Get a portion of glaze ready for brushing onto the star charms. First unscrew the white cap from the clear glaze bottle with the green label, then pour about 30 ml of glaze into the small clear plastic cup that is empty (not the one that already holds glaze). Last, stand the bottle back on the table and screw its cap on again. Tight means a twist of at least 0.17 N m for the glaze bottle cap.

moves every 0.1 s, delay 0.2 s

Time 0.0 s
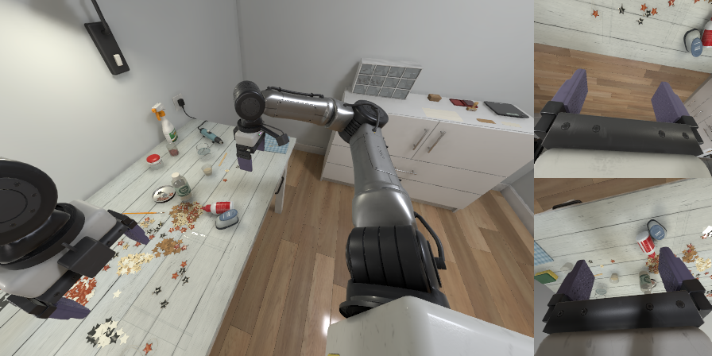C546 R487594356500600500466500406094e566568363 L438577269500600500534500594094e422542190 E429546

hold
B500497499
B500491496
B500481491
B500470486
B501460482
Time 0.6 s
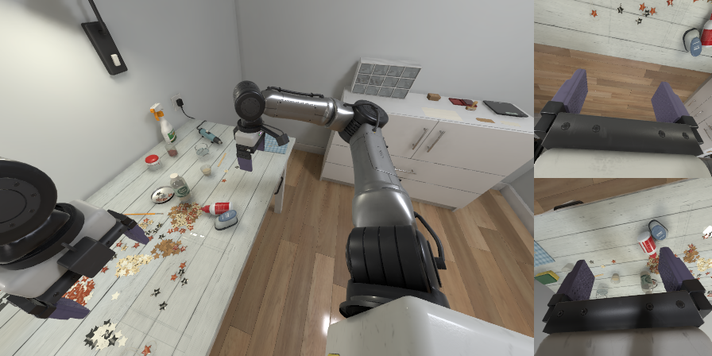C547 R487595356500600500466500406094e566568363 L438577269500600500534500594094e422542190 E429546

B502452478
B502445475
B503440472
B505435470
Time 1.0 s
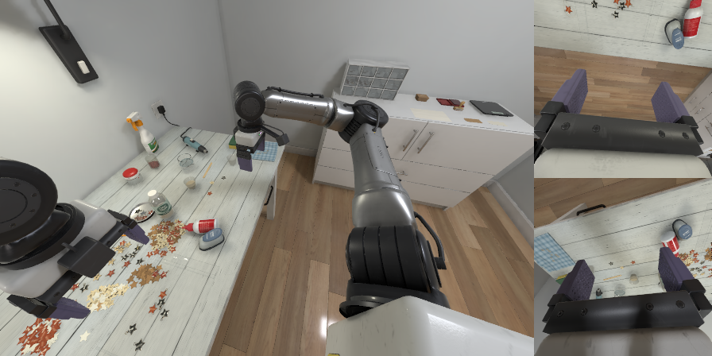C546 R487594356500600500466500406094e566568363 L438577269500600500534500594094e422542190 E429546

B507431468
B508429467
B510429467
B512430467
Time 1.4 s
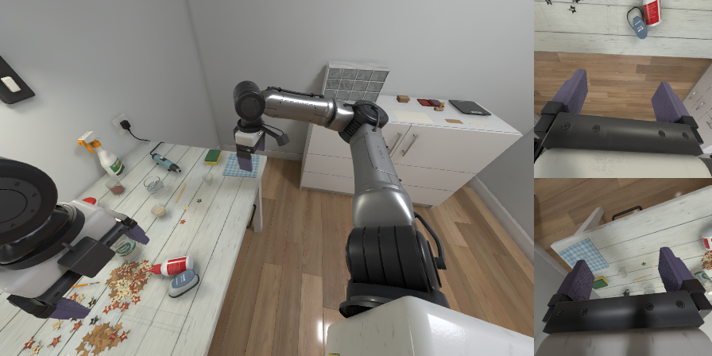C546 R487594356500600500466500406094e566568363 L438577269500600500534500594094e422542190 E429546

B513433469
B514437471
B514443473
B513450475
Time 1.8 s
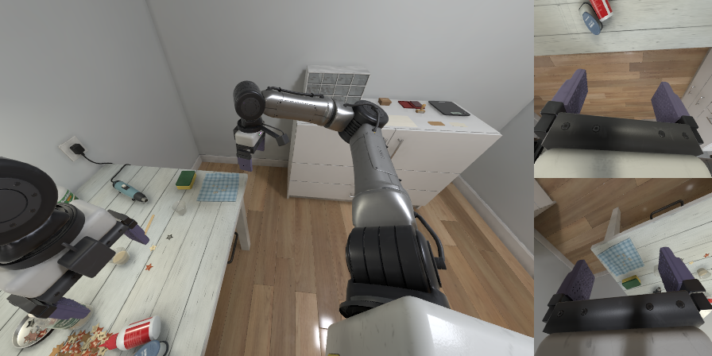C546 R487594356500600500466500406094e566568363 L438577269500600500534500594094e422542190 E429546

B512457479
B510466483
B508475488
B506484492
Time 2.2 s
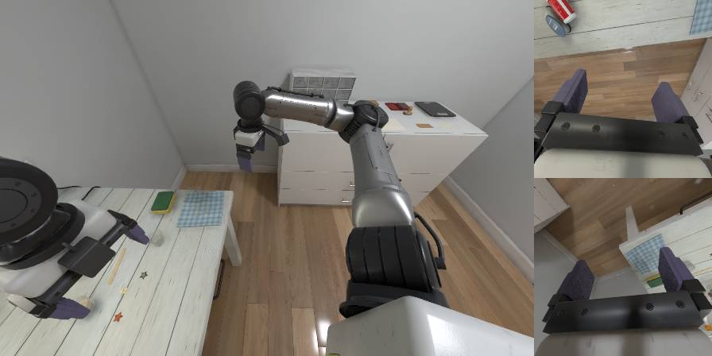C546 R487594356500600500466500406094e566568362 L438577269500600500534500594094e422543190 E429546

hold
hold
hold
hold
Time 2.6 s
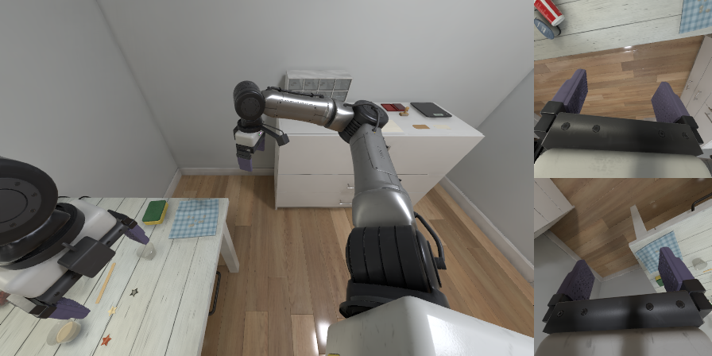C546 R487594356500600500466500406094e566568363 L438577269500600500534500594094e422542190 E429546

hold
hold
hold
hold
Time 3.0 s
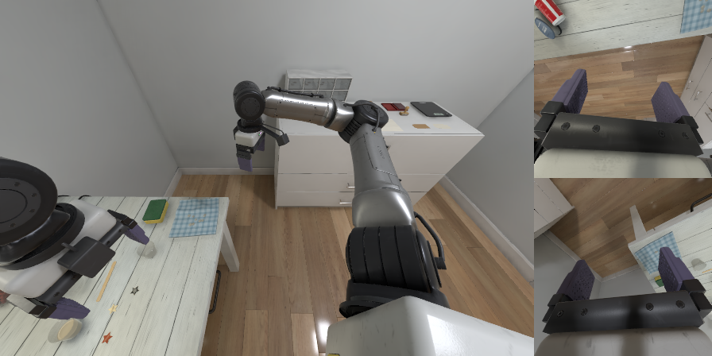C546 R487594356500600500466500406094e566568363 L438577269500600500534500594094e422542190 E429546

E507501
E526503
E557506
E590509
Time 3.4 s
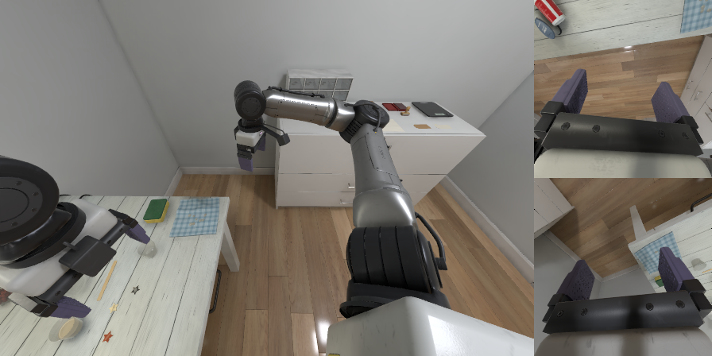C547 R491594356500600500463500407094e570568361 L439577271500600500537500593094e421542192 E431546

E620512
E642515
E654516
E655516
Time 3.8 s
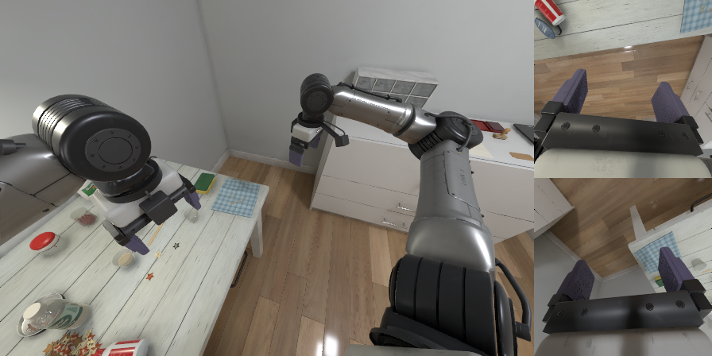C549 R546593348500600500428500431094e619567318 L463576292500600500572500569094e414541228 E456549

E643515
E621513
E590510
E555506
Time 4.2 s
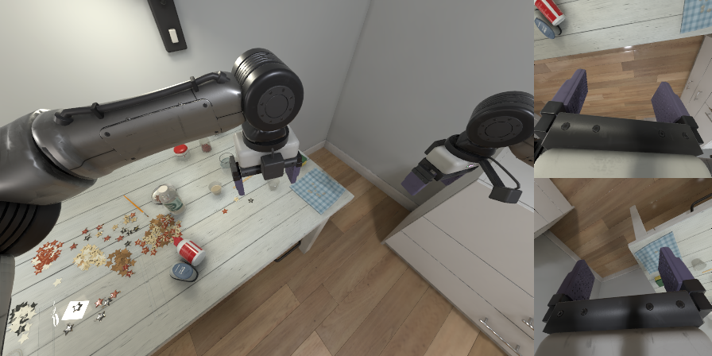C553 R606592298500600500401500485094e650565232 L507574300500600500599500515094e429540277 E491553

hold
hold
hold
hold
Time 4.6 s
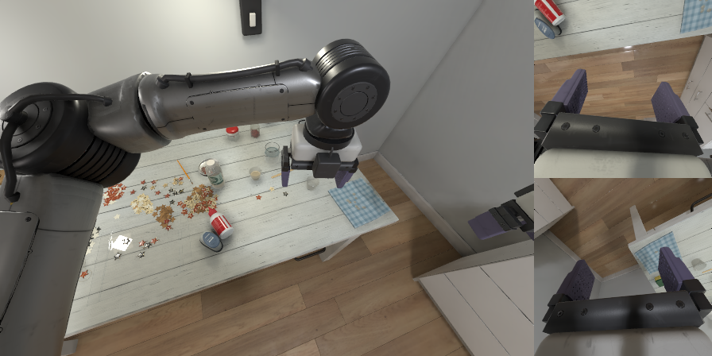C554 R618591277500600500400500504094e648565203 L520574298500600500600500496094e440539289 E502554

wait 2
R495501502499501501500 L498501502500502500460
R489502505499502502500 L495502504500504500460
R478503510498503503500 L491504507500507500460
R468505514497505504500 L487506510500511500500
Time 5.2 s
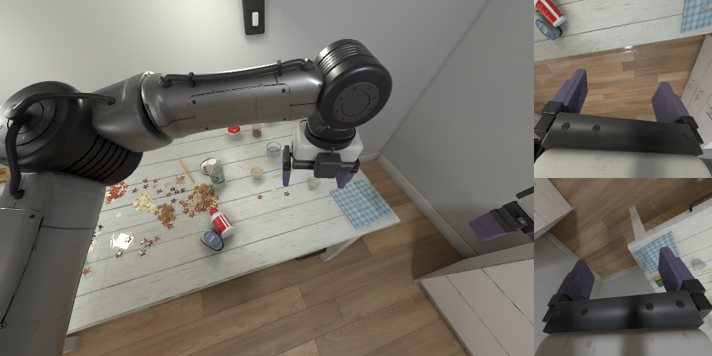C554 R616592277499600499400499506094e647563204 L519574298500600500600500493094e439540289 E502554

R456507520495507507500 L482509515500515500500
R448508524494509509500 L477511518500520500466
R442508527494510509500e484482547 L472514522500524500500
R439509527494510510500 L469515525500528500500
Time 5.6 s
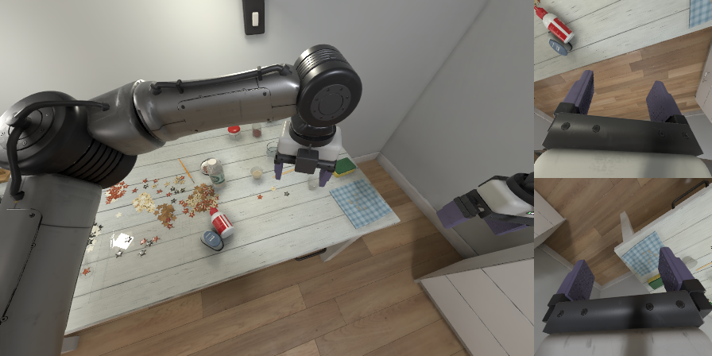C554 R599594285490599493402491516094e644553217 L512578304500600500596500472068e433544290 E502554

R438511527493511511500 L466517526500530500500
R439510527493511511500 L466517526500532500500
R439510528493511511500e472492547 L466518526501533500500e475514499
R439511528493512511500e470495545 L468517526501533500500
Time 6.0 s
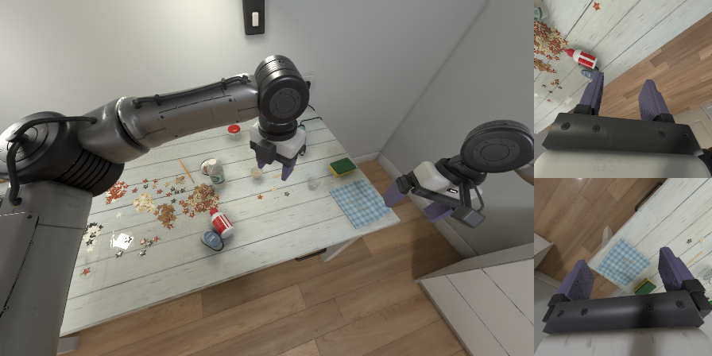C554 R574598296475596486407480532094e635548238 L499584315500600500576500435052e422552291 E502554

R439511528493513512500e469500543 L468517525500533500500
R439511528492513512500e468506541 L469517525500533500500
R439511528492513513500e467509539 L469517524500533500500
R438512528492514513500 L470517523501533500500
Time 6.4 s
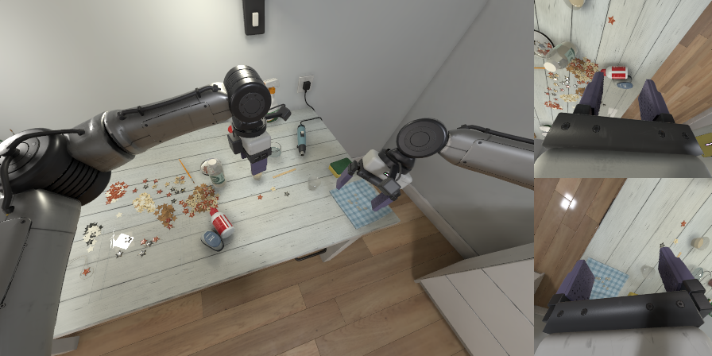C554 R549603308457588482419471550094e622548256 L486592325501600500538499407052e413558290 E502554

R439512528492514513500 L471516522501533500500
R439513528491515514500 L473516521500533501500
R439513529491516515500 L474516521500533501500
R440514529490517515500e468542526 L475516520500533500500
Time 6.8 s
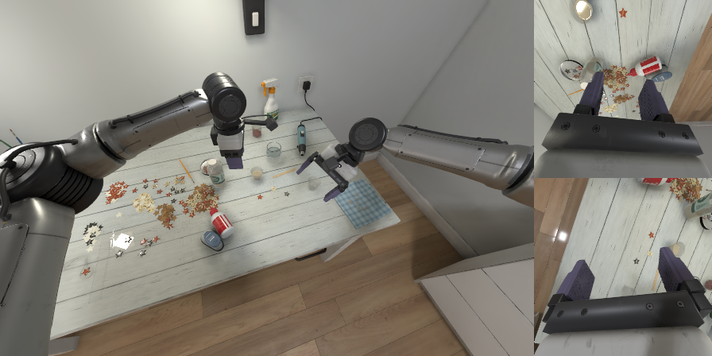C554 R524608320438576482436465569094e608555271 L474598335500600500491500400052e407564289 E502554

R440515529490517516500e470552522 L475515519501533500500e492506498
R440516529489519518500e467556518 L476515518501533500500e493505498
R441517529488521519500e465557513 L477515518500533500500e495506498
R443519529487522520500e463557509 L478516517500533500500e495508500
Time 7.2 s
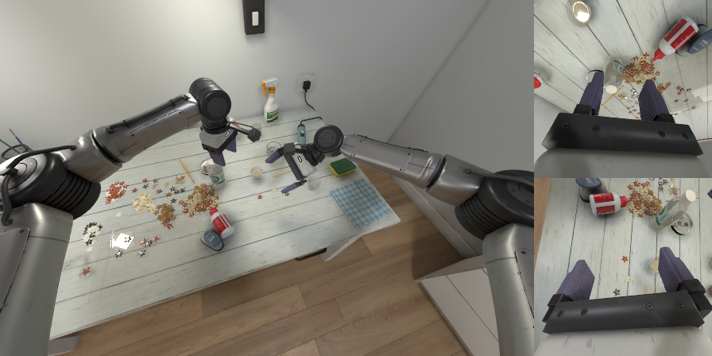C554 R498614332419558489464465586094e594575281 L464605343500600500446500416052e403567288 E502554

R447520527486522521500e463559502 L480514516501532500500e495507500
R453520525486523521500e463559497 L481513515501531500500e497506499
R461521522486523520500e466557491 L483512513500528500500
R468520519487522519500e469549488 L486510511500525500500
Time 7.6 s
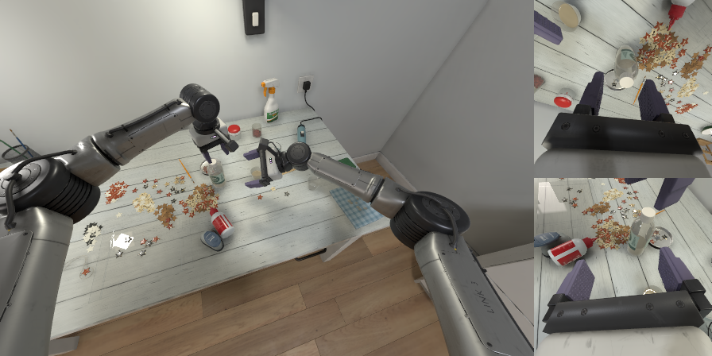C554 R476622343405532507501479598094e578598283 L455611350500600500414500449052e402570288 E502554

R476518514490518516500 L490508508500520500500
R482517511493514512500 L493507506500515500500
R489515508496508507500 L495505504500510500500
R493512504e486516493 L497502503501506500500
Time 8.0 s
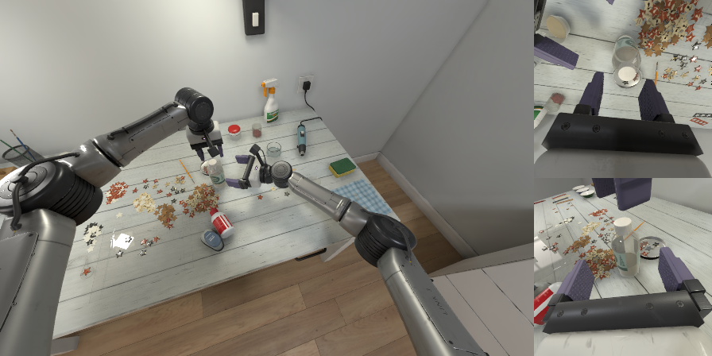C554 R465630349405513528528498596094e566615278 L450615354500600499403500476052e402572288 E502554

R497506502e493509496 L498500502501503500500
Re498504498
L500500500
hold
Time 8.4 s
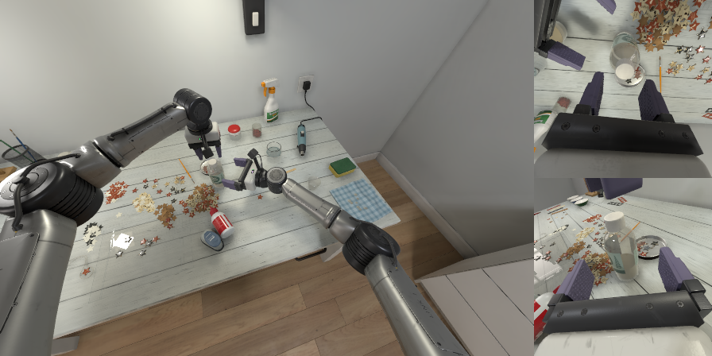C554 R463633350405511530531500595094e562619276 L449615354500600500402500482052e402572288 E502554

R499501500
R495503501 L500502499
R490505502 L499504499
R482509504 L498508499
R475513506 L498511498
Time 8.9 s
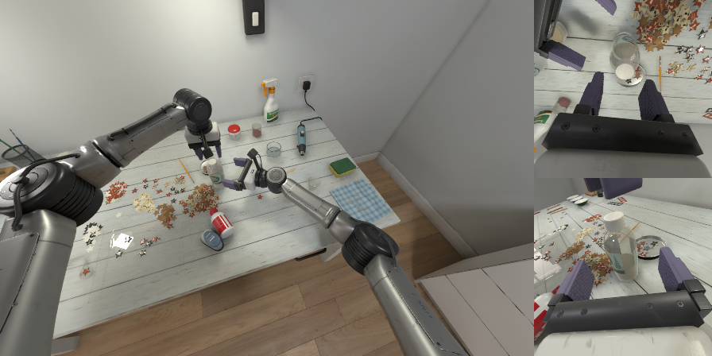C554 R462633350405511530530500595094e559620276 L449616354500600500402500482052e401572288 E502554

R470514507 L498515498
R470512508500501500500 L498518498
R474509508 L500518499
R480506506 L501514500
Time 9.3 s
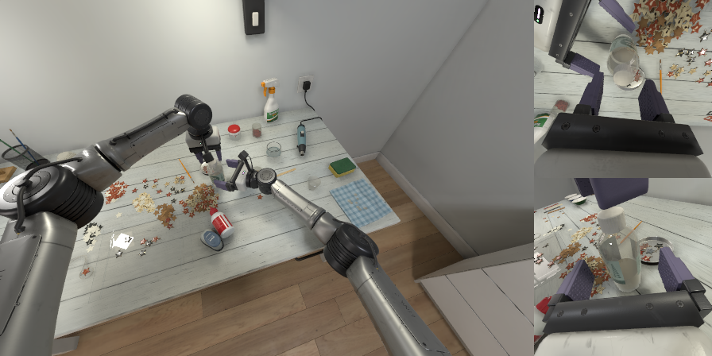C554 R451638353405510530530500595094e543620276 L448621354500600500402500482052e400576287 E502554

R486503504 L501509501
R492502503 L500506500
R496501501 L500503500
hold
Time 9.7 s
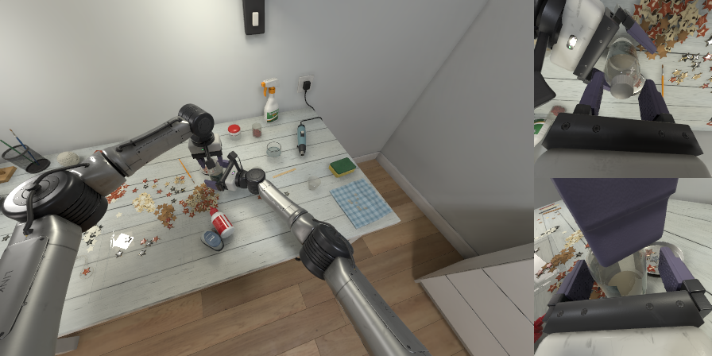C554 R443641355405510531531500595094e531617275 L448626354500600500402500482052e401578287 E502554

hold
hold
R500500500500500500460 L500500500500500500460
R500500500500500500460 L500500500500500500460
R500500500500500500460 L500500500500500500460
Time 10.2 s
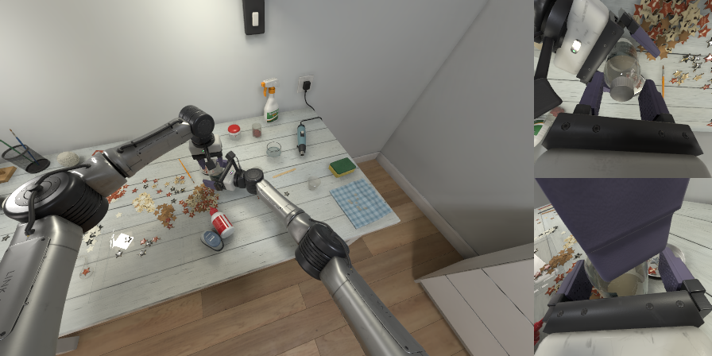C554 R443641355405511531531500595094e531617275 L448627354500600500402500482052e401578287 E502554

L500500500500500500460
L500500500500500500460
R500500500500500500460
R500500500500500500460
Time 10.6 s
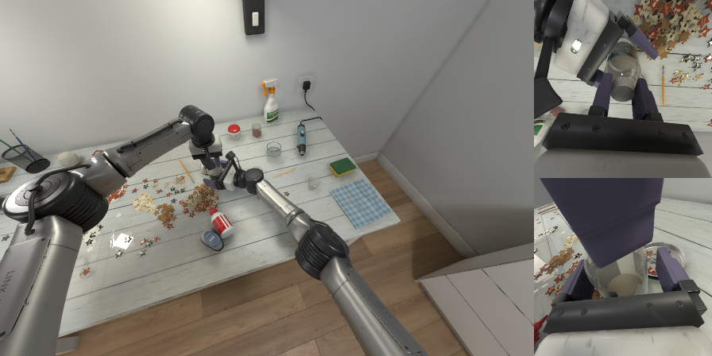C554 R443641355405511531531500595078e531617275 L448627354500600500402500482029e401578287 E502554

R500500500500500500460 L500500500
R500500500500500500460
R501500501500500500490
R501500501500500500490
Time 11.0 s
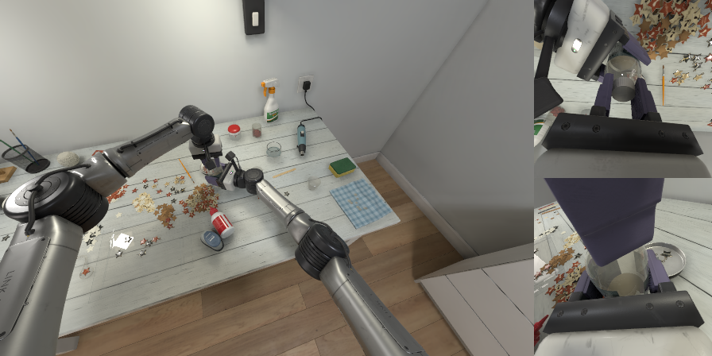C554 R443641355405511531531500595057e531617275 L448626354500600501402500482029e401578287 E502554

R501500501500500500490
hold
hold
hold
hold
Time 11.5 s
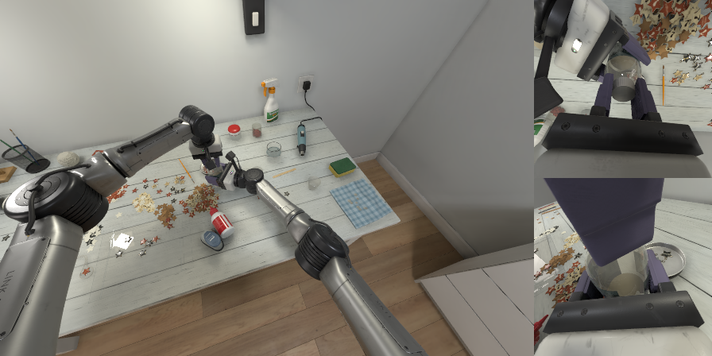C554 R443641355405510531531500595057e531617275 L448626354500600501402500482029e401578287 E502554

L500500499499489500500
L500500499499477500500e501497501
L500500500499463500500
R500500501 L500500500500453500500
L500500499500447500500
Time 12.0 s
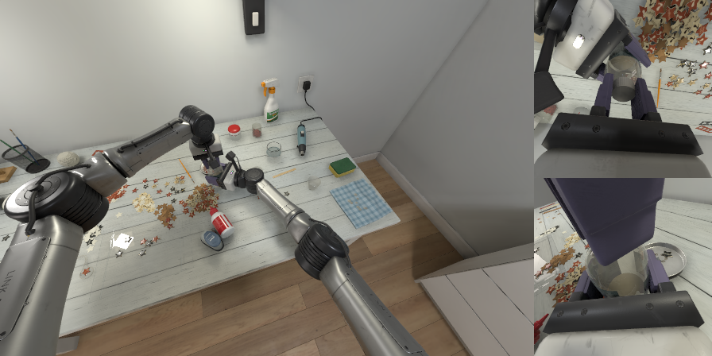C554 R443641355405510530530500595057e531616275 L448626354500600500407500462029e401577287 E502554

L500500499500445500500e499501499
L500500500500444500500
L500500500500444500500e500499500
L500499500500444500500
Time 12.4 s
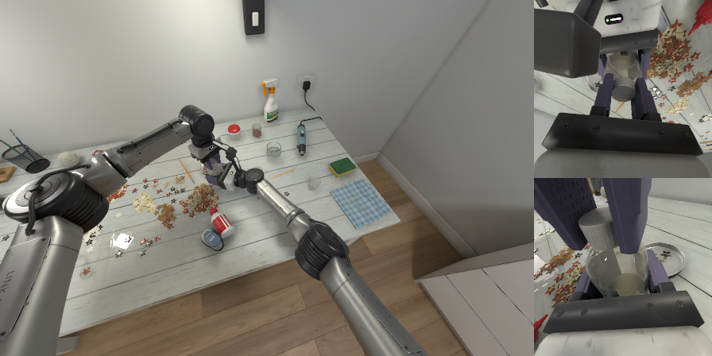C554 R443641355405510531531499595057e530617275 L448627353500600500459500409029e401579287 E502554

L500499500500444500500
L500499501500443500500e501500501
R499500500500500499500 L500499501501443500500
L500499502501444501500
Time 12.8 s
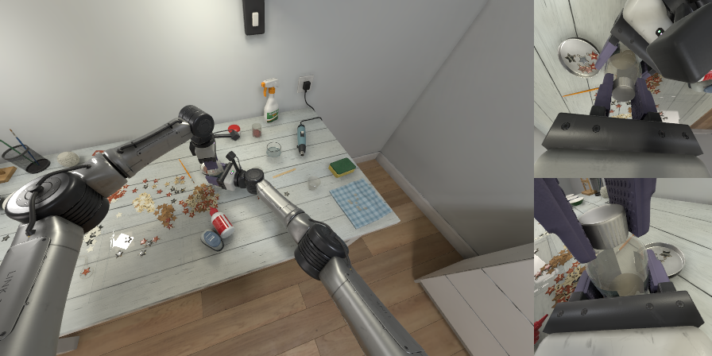C554 R443641355405510531531500595057e531617275 L448626353500600499537499407029e401579287 E502554

L500499501501444501500
L499500501501443501500e500499500
L499500502501443501500
L499499502500443501500
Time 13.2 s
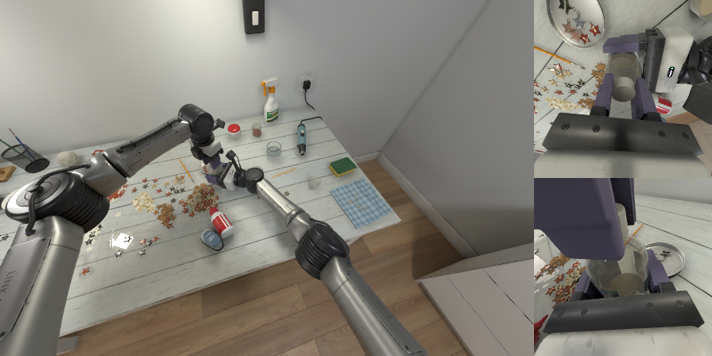C554 R443640355405510531531501595057e530616275 L449626353501600499593499463029e400579287 E502554

L499500502500443501500e501501500
L499500502501444501500
L498499502501444502500
L498500502500443502500e500500499
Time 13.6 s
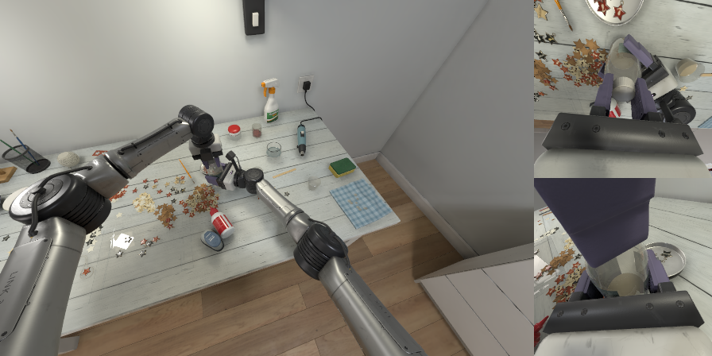C554 R443641355405511531531501595057e530616275 L449626353501600499591499542029e401580287 E502554

L498499501500443501500
L498499501500443501500
L498499501500444501500e500499500
L499499501500447501500
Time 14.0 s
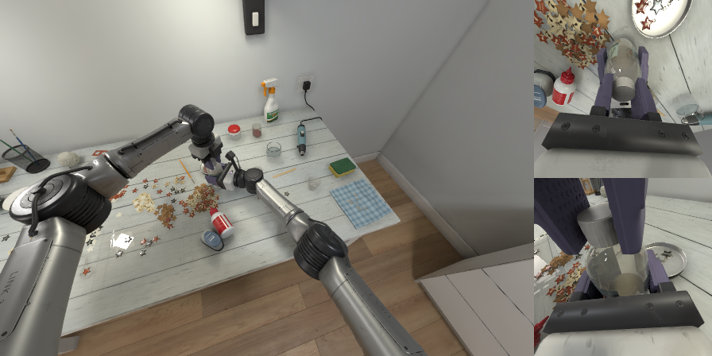C554 R443641355405511530531501595057e530616275 L449626353501600500532500595029e401580287 E502554

L498498501500452501500
L499497500499463501500
L499497500500474501500
L499498500500487500500
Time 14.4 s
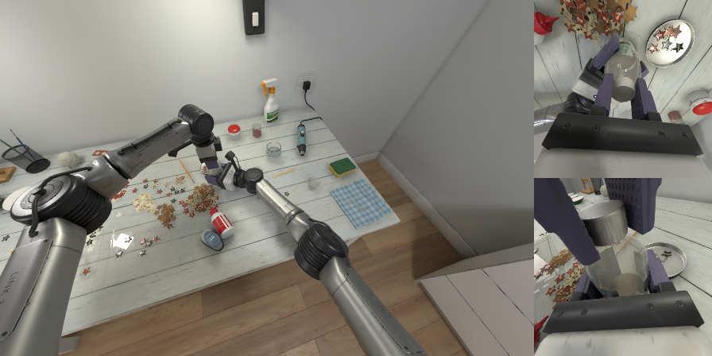C554 R443641355405511531531500595057e530616275 L449625353500600500461500592029e401581287 E502554

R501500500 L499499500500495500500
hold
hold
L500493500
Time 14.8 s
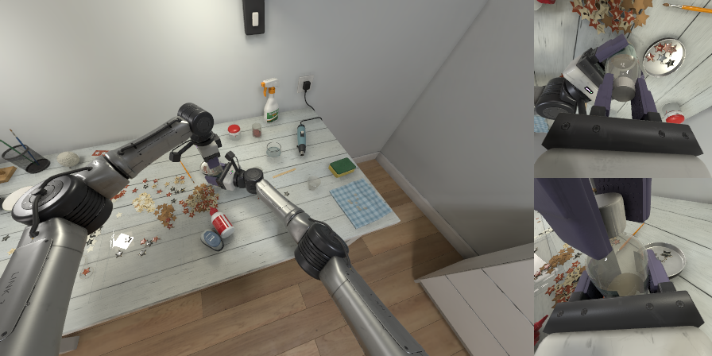C554 R443641355405511531531499595057e531616275 L449625353500600500446500584029e401581287 E502554

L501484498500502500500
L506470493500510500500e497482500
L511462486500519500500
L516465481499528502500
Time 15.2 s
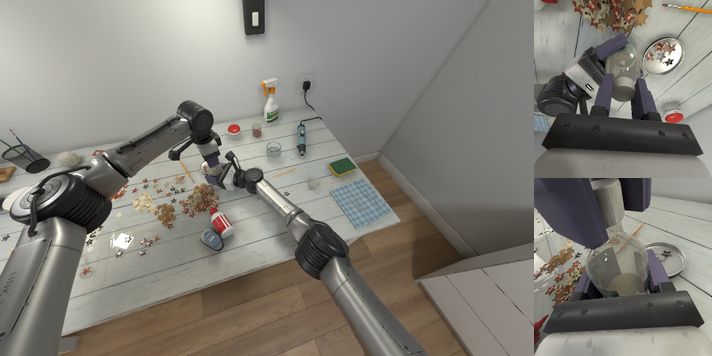C554 R443641355405511531531500595057e531617275 L449620353500600500448500585029e400577287 E502554

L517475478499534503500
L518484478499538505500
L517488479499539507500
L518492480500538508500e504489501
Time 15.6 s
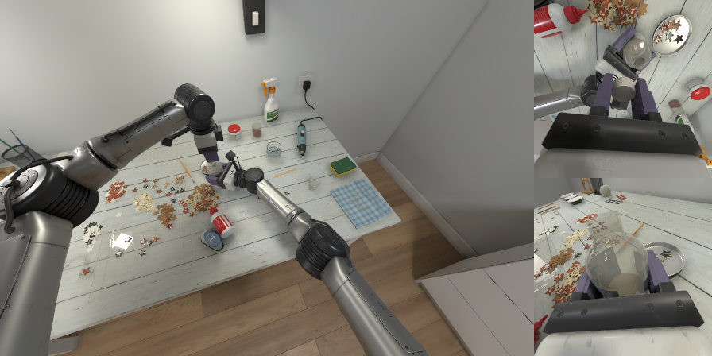C554 R443640355405511531531500595057e531617275 L455607345497600500487499599030e400571287 E502554

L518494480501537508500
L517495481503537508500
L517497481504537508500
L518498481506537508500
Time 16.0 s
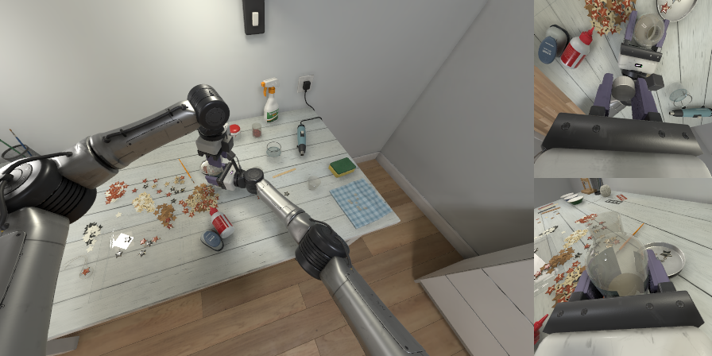C554 R443641355405511531531500595057e531617275 L462604336487599506541500591029e402568288 E502554

L520499481507537507500
R500497500 L521501481508537506500e499493499
R500494501 L522502481509537505500
R500487501 L524504480510537504500
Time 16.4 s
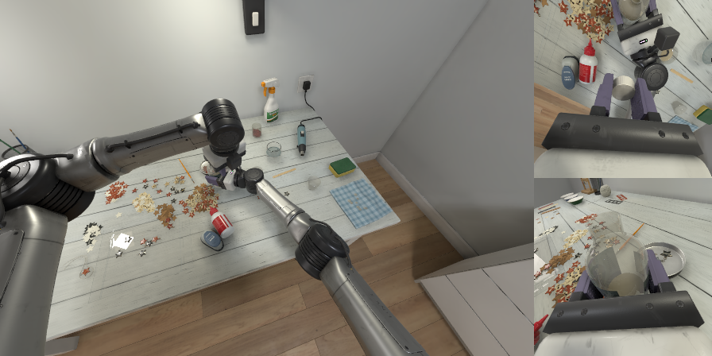C554 R443641355405511531531500595057e531617275 L470603328484596524582500557029e402566288 E502554

R500482500 L527506479510536503500
R501479500 L530508477510534501500
R501480500 L531510477508530500500
R500485500 L525510482506520499500
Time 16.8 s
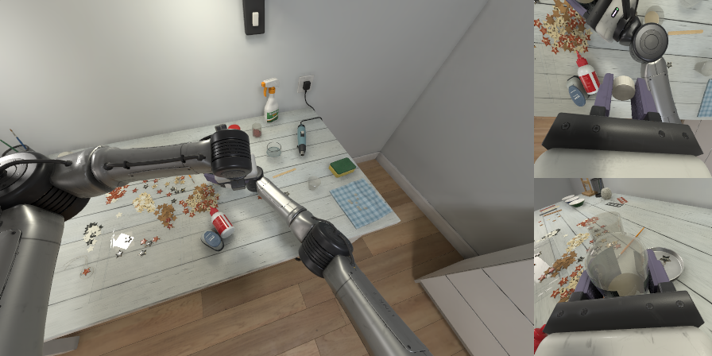C554 R443635355405511531531500595057e535616277 L481605320496590543600500507029e402566288 E502554

R499490500 L518509489503510499500
L509505495e505499502
R500498501e502497502 L503502498500501500500e502497501
Re501497501
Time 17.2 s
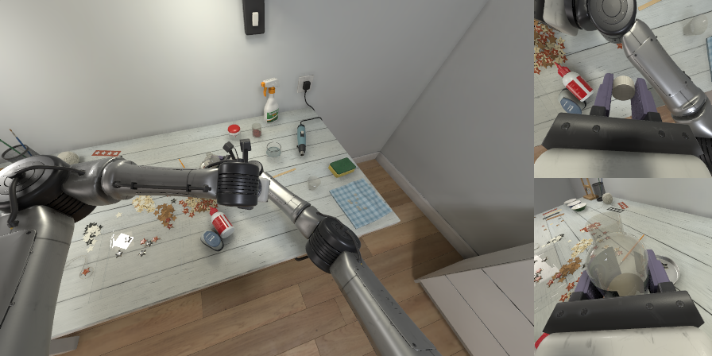C554 R443630355405511531531500595057e538614278 L490609313509587549598500482029e404568289 E502554

hold
hold
hold
R504499499499501499500
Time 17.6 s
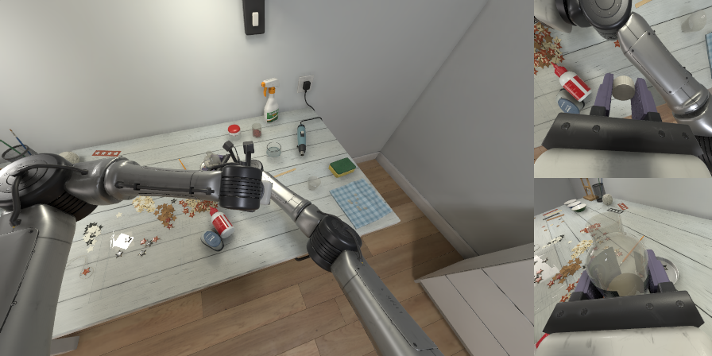C554 R443630355405511531531500595057e538614278 L490609313509587549598500482029e404568289 E502554

R510499499497501497500
R521499499494502495500
R531500498492502493500
R541500497490503491500
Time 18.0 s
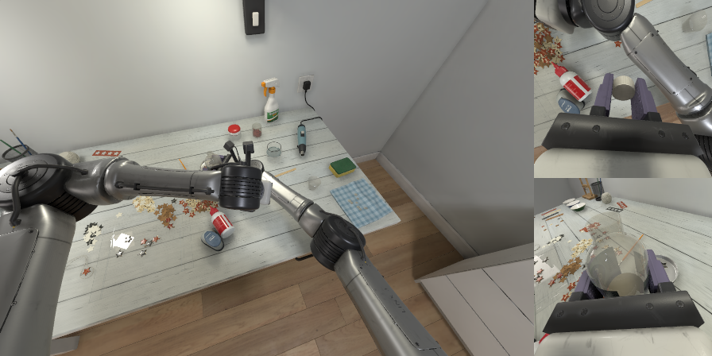C554 R446630355406514531532502595057e545612280 L490609313509587549598500482029e404568289 E502554

R548501496489503489500
R553502496488504487500e552450512
R556503495487504487500e546446509
R556502495488504487500
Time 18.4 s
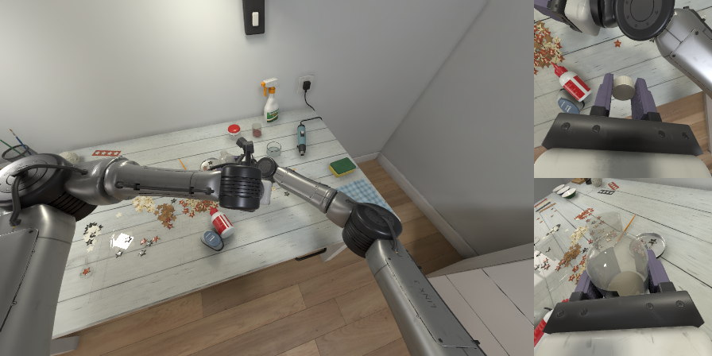C554 R463630353411531533538511592057e567598285 L490609313509587549598500482029e404568289 E502554

R555503495488503487500
R555503495489503487500
R555504495489503487500
R555504495489503487500
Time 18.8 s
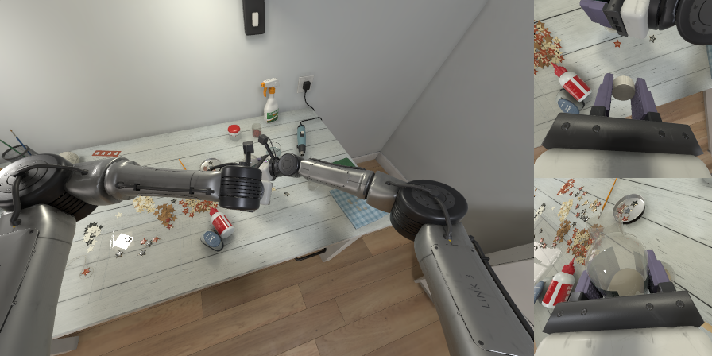C554 R486632351420552530545519587057e582579285 L490610313509587549598500482029e404568289 E502554

R555505495489503486500
R555505495489503486500
R555506495489503486500e515475492
R555506494489502486500
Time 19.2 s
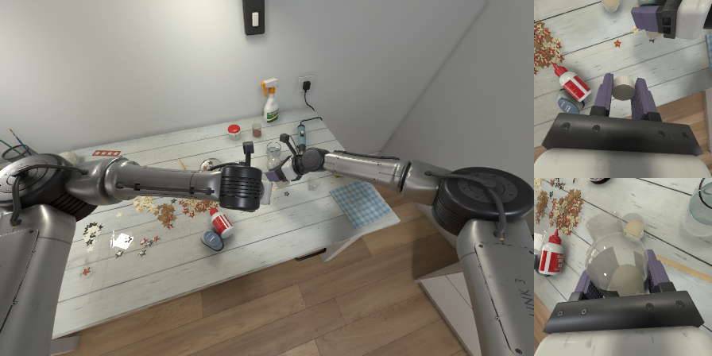C554 R509634348433570525553523581057e592568281 L490609313509587549598500482029e404568289 E502554

R555506494489502485500
R555507494489502484500
R555508494489502483500
R555509494488502483500
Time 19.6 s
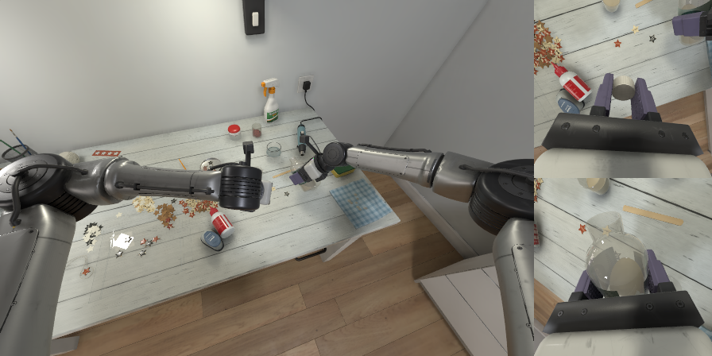C554 R532637345449585515561524575057e597561278 L490609313509587549598500482029e404568289 E502554

R553509494488502482500e503499499
R546509495489501483500e504507499
R537508496490501486500
R524505498493500490500
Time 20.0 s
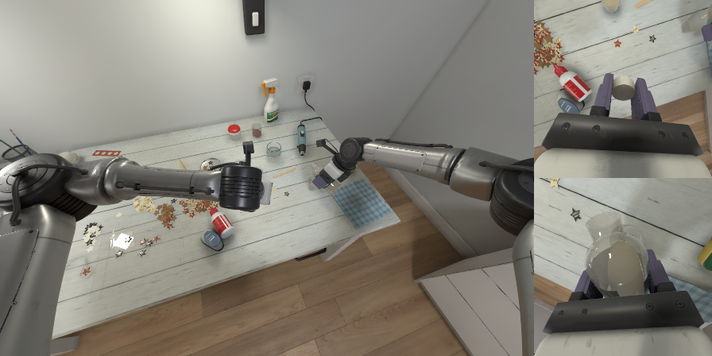C554 R554641343471596501569520569057e600560277 L490609313509587549598500482029e404568289 E502554

R514503499496500493500
R506501500
R502500500499500499500
hold
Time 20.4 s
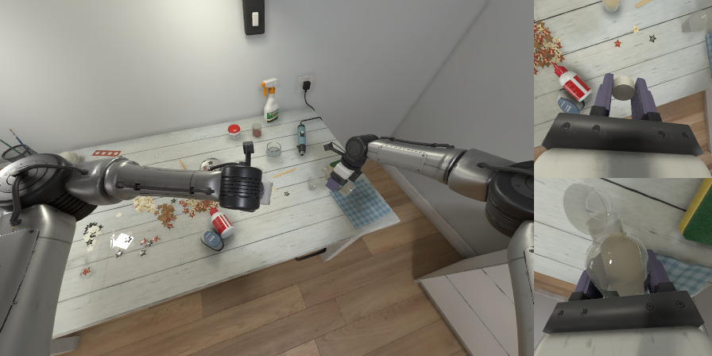C554 R563643341484598493572517567057e599561277 L490609313509587549598500482029e404568289 E502554

hold
hold
hold
R499500498499498499500
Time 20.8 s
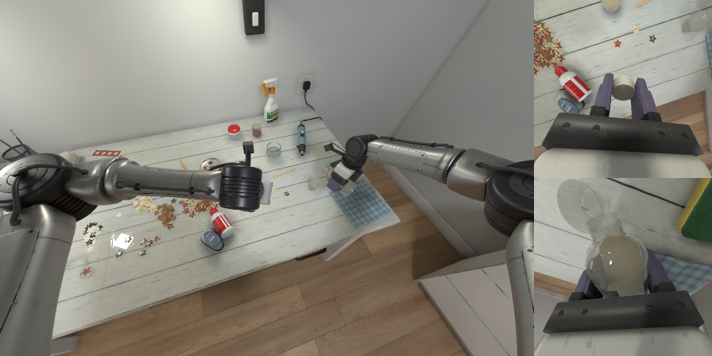C554 R563643341484598492572517567057e599561277 L490609313509587549598500482029e404568289 E502554

R498500495498496498500
R497501492497493497500
R496501489497491497500e501503500
R495502488497490497500e502504499
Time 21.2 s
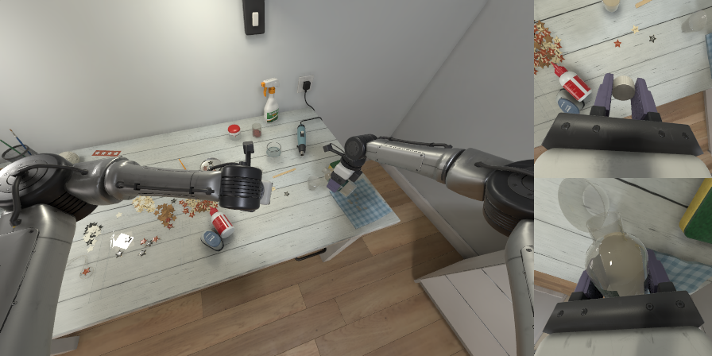C554 R563643340486598490570517570057e598561278 L490609313509587549598500482029e404568289 E502554

R496502488497490496500
R496500491497491496500
R497499494497494496500
R499499497496497496500
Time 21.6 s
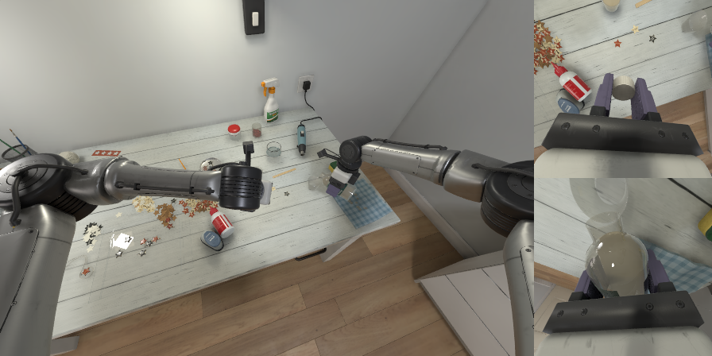C554 R561644335493598484560517578057e598561278 L490609313509587549598500482029e404568289 E502554

R500498498496499496500
R501497500497500495500
R500496500497500495500e495503503
R500496500497500496500e497505502
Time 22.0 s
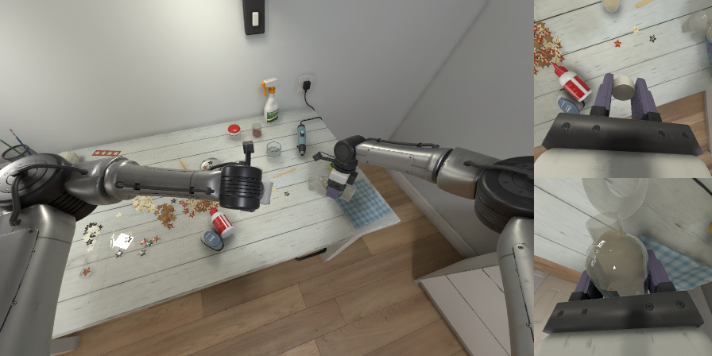C554 R561643334499598479558518580057e595561280 L490609313509587549598500482029e404568289 E502554

R501498500498500497500e499505501
R501498500498500497500e497501501
R500497500498500497500
R499497501498500497500
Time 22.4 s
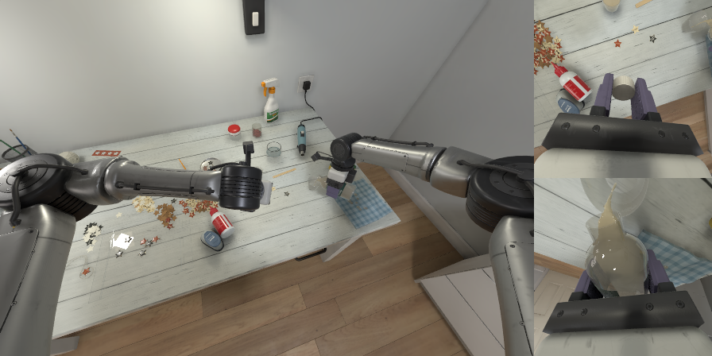C554 R561642334505597475559517579057e593562280 L490609313509587549598500482029e404568289 E502554

hold
R500499500499500499500
hold
hold
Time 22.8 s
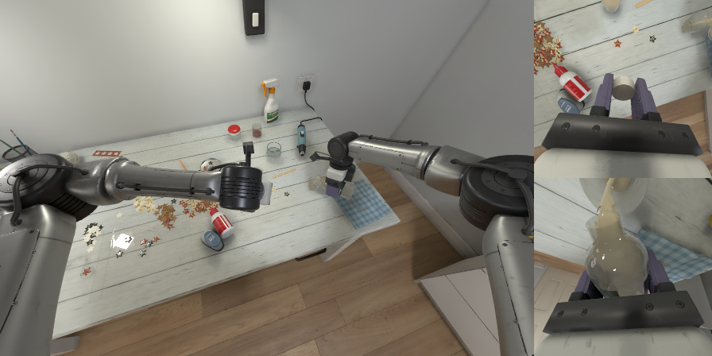C554 R561642334508596473559517579057e592562281 L490610313509587549598500482029e404568289 E502554

hold
hold
hold
hold
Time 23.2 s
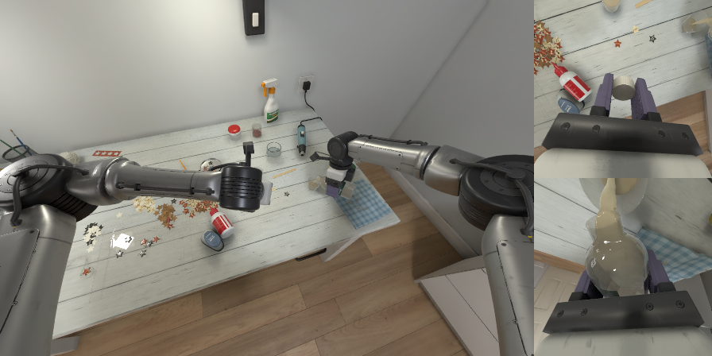C554 R561642334508596473559517579057e591562281 L490610313509587549598500482029e404568289 E502554

hold
hold
hold
hold
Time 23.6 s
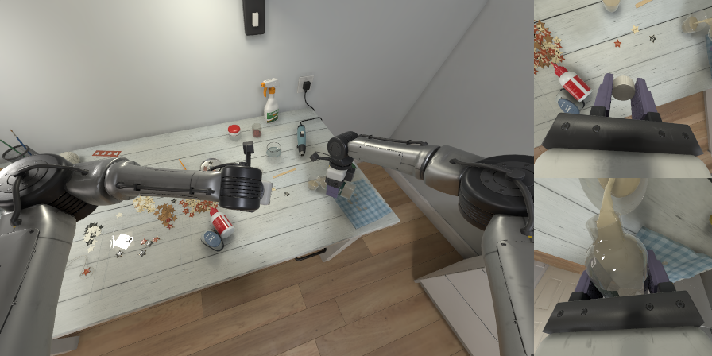C554 R561642334508596473559517579057e591562281 L490610313509587549598500482029e404568289 E502554

hold
hold
hold
hold
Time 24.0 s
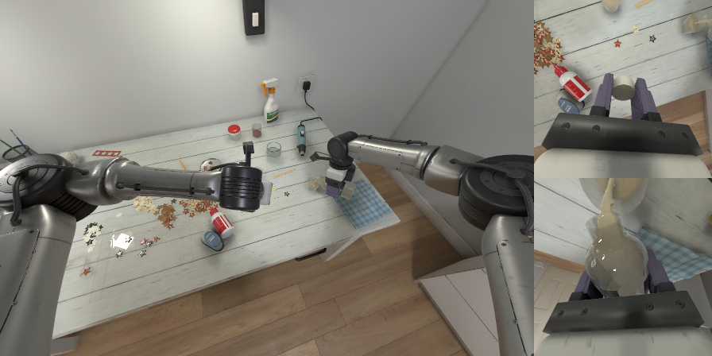C554 R561642334508596473559517579057e591562281 L490610313509587549598500482029e404568289 E502554

hold
hold
hold
hold
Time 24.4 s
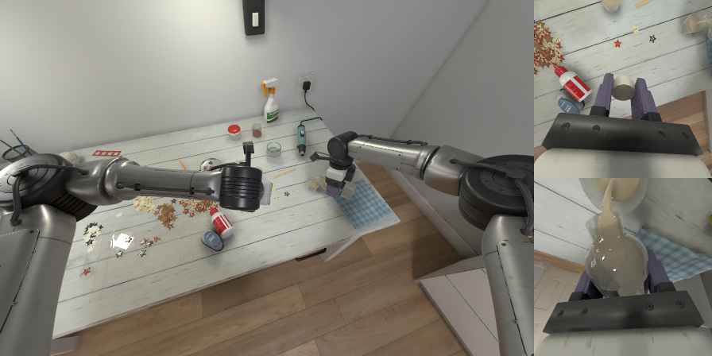C554 R561642334508596473559517579057e591562281 L490610313509587549598500482029e404568289 E502554

hold
hold
R500503500503500504500
R500506501507500509500
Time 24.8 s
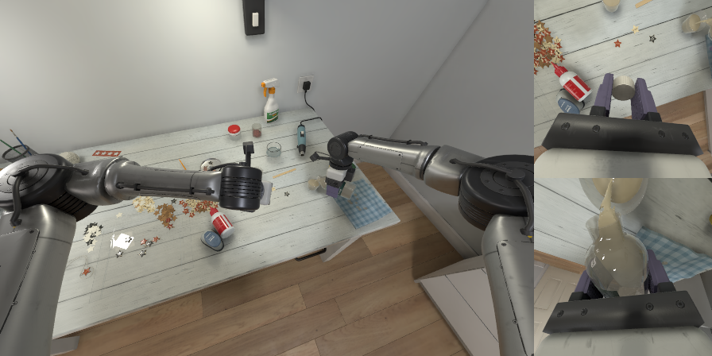C554 R561642334508596473559517579057e591562281 L490610313509587549598500482029e404568289 E502554

R500507501509501512500
R499506500508500512500
R499504501507500510500
R499502501506500508500
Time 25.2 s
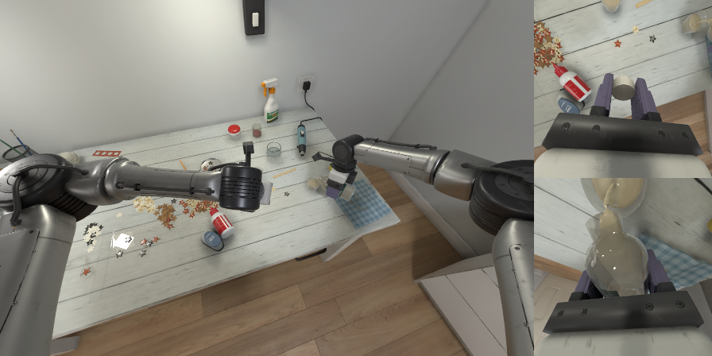C554 R561644334496598482558517580057e599564278 L490610313509587549598500482029e404568289 E502554

R499501501
hold
hold
hold
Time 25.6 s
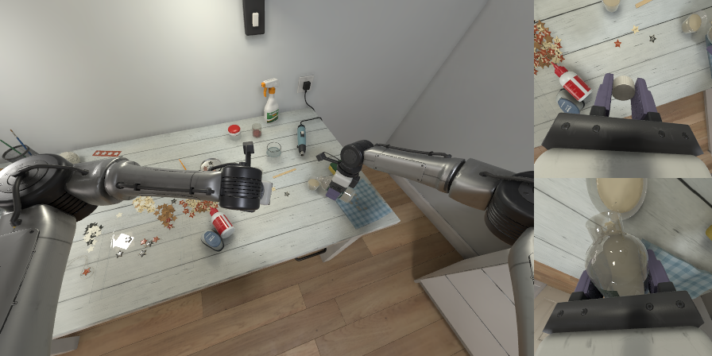C554 R560645334487598488556517581057e603565276 L490610313509587549598500482029e404568289 E502554

hold
hold
hold
hold
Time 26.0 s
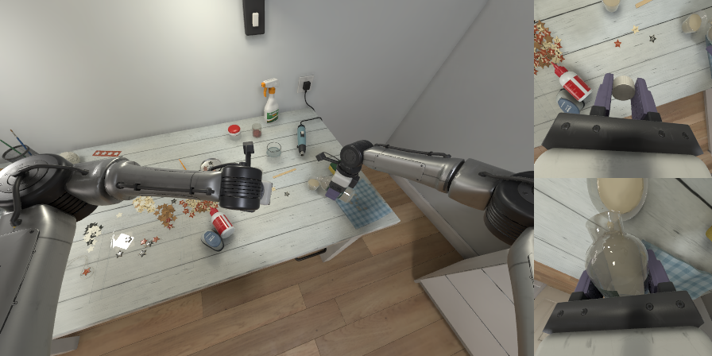C554 R560645334487598488556517581057e603565276 L490610313509587549598500482029e404568289 E502554

hold
hold
hold
hold
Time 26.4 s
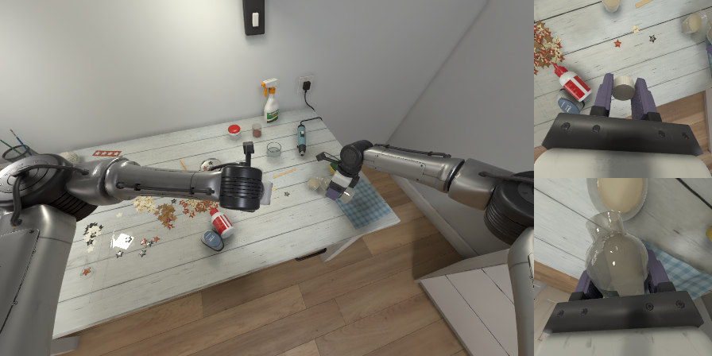C554 R560645334487598488556517581057e603565276 L490610313509587549598500482029e404568289 E502554

hold
hold
hold
R496498501500500501500
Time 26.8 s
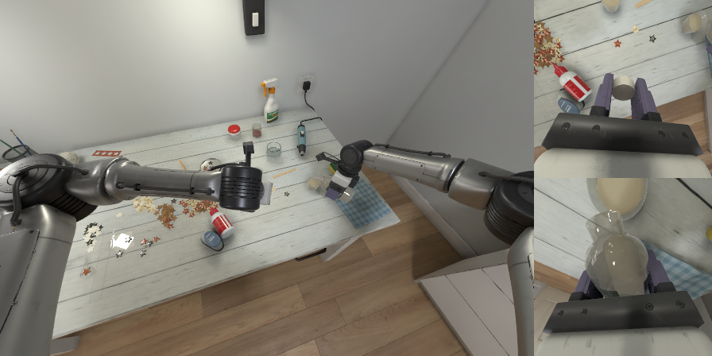C554 R560645334487598488556517581057e603565276 L490610313509587549598500482029e404568289 E502554

R490495502501500502500
R479492504502500504500
R469490505504500506500e492496504
R457489507507500511500e491500506
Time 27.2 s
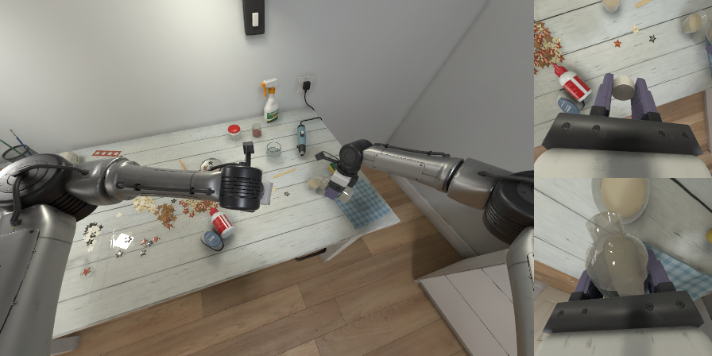C554 R557644335485598489556517581057e602565276 L490610313509587549598500482029e404568289 E502554

R448489509509499515500e492502504 L499499501
R444490510511499518500e492507505 L496497503500499500500
R442490511512499520500 L491493506499497500500
R442491511512499521500 L482488512496489500500
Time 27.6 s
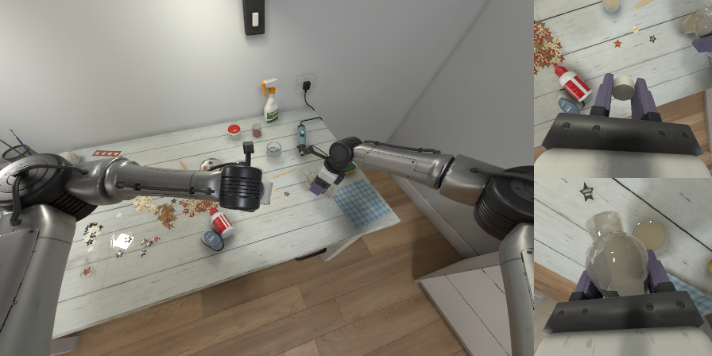C554 R539639338469595499552518584057e598565278 L490609313509587549598500482029e404568289 E502554

R441492511512499521500 L475486517494481500500
R441493511513499521500 L472487521492473500500
R442493510513499521500e485527506 L472489521491468500500
R442494510514499522500e480530507 L475491520490466498500
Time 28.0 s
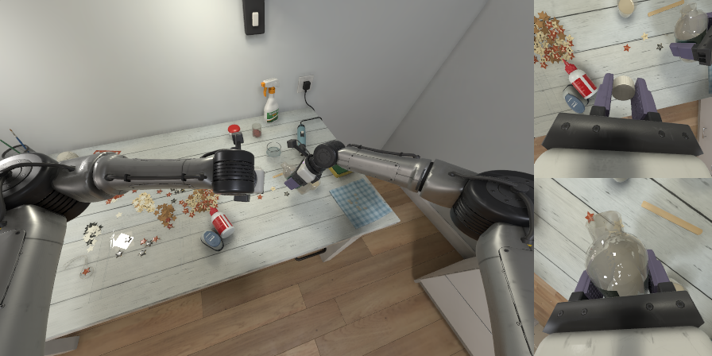C554 R515636343444581514546517587057e594574281 L482604319500590544600499501029e401565287 E502554

R443495510514498521500 L477493519491466497500
R442496510513498521500 L478495519491465496500
R442498510513498520500 L479497518492465495500
R442498510513498520500 L481497517493465494500e500501500
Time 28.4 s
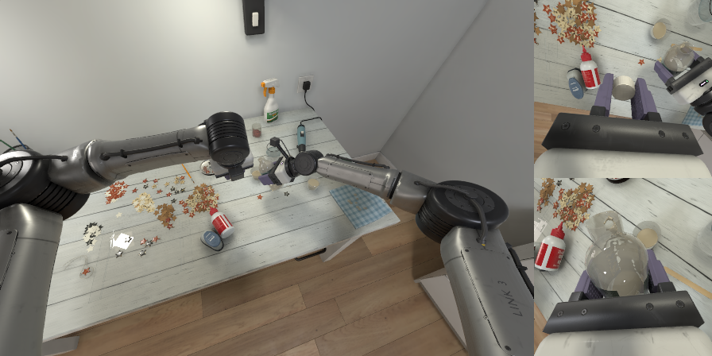C554 R491633347422558525539512591057e584589283 L472601327485595527588500548029e402565288 E502554

R443499509513498519500 L482499517494465493500
R444502509512499518500 L483501518496465493500
R445505509511499516500 L483502518497465492500
R448511509509499512500 L484503518498466492500
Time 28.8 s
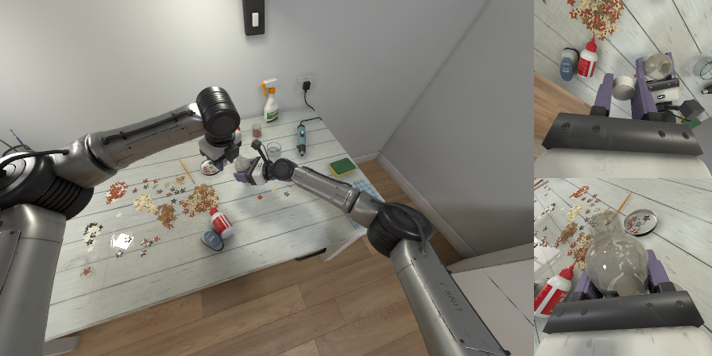C554 R467632351409529530533505594057e563612280 L464600334485598509552500585029e402566288 E502554

R452516508506499508500 L484504519499465492500e496505499
R466518505503500504500e444500491 L485507520500465493500e497504499
R481517502 L484509521500465494500e496505498
R494513501500500500500 L484515520501465496500e497510499
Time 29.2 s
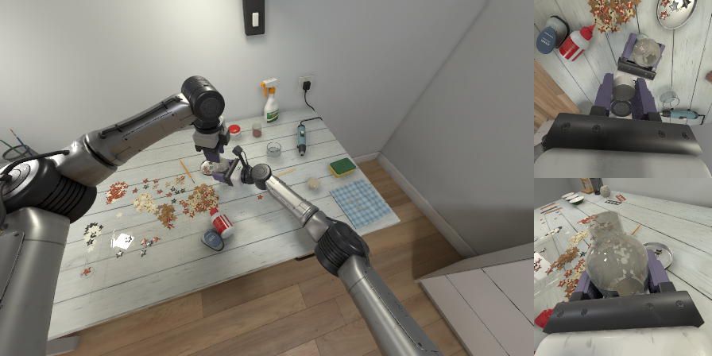C554 R446637355405511530531500595057e535619275 L457602342494600500504500600029e401569287 E502554

R498506500 L485521520501466497500e499510500
R499503500 L486530518501473499500
L489533514501482500500
L494528507501492500500
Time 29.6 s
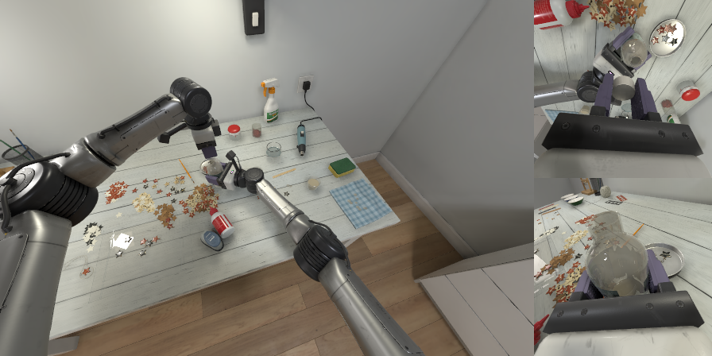C554 R443641355405511531531500595057e530617274 L451609351500600499456501590029e400573287 E502554

L498519503
L499509501500500500500
hold
hold
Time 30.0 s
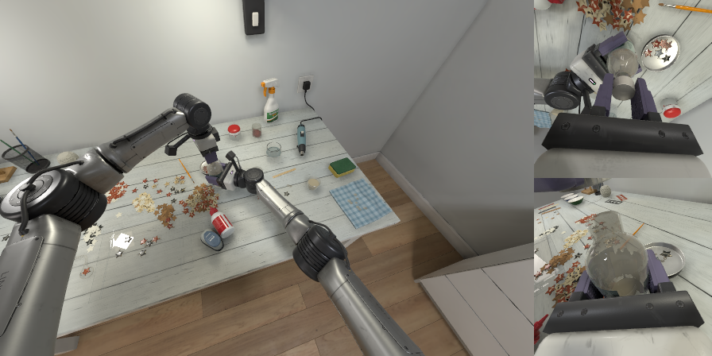C554 R443641355405511531531500595057e530617274 L448619354500600500447500585029e401577287 E502554

hold
hold
L500500500
hold
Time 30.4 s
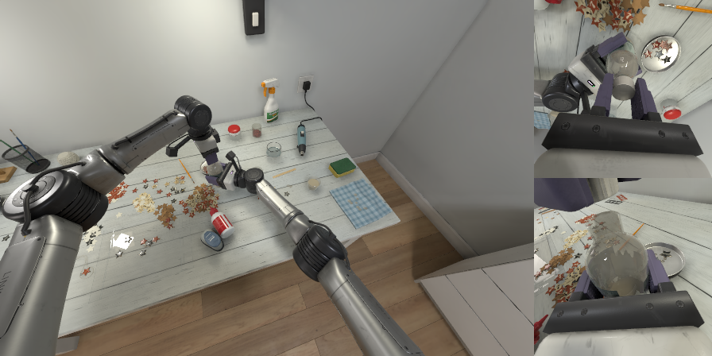C554 R443641355405511531531500595057e530617274 L448619353500600500446500584029e401577287 E502554

hold
L501501500
L501502501
L502503501
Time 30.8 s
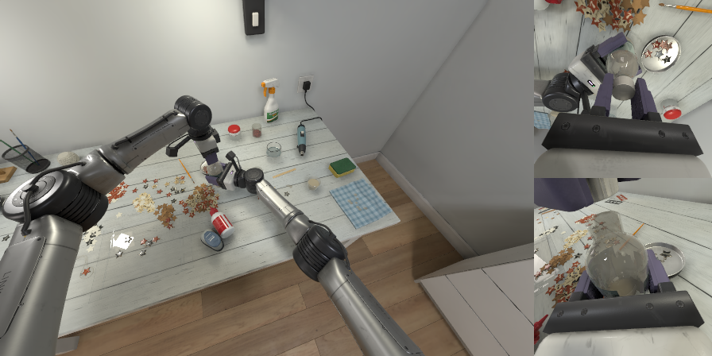C554 R443641355405511531531500595057e530617274 L448619353500600500447500584029e401577287 E502554

L501504501
L501505500
R500500500 L500505500
L500505500
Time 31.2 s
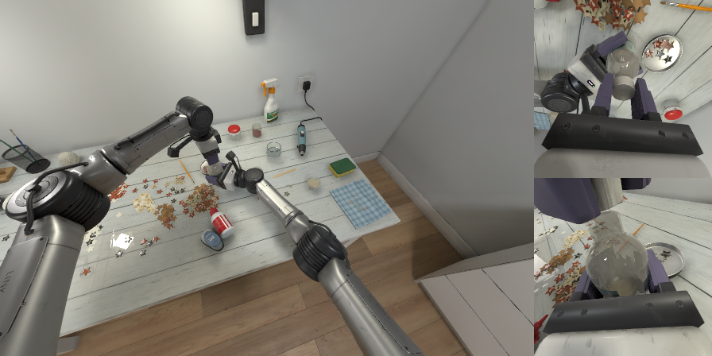C554 R443641355405511531531500595057e530617274 L449621354500600500446500584029e401578287 E502554

L500505500
L500506500
L500506500
L500506500
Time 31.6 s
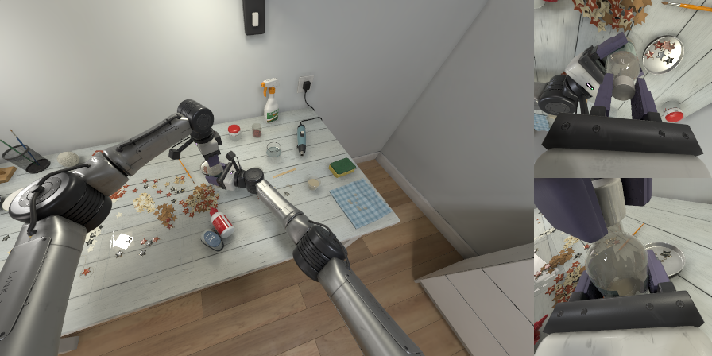C554 R443641355405511531531500595057e530617274 L449623354500600500447500584029e401579287 E502554

L500505500
L500504501
hold
L499501500
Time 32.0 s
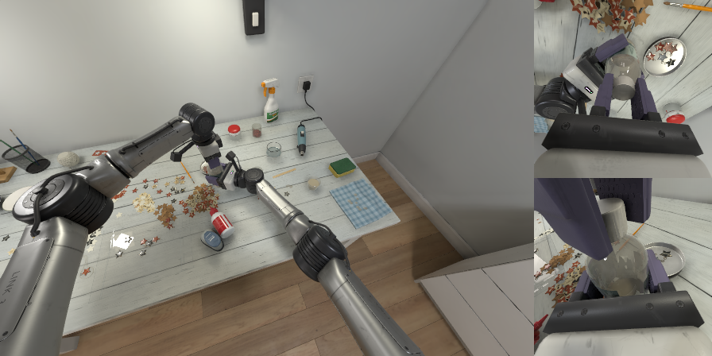C554 R443641355405511531531500595057e530617274 L449625354500600500447500585029e401581287 E502554

hold
hold
L500501500500505500500
L500502500500513500500
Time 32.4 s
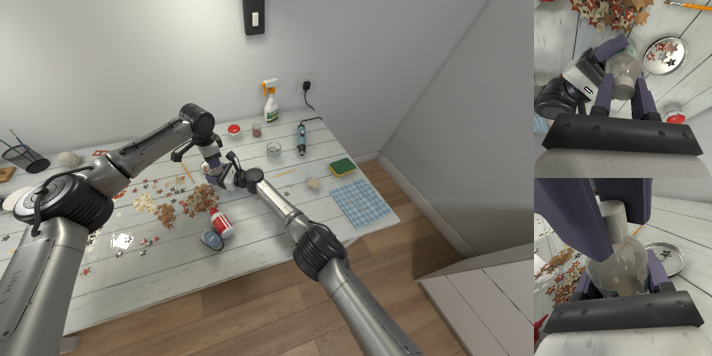C554 R443641355405511531531500595057e529617274 L449625354500600500447500585029e401581287 E502554

L500502500500526501500
L499502500500538501500e500498500
L499502500500548500500
L499502500500553500500
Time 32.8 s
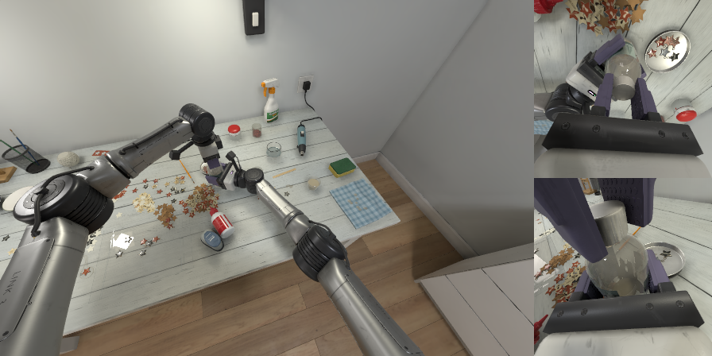C554 R443641355405510531531500595057e529617274 L449625354500600500470500595029e401580287 E502554

L499502501500557501500e501497501
L499502501500558501500
L499502501500558500500
L499502501501557500500
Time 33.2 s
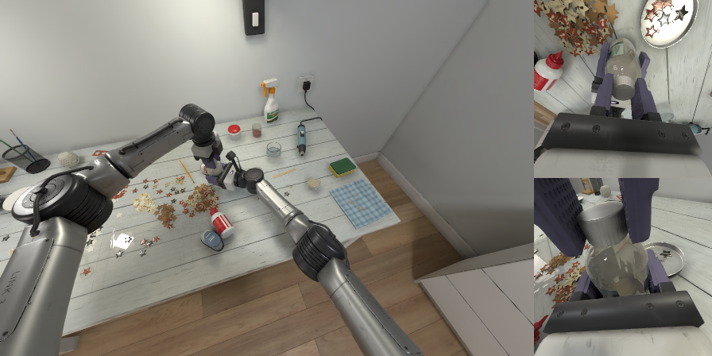C554 R443641356405511531531501595057e530617274 L449625354500600500544500590029e401579287 E502554

L499502501501558501500e500497500
L500502501501558501500
L500502501501558501500
L500502501500557501500
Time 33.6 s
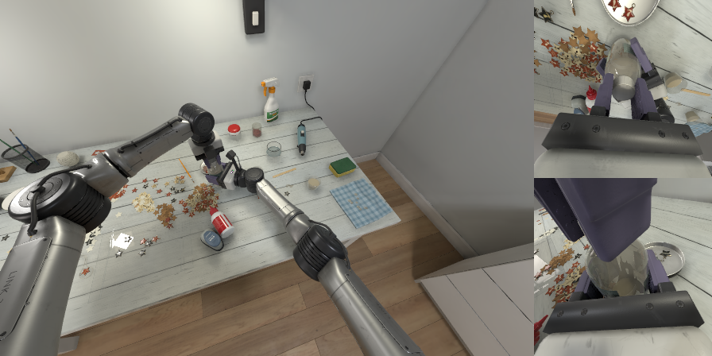C554 R443641356405510531531501595057e529617274 L449625353500600500596500529029e401579287 E502554

L500501502500558500500e502496501
L500501502501558500500
L500501501501558500500
L500501501501558501500
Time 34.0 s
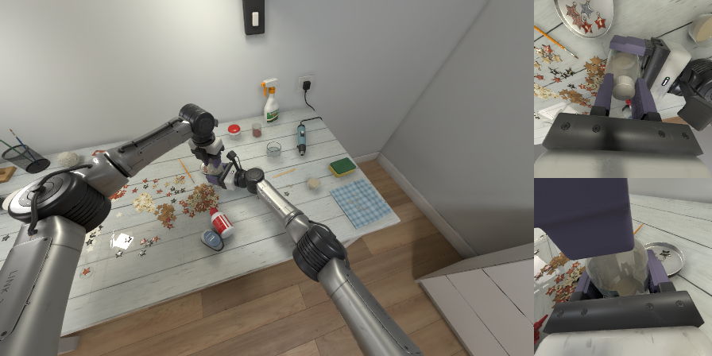C554 R443641356405510531531501595057e529617274 L449626354501600499587499450029e401578287 E502554

L501501501501558501500
L501501501501558500500e500497500
L501501501501558500500
L501501501501558500500
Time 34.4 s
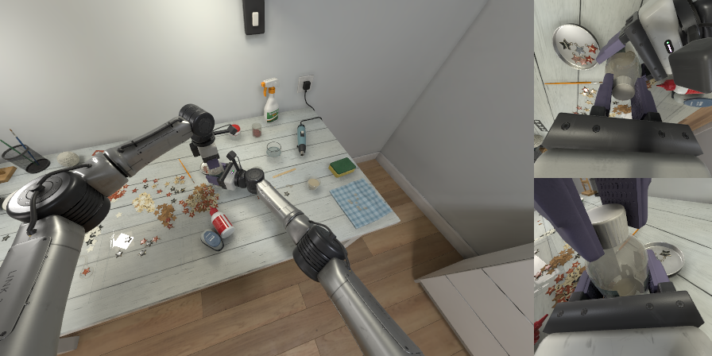C554 R443641356405510531531501595057e530618274 L449626354500600499523499403029e401578287 E502554

L501501501501556500500
L501501500500553500500e502498502
L501501500500547500500
L501501500501540500500
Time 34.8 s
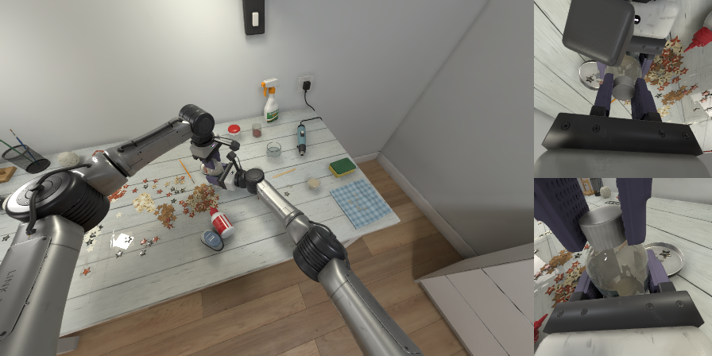C554 R443641355405510531531500595057e530618274 L449626354500600500446500416029e401578287 E502554

L501501500501531500500
L501501500500524500500
L501501500500516500500
hold
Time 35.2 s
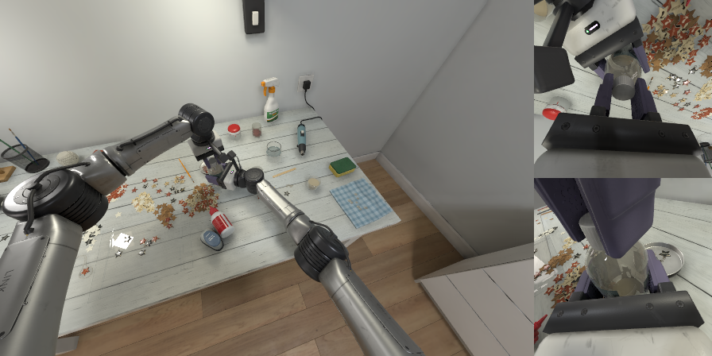C554 R443640356406510532532500595057e531618274 L449625354500600500412500453029e401577287 E502554

hold
R499499498500498499523 L500501500500501500515
hold
L500500500
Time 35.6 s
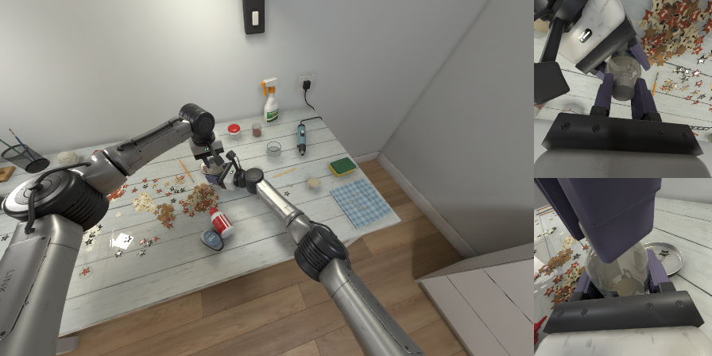C554 R443640356406511532532500595057e531618274 L449625354500600500408500461028e401577287 E502554

R499499499
L500499500500500500500
hold
R501501500
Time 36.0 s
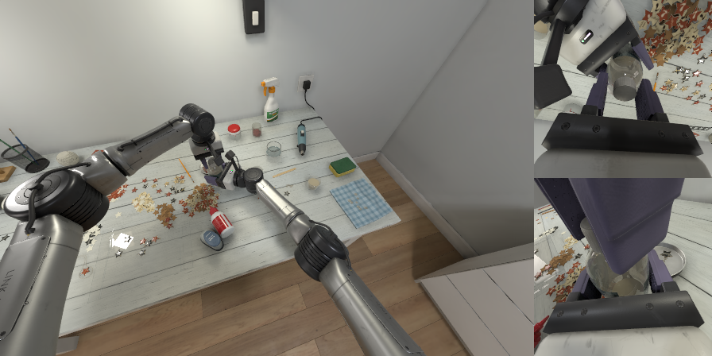C554 R443640355406511531531500595071e530617274 L449625354500600500408500461044e401577288 E502554

R502501500 L500499500
R505500499 L500495500
R510498497 L499489500
R519495494 L497480500
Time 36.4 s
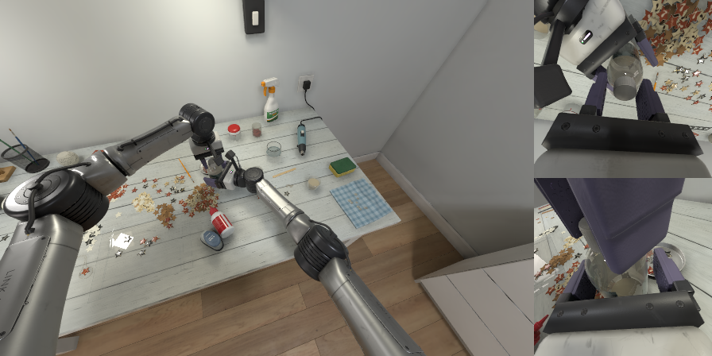C554 R443640355405511531531500595080e532618274 L449625354500600500408500461044e401577288 E502554

R528490492 L494471499e494482499
R533481490 L487464498
R533473490500500501500 L479463497
R527470491 L472470496
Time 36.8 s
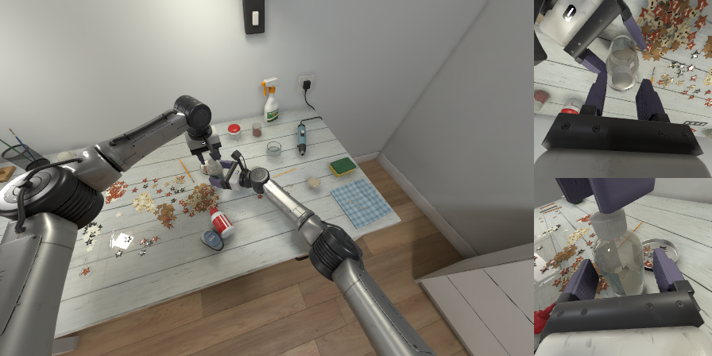C554 R452638353406512531531500595080e549622275 L447616353500600500408500461044e399571287 E502554

R519471493 L472478495
R511478495e523485507 L478488496
R506486498e513489505 L486493498
R503493500 L494497499
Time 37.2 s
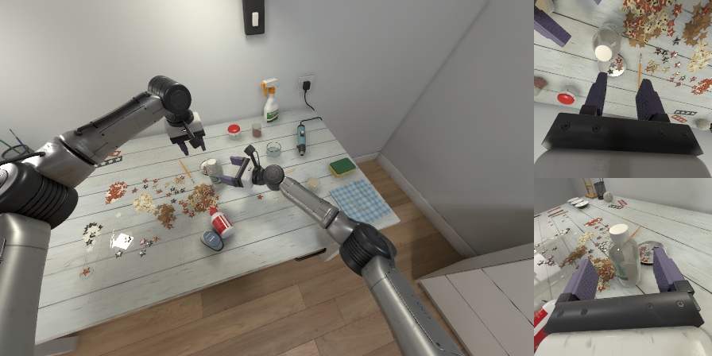C554 R462626349406511531531500595080e564618277 L436605352500600500408500461044e392567283 E502554

hold
hold
hold
R500500500
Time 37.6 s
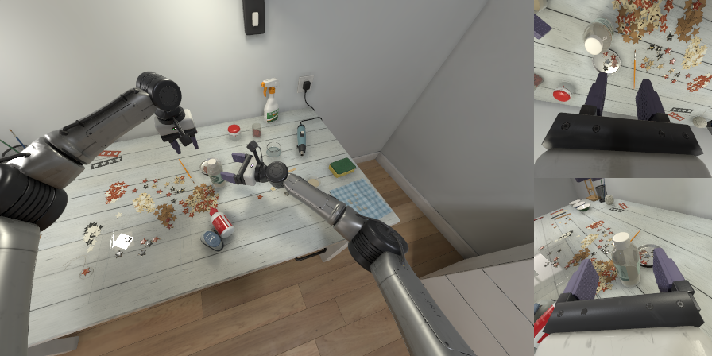C554 R463623349405511531531500595080e566617278 L434604351500600500408500461044e391567283 E502554

hold
hold
hold
hold
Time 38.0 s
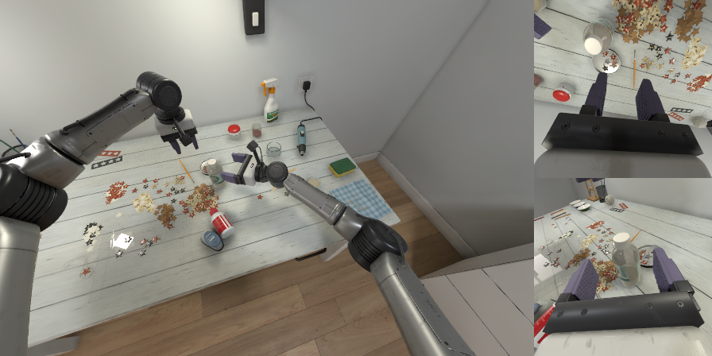C554 R463623349405511531531500595080e566617278 L434604351500600500408500461044e391567283 E502554

hold
hold
hold
hold
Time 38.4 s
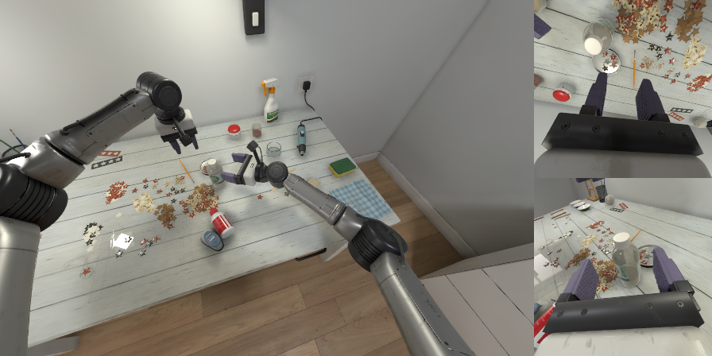C554 R463624349405511531531500595080e566617277 L434604351500600500408500461044e391567283 E502554

hold
hold
hold
hold
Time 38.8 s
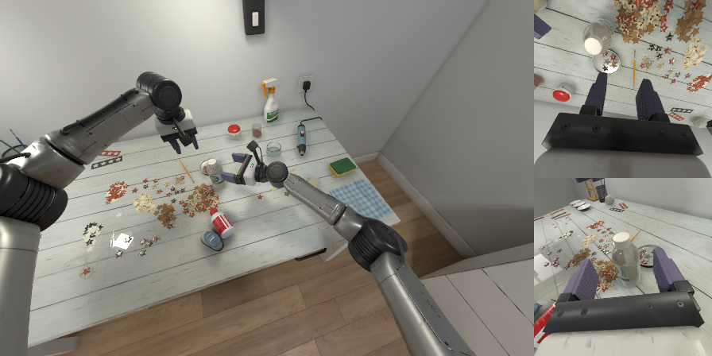C554 R463624349405511531531500595080e566617278 L434604351500600500408500461044e391567283 E502554

hold
hold
hold
hold
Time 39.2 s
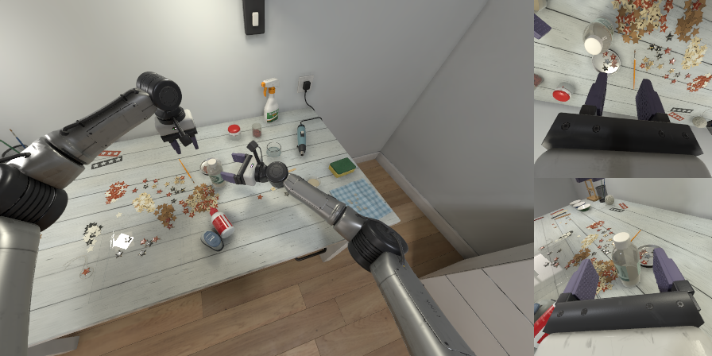C554 R463624349405511531531500595080e566617278 L434604351500600500408500461044e391567283 E502554

done
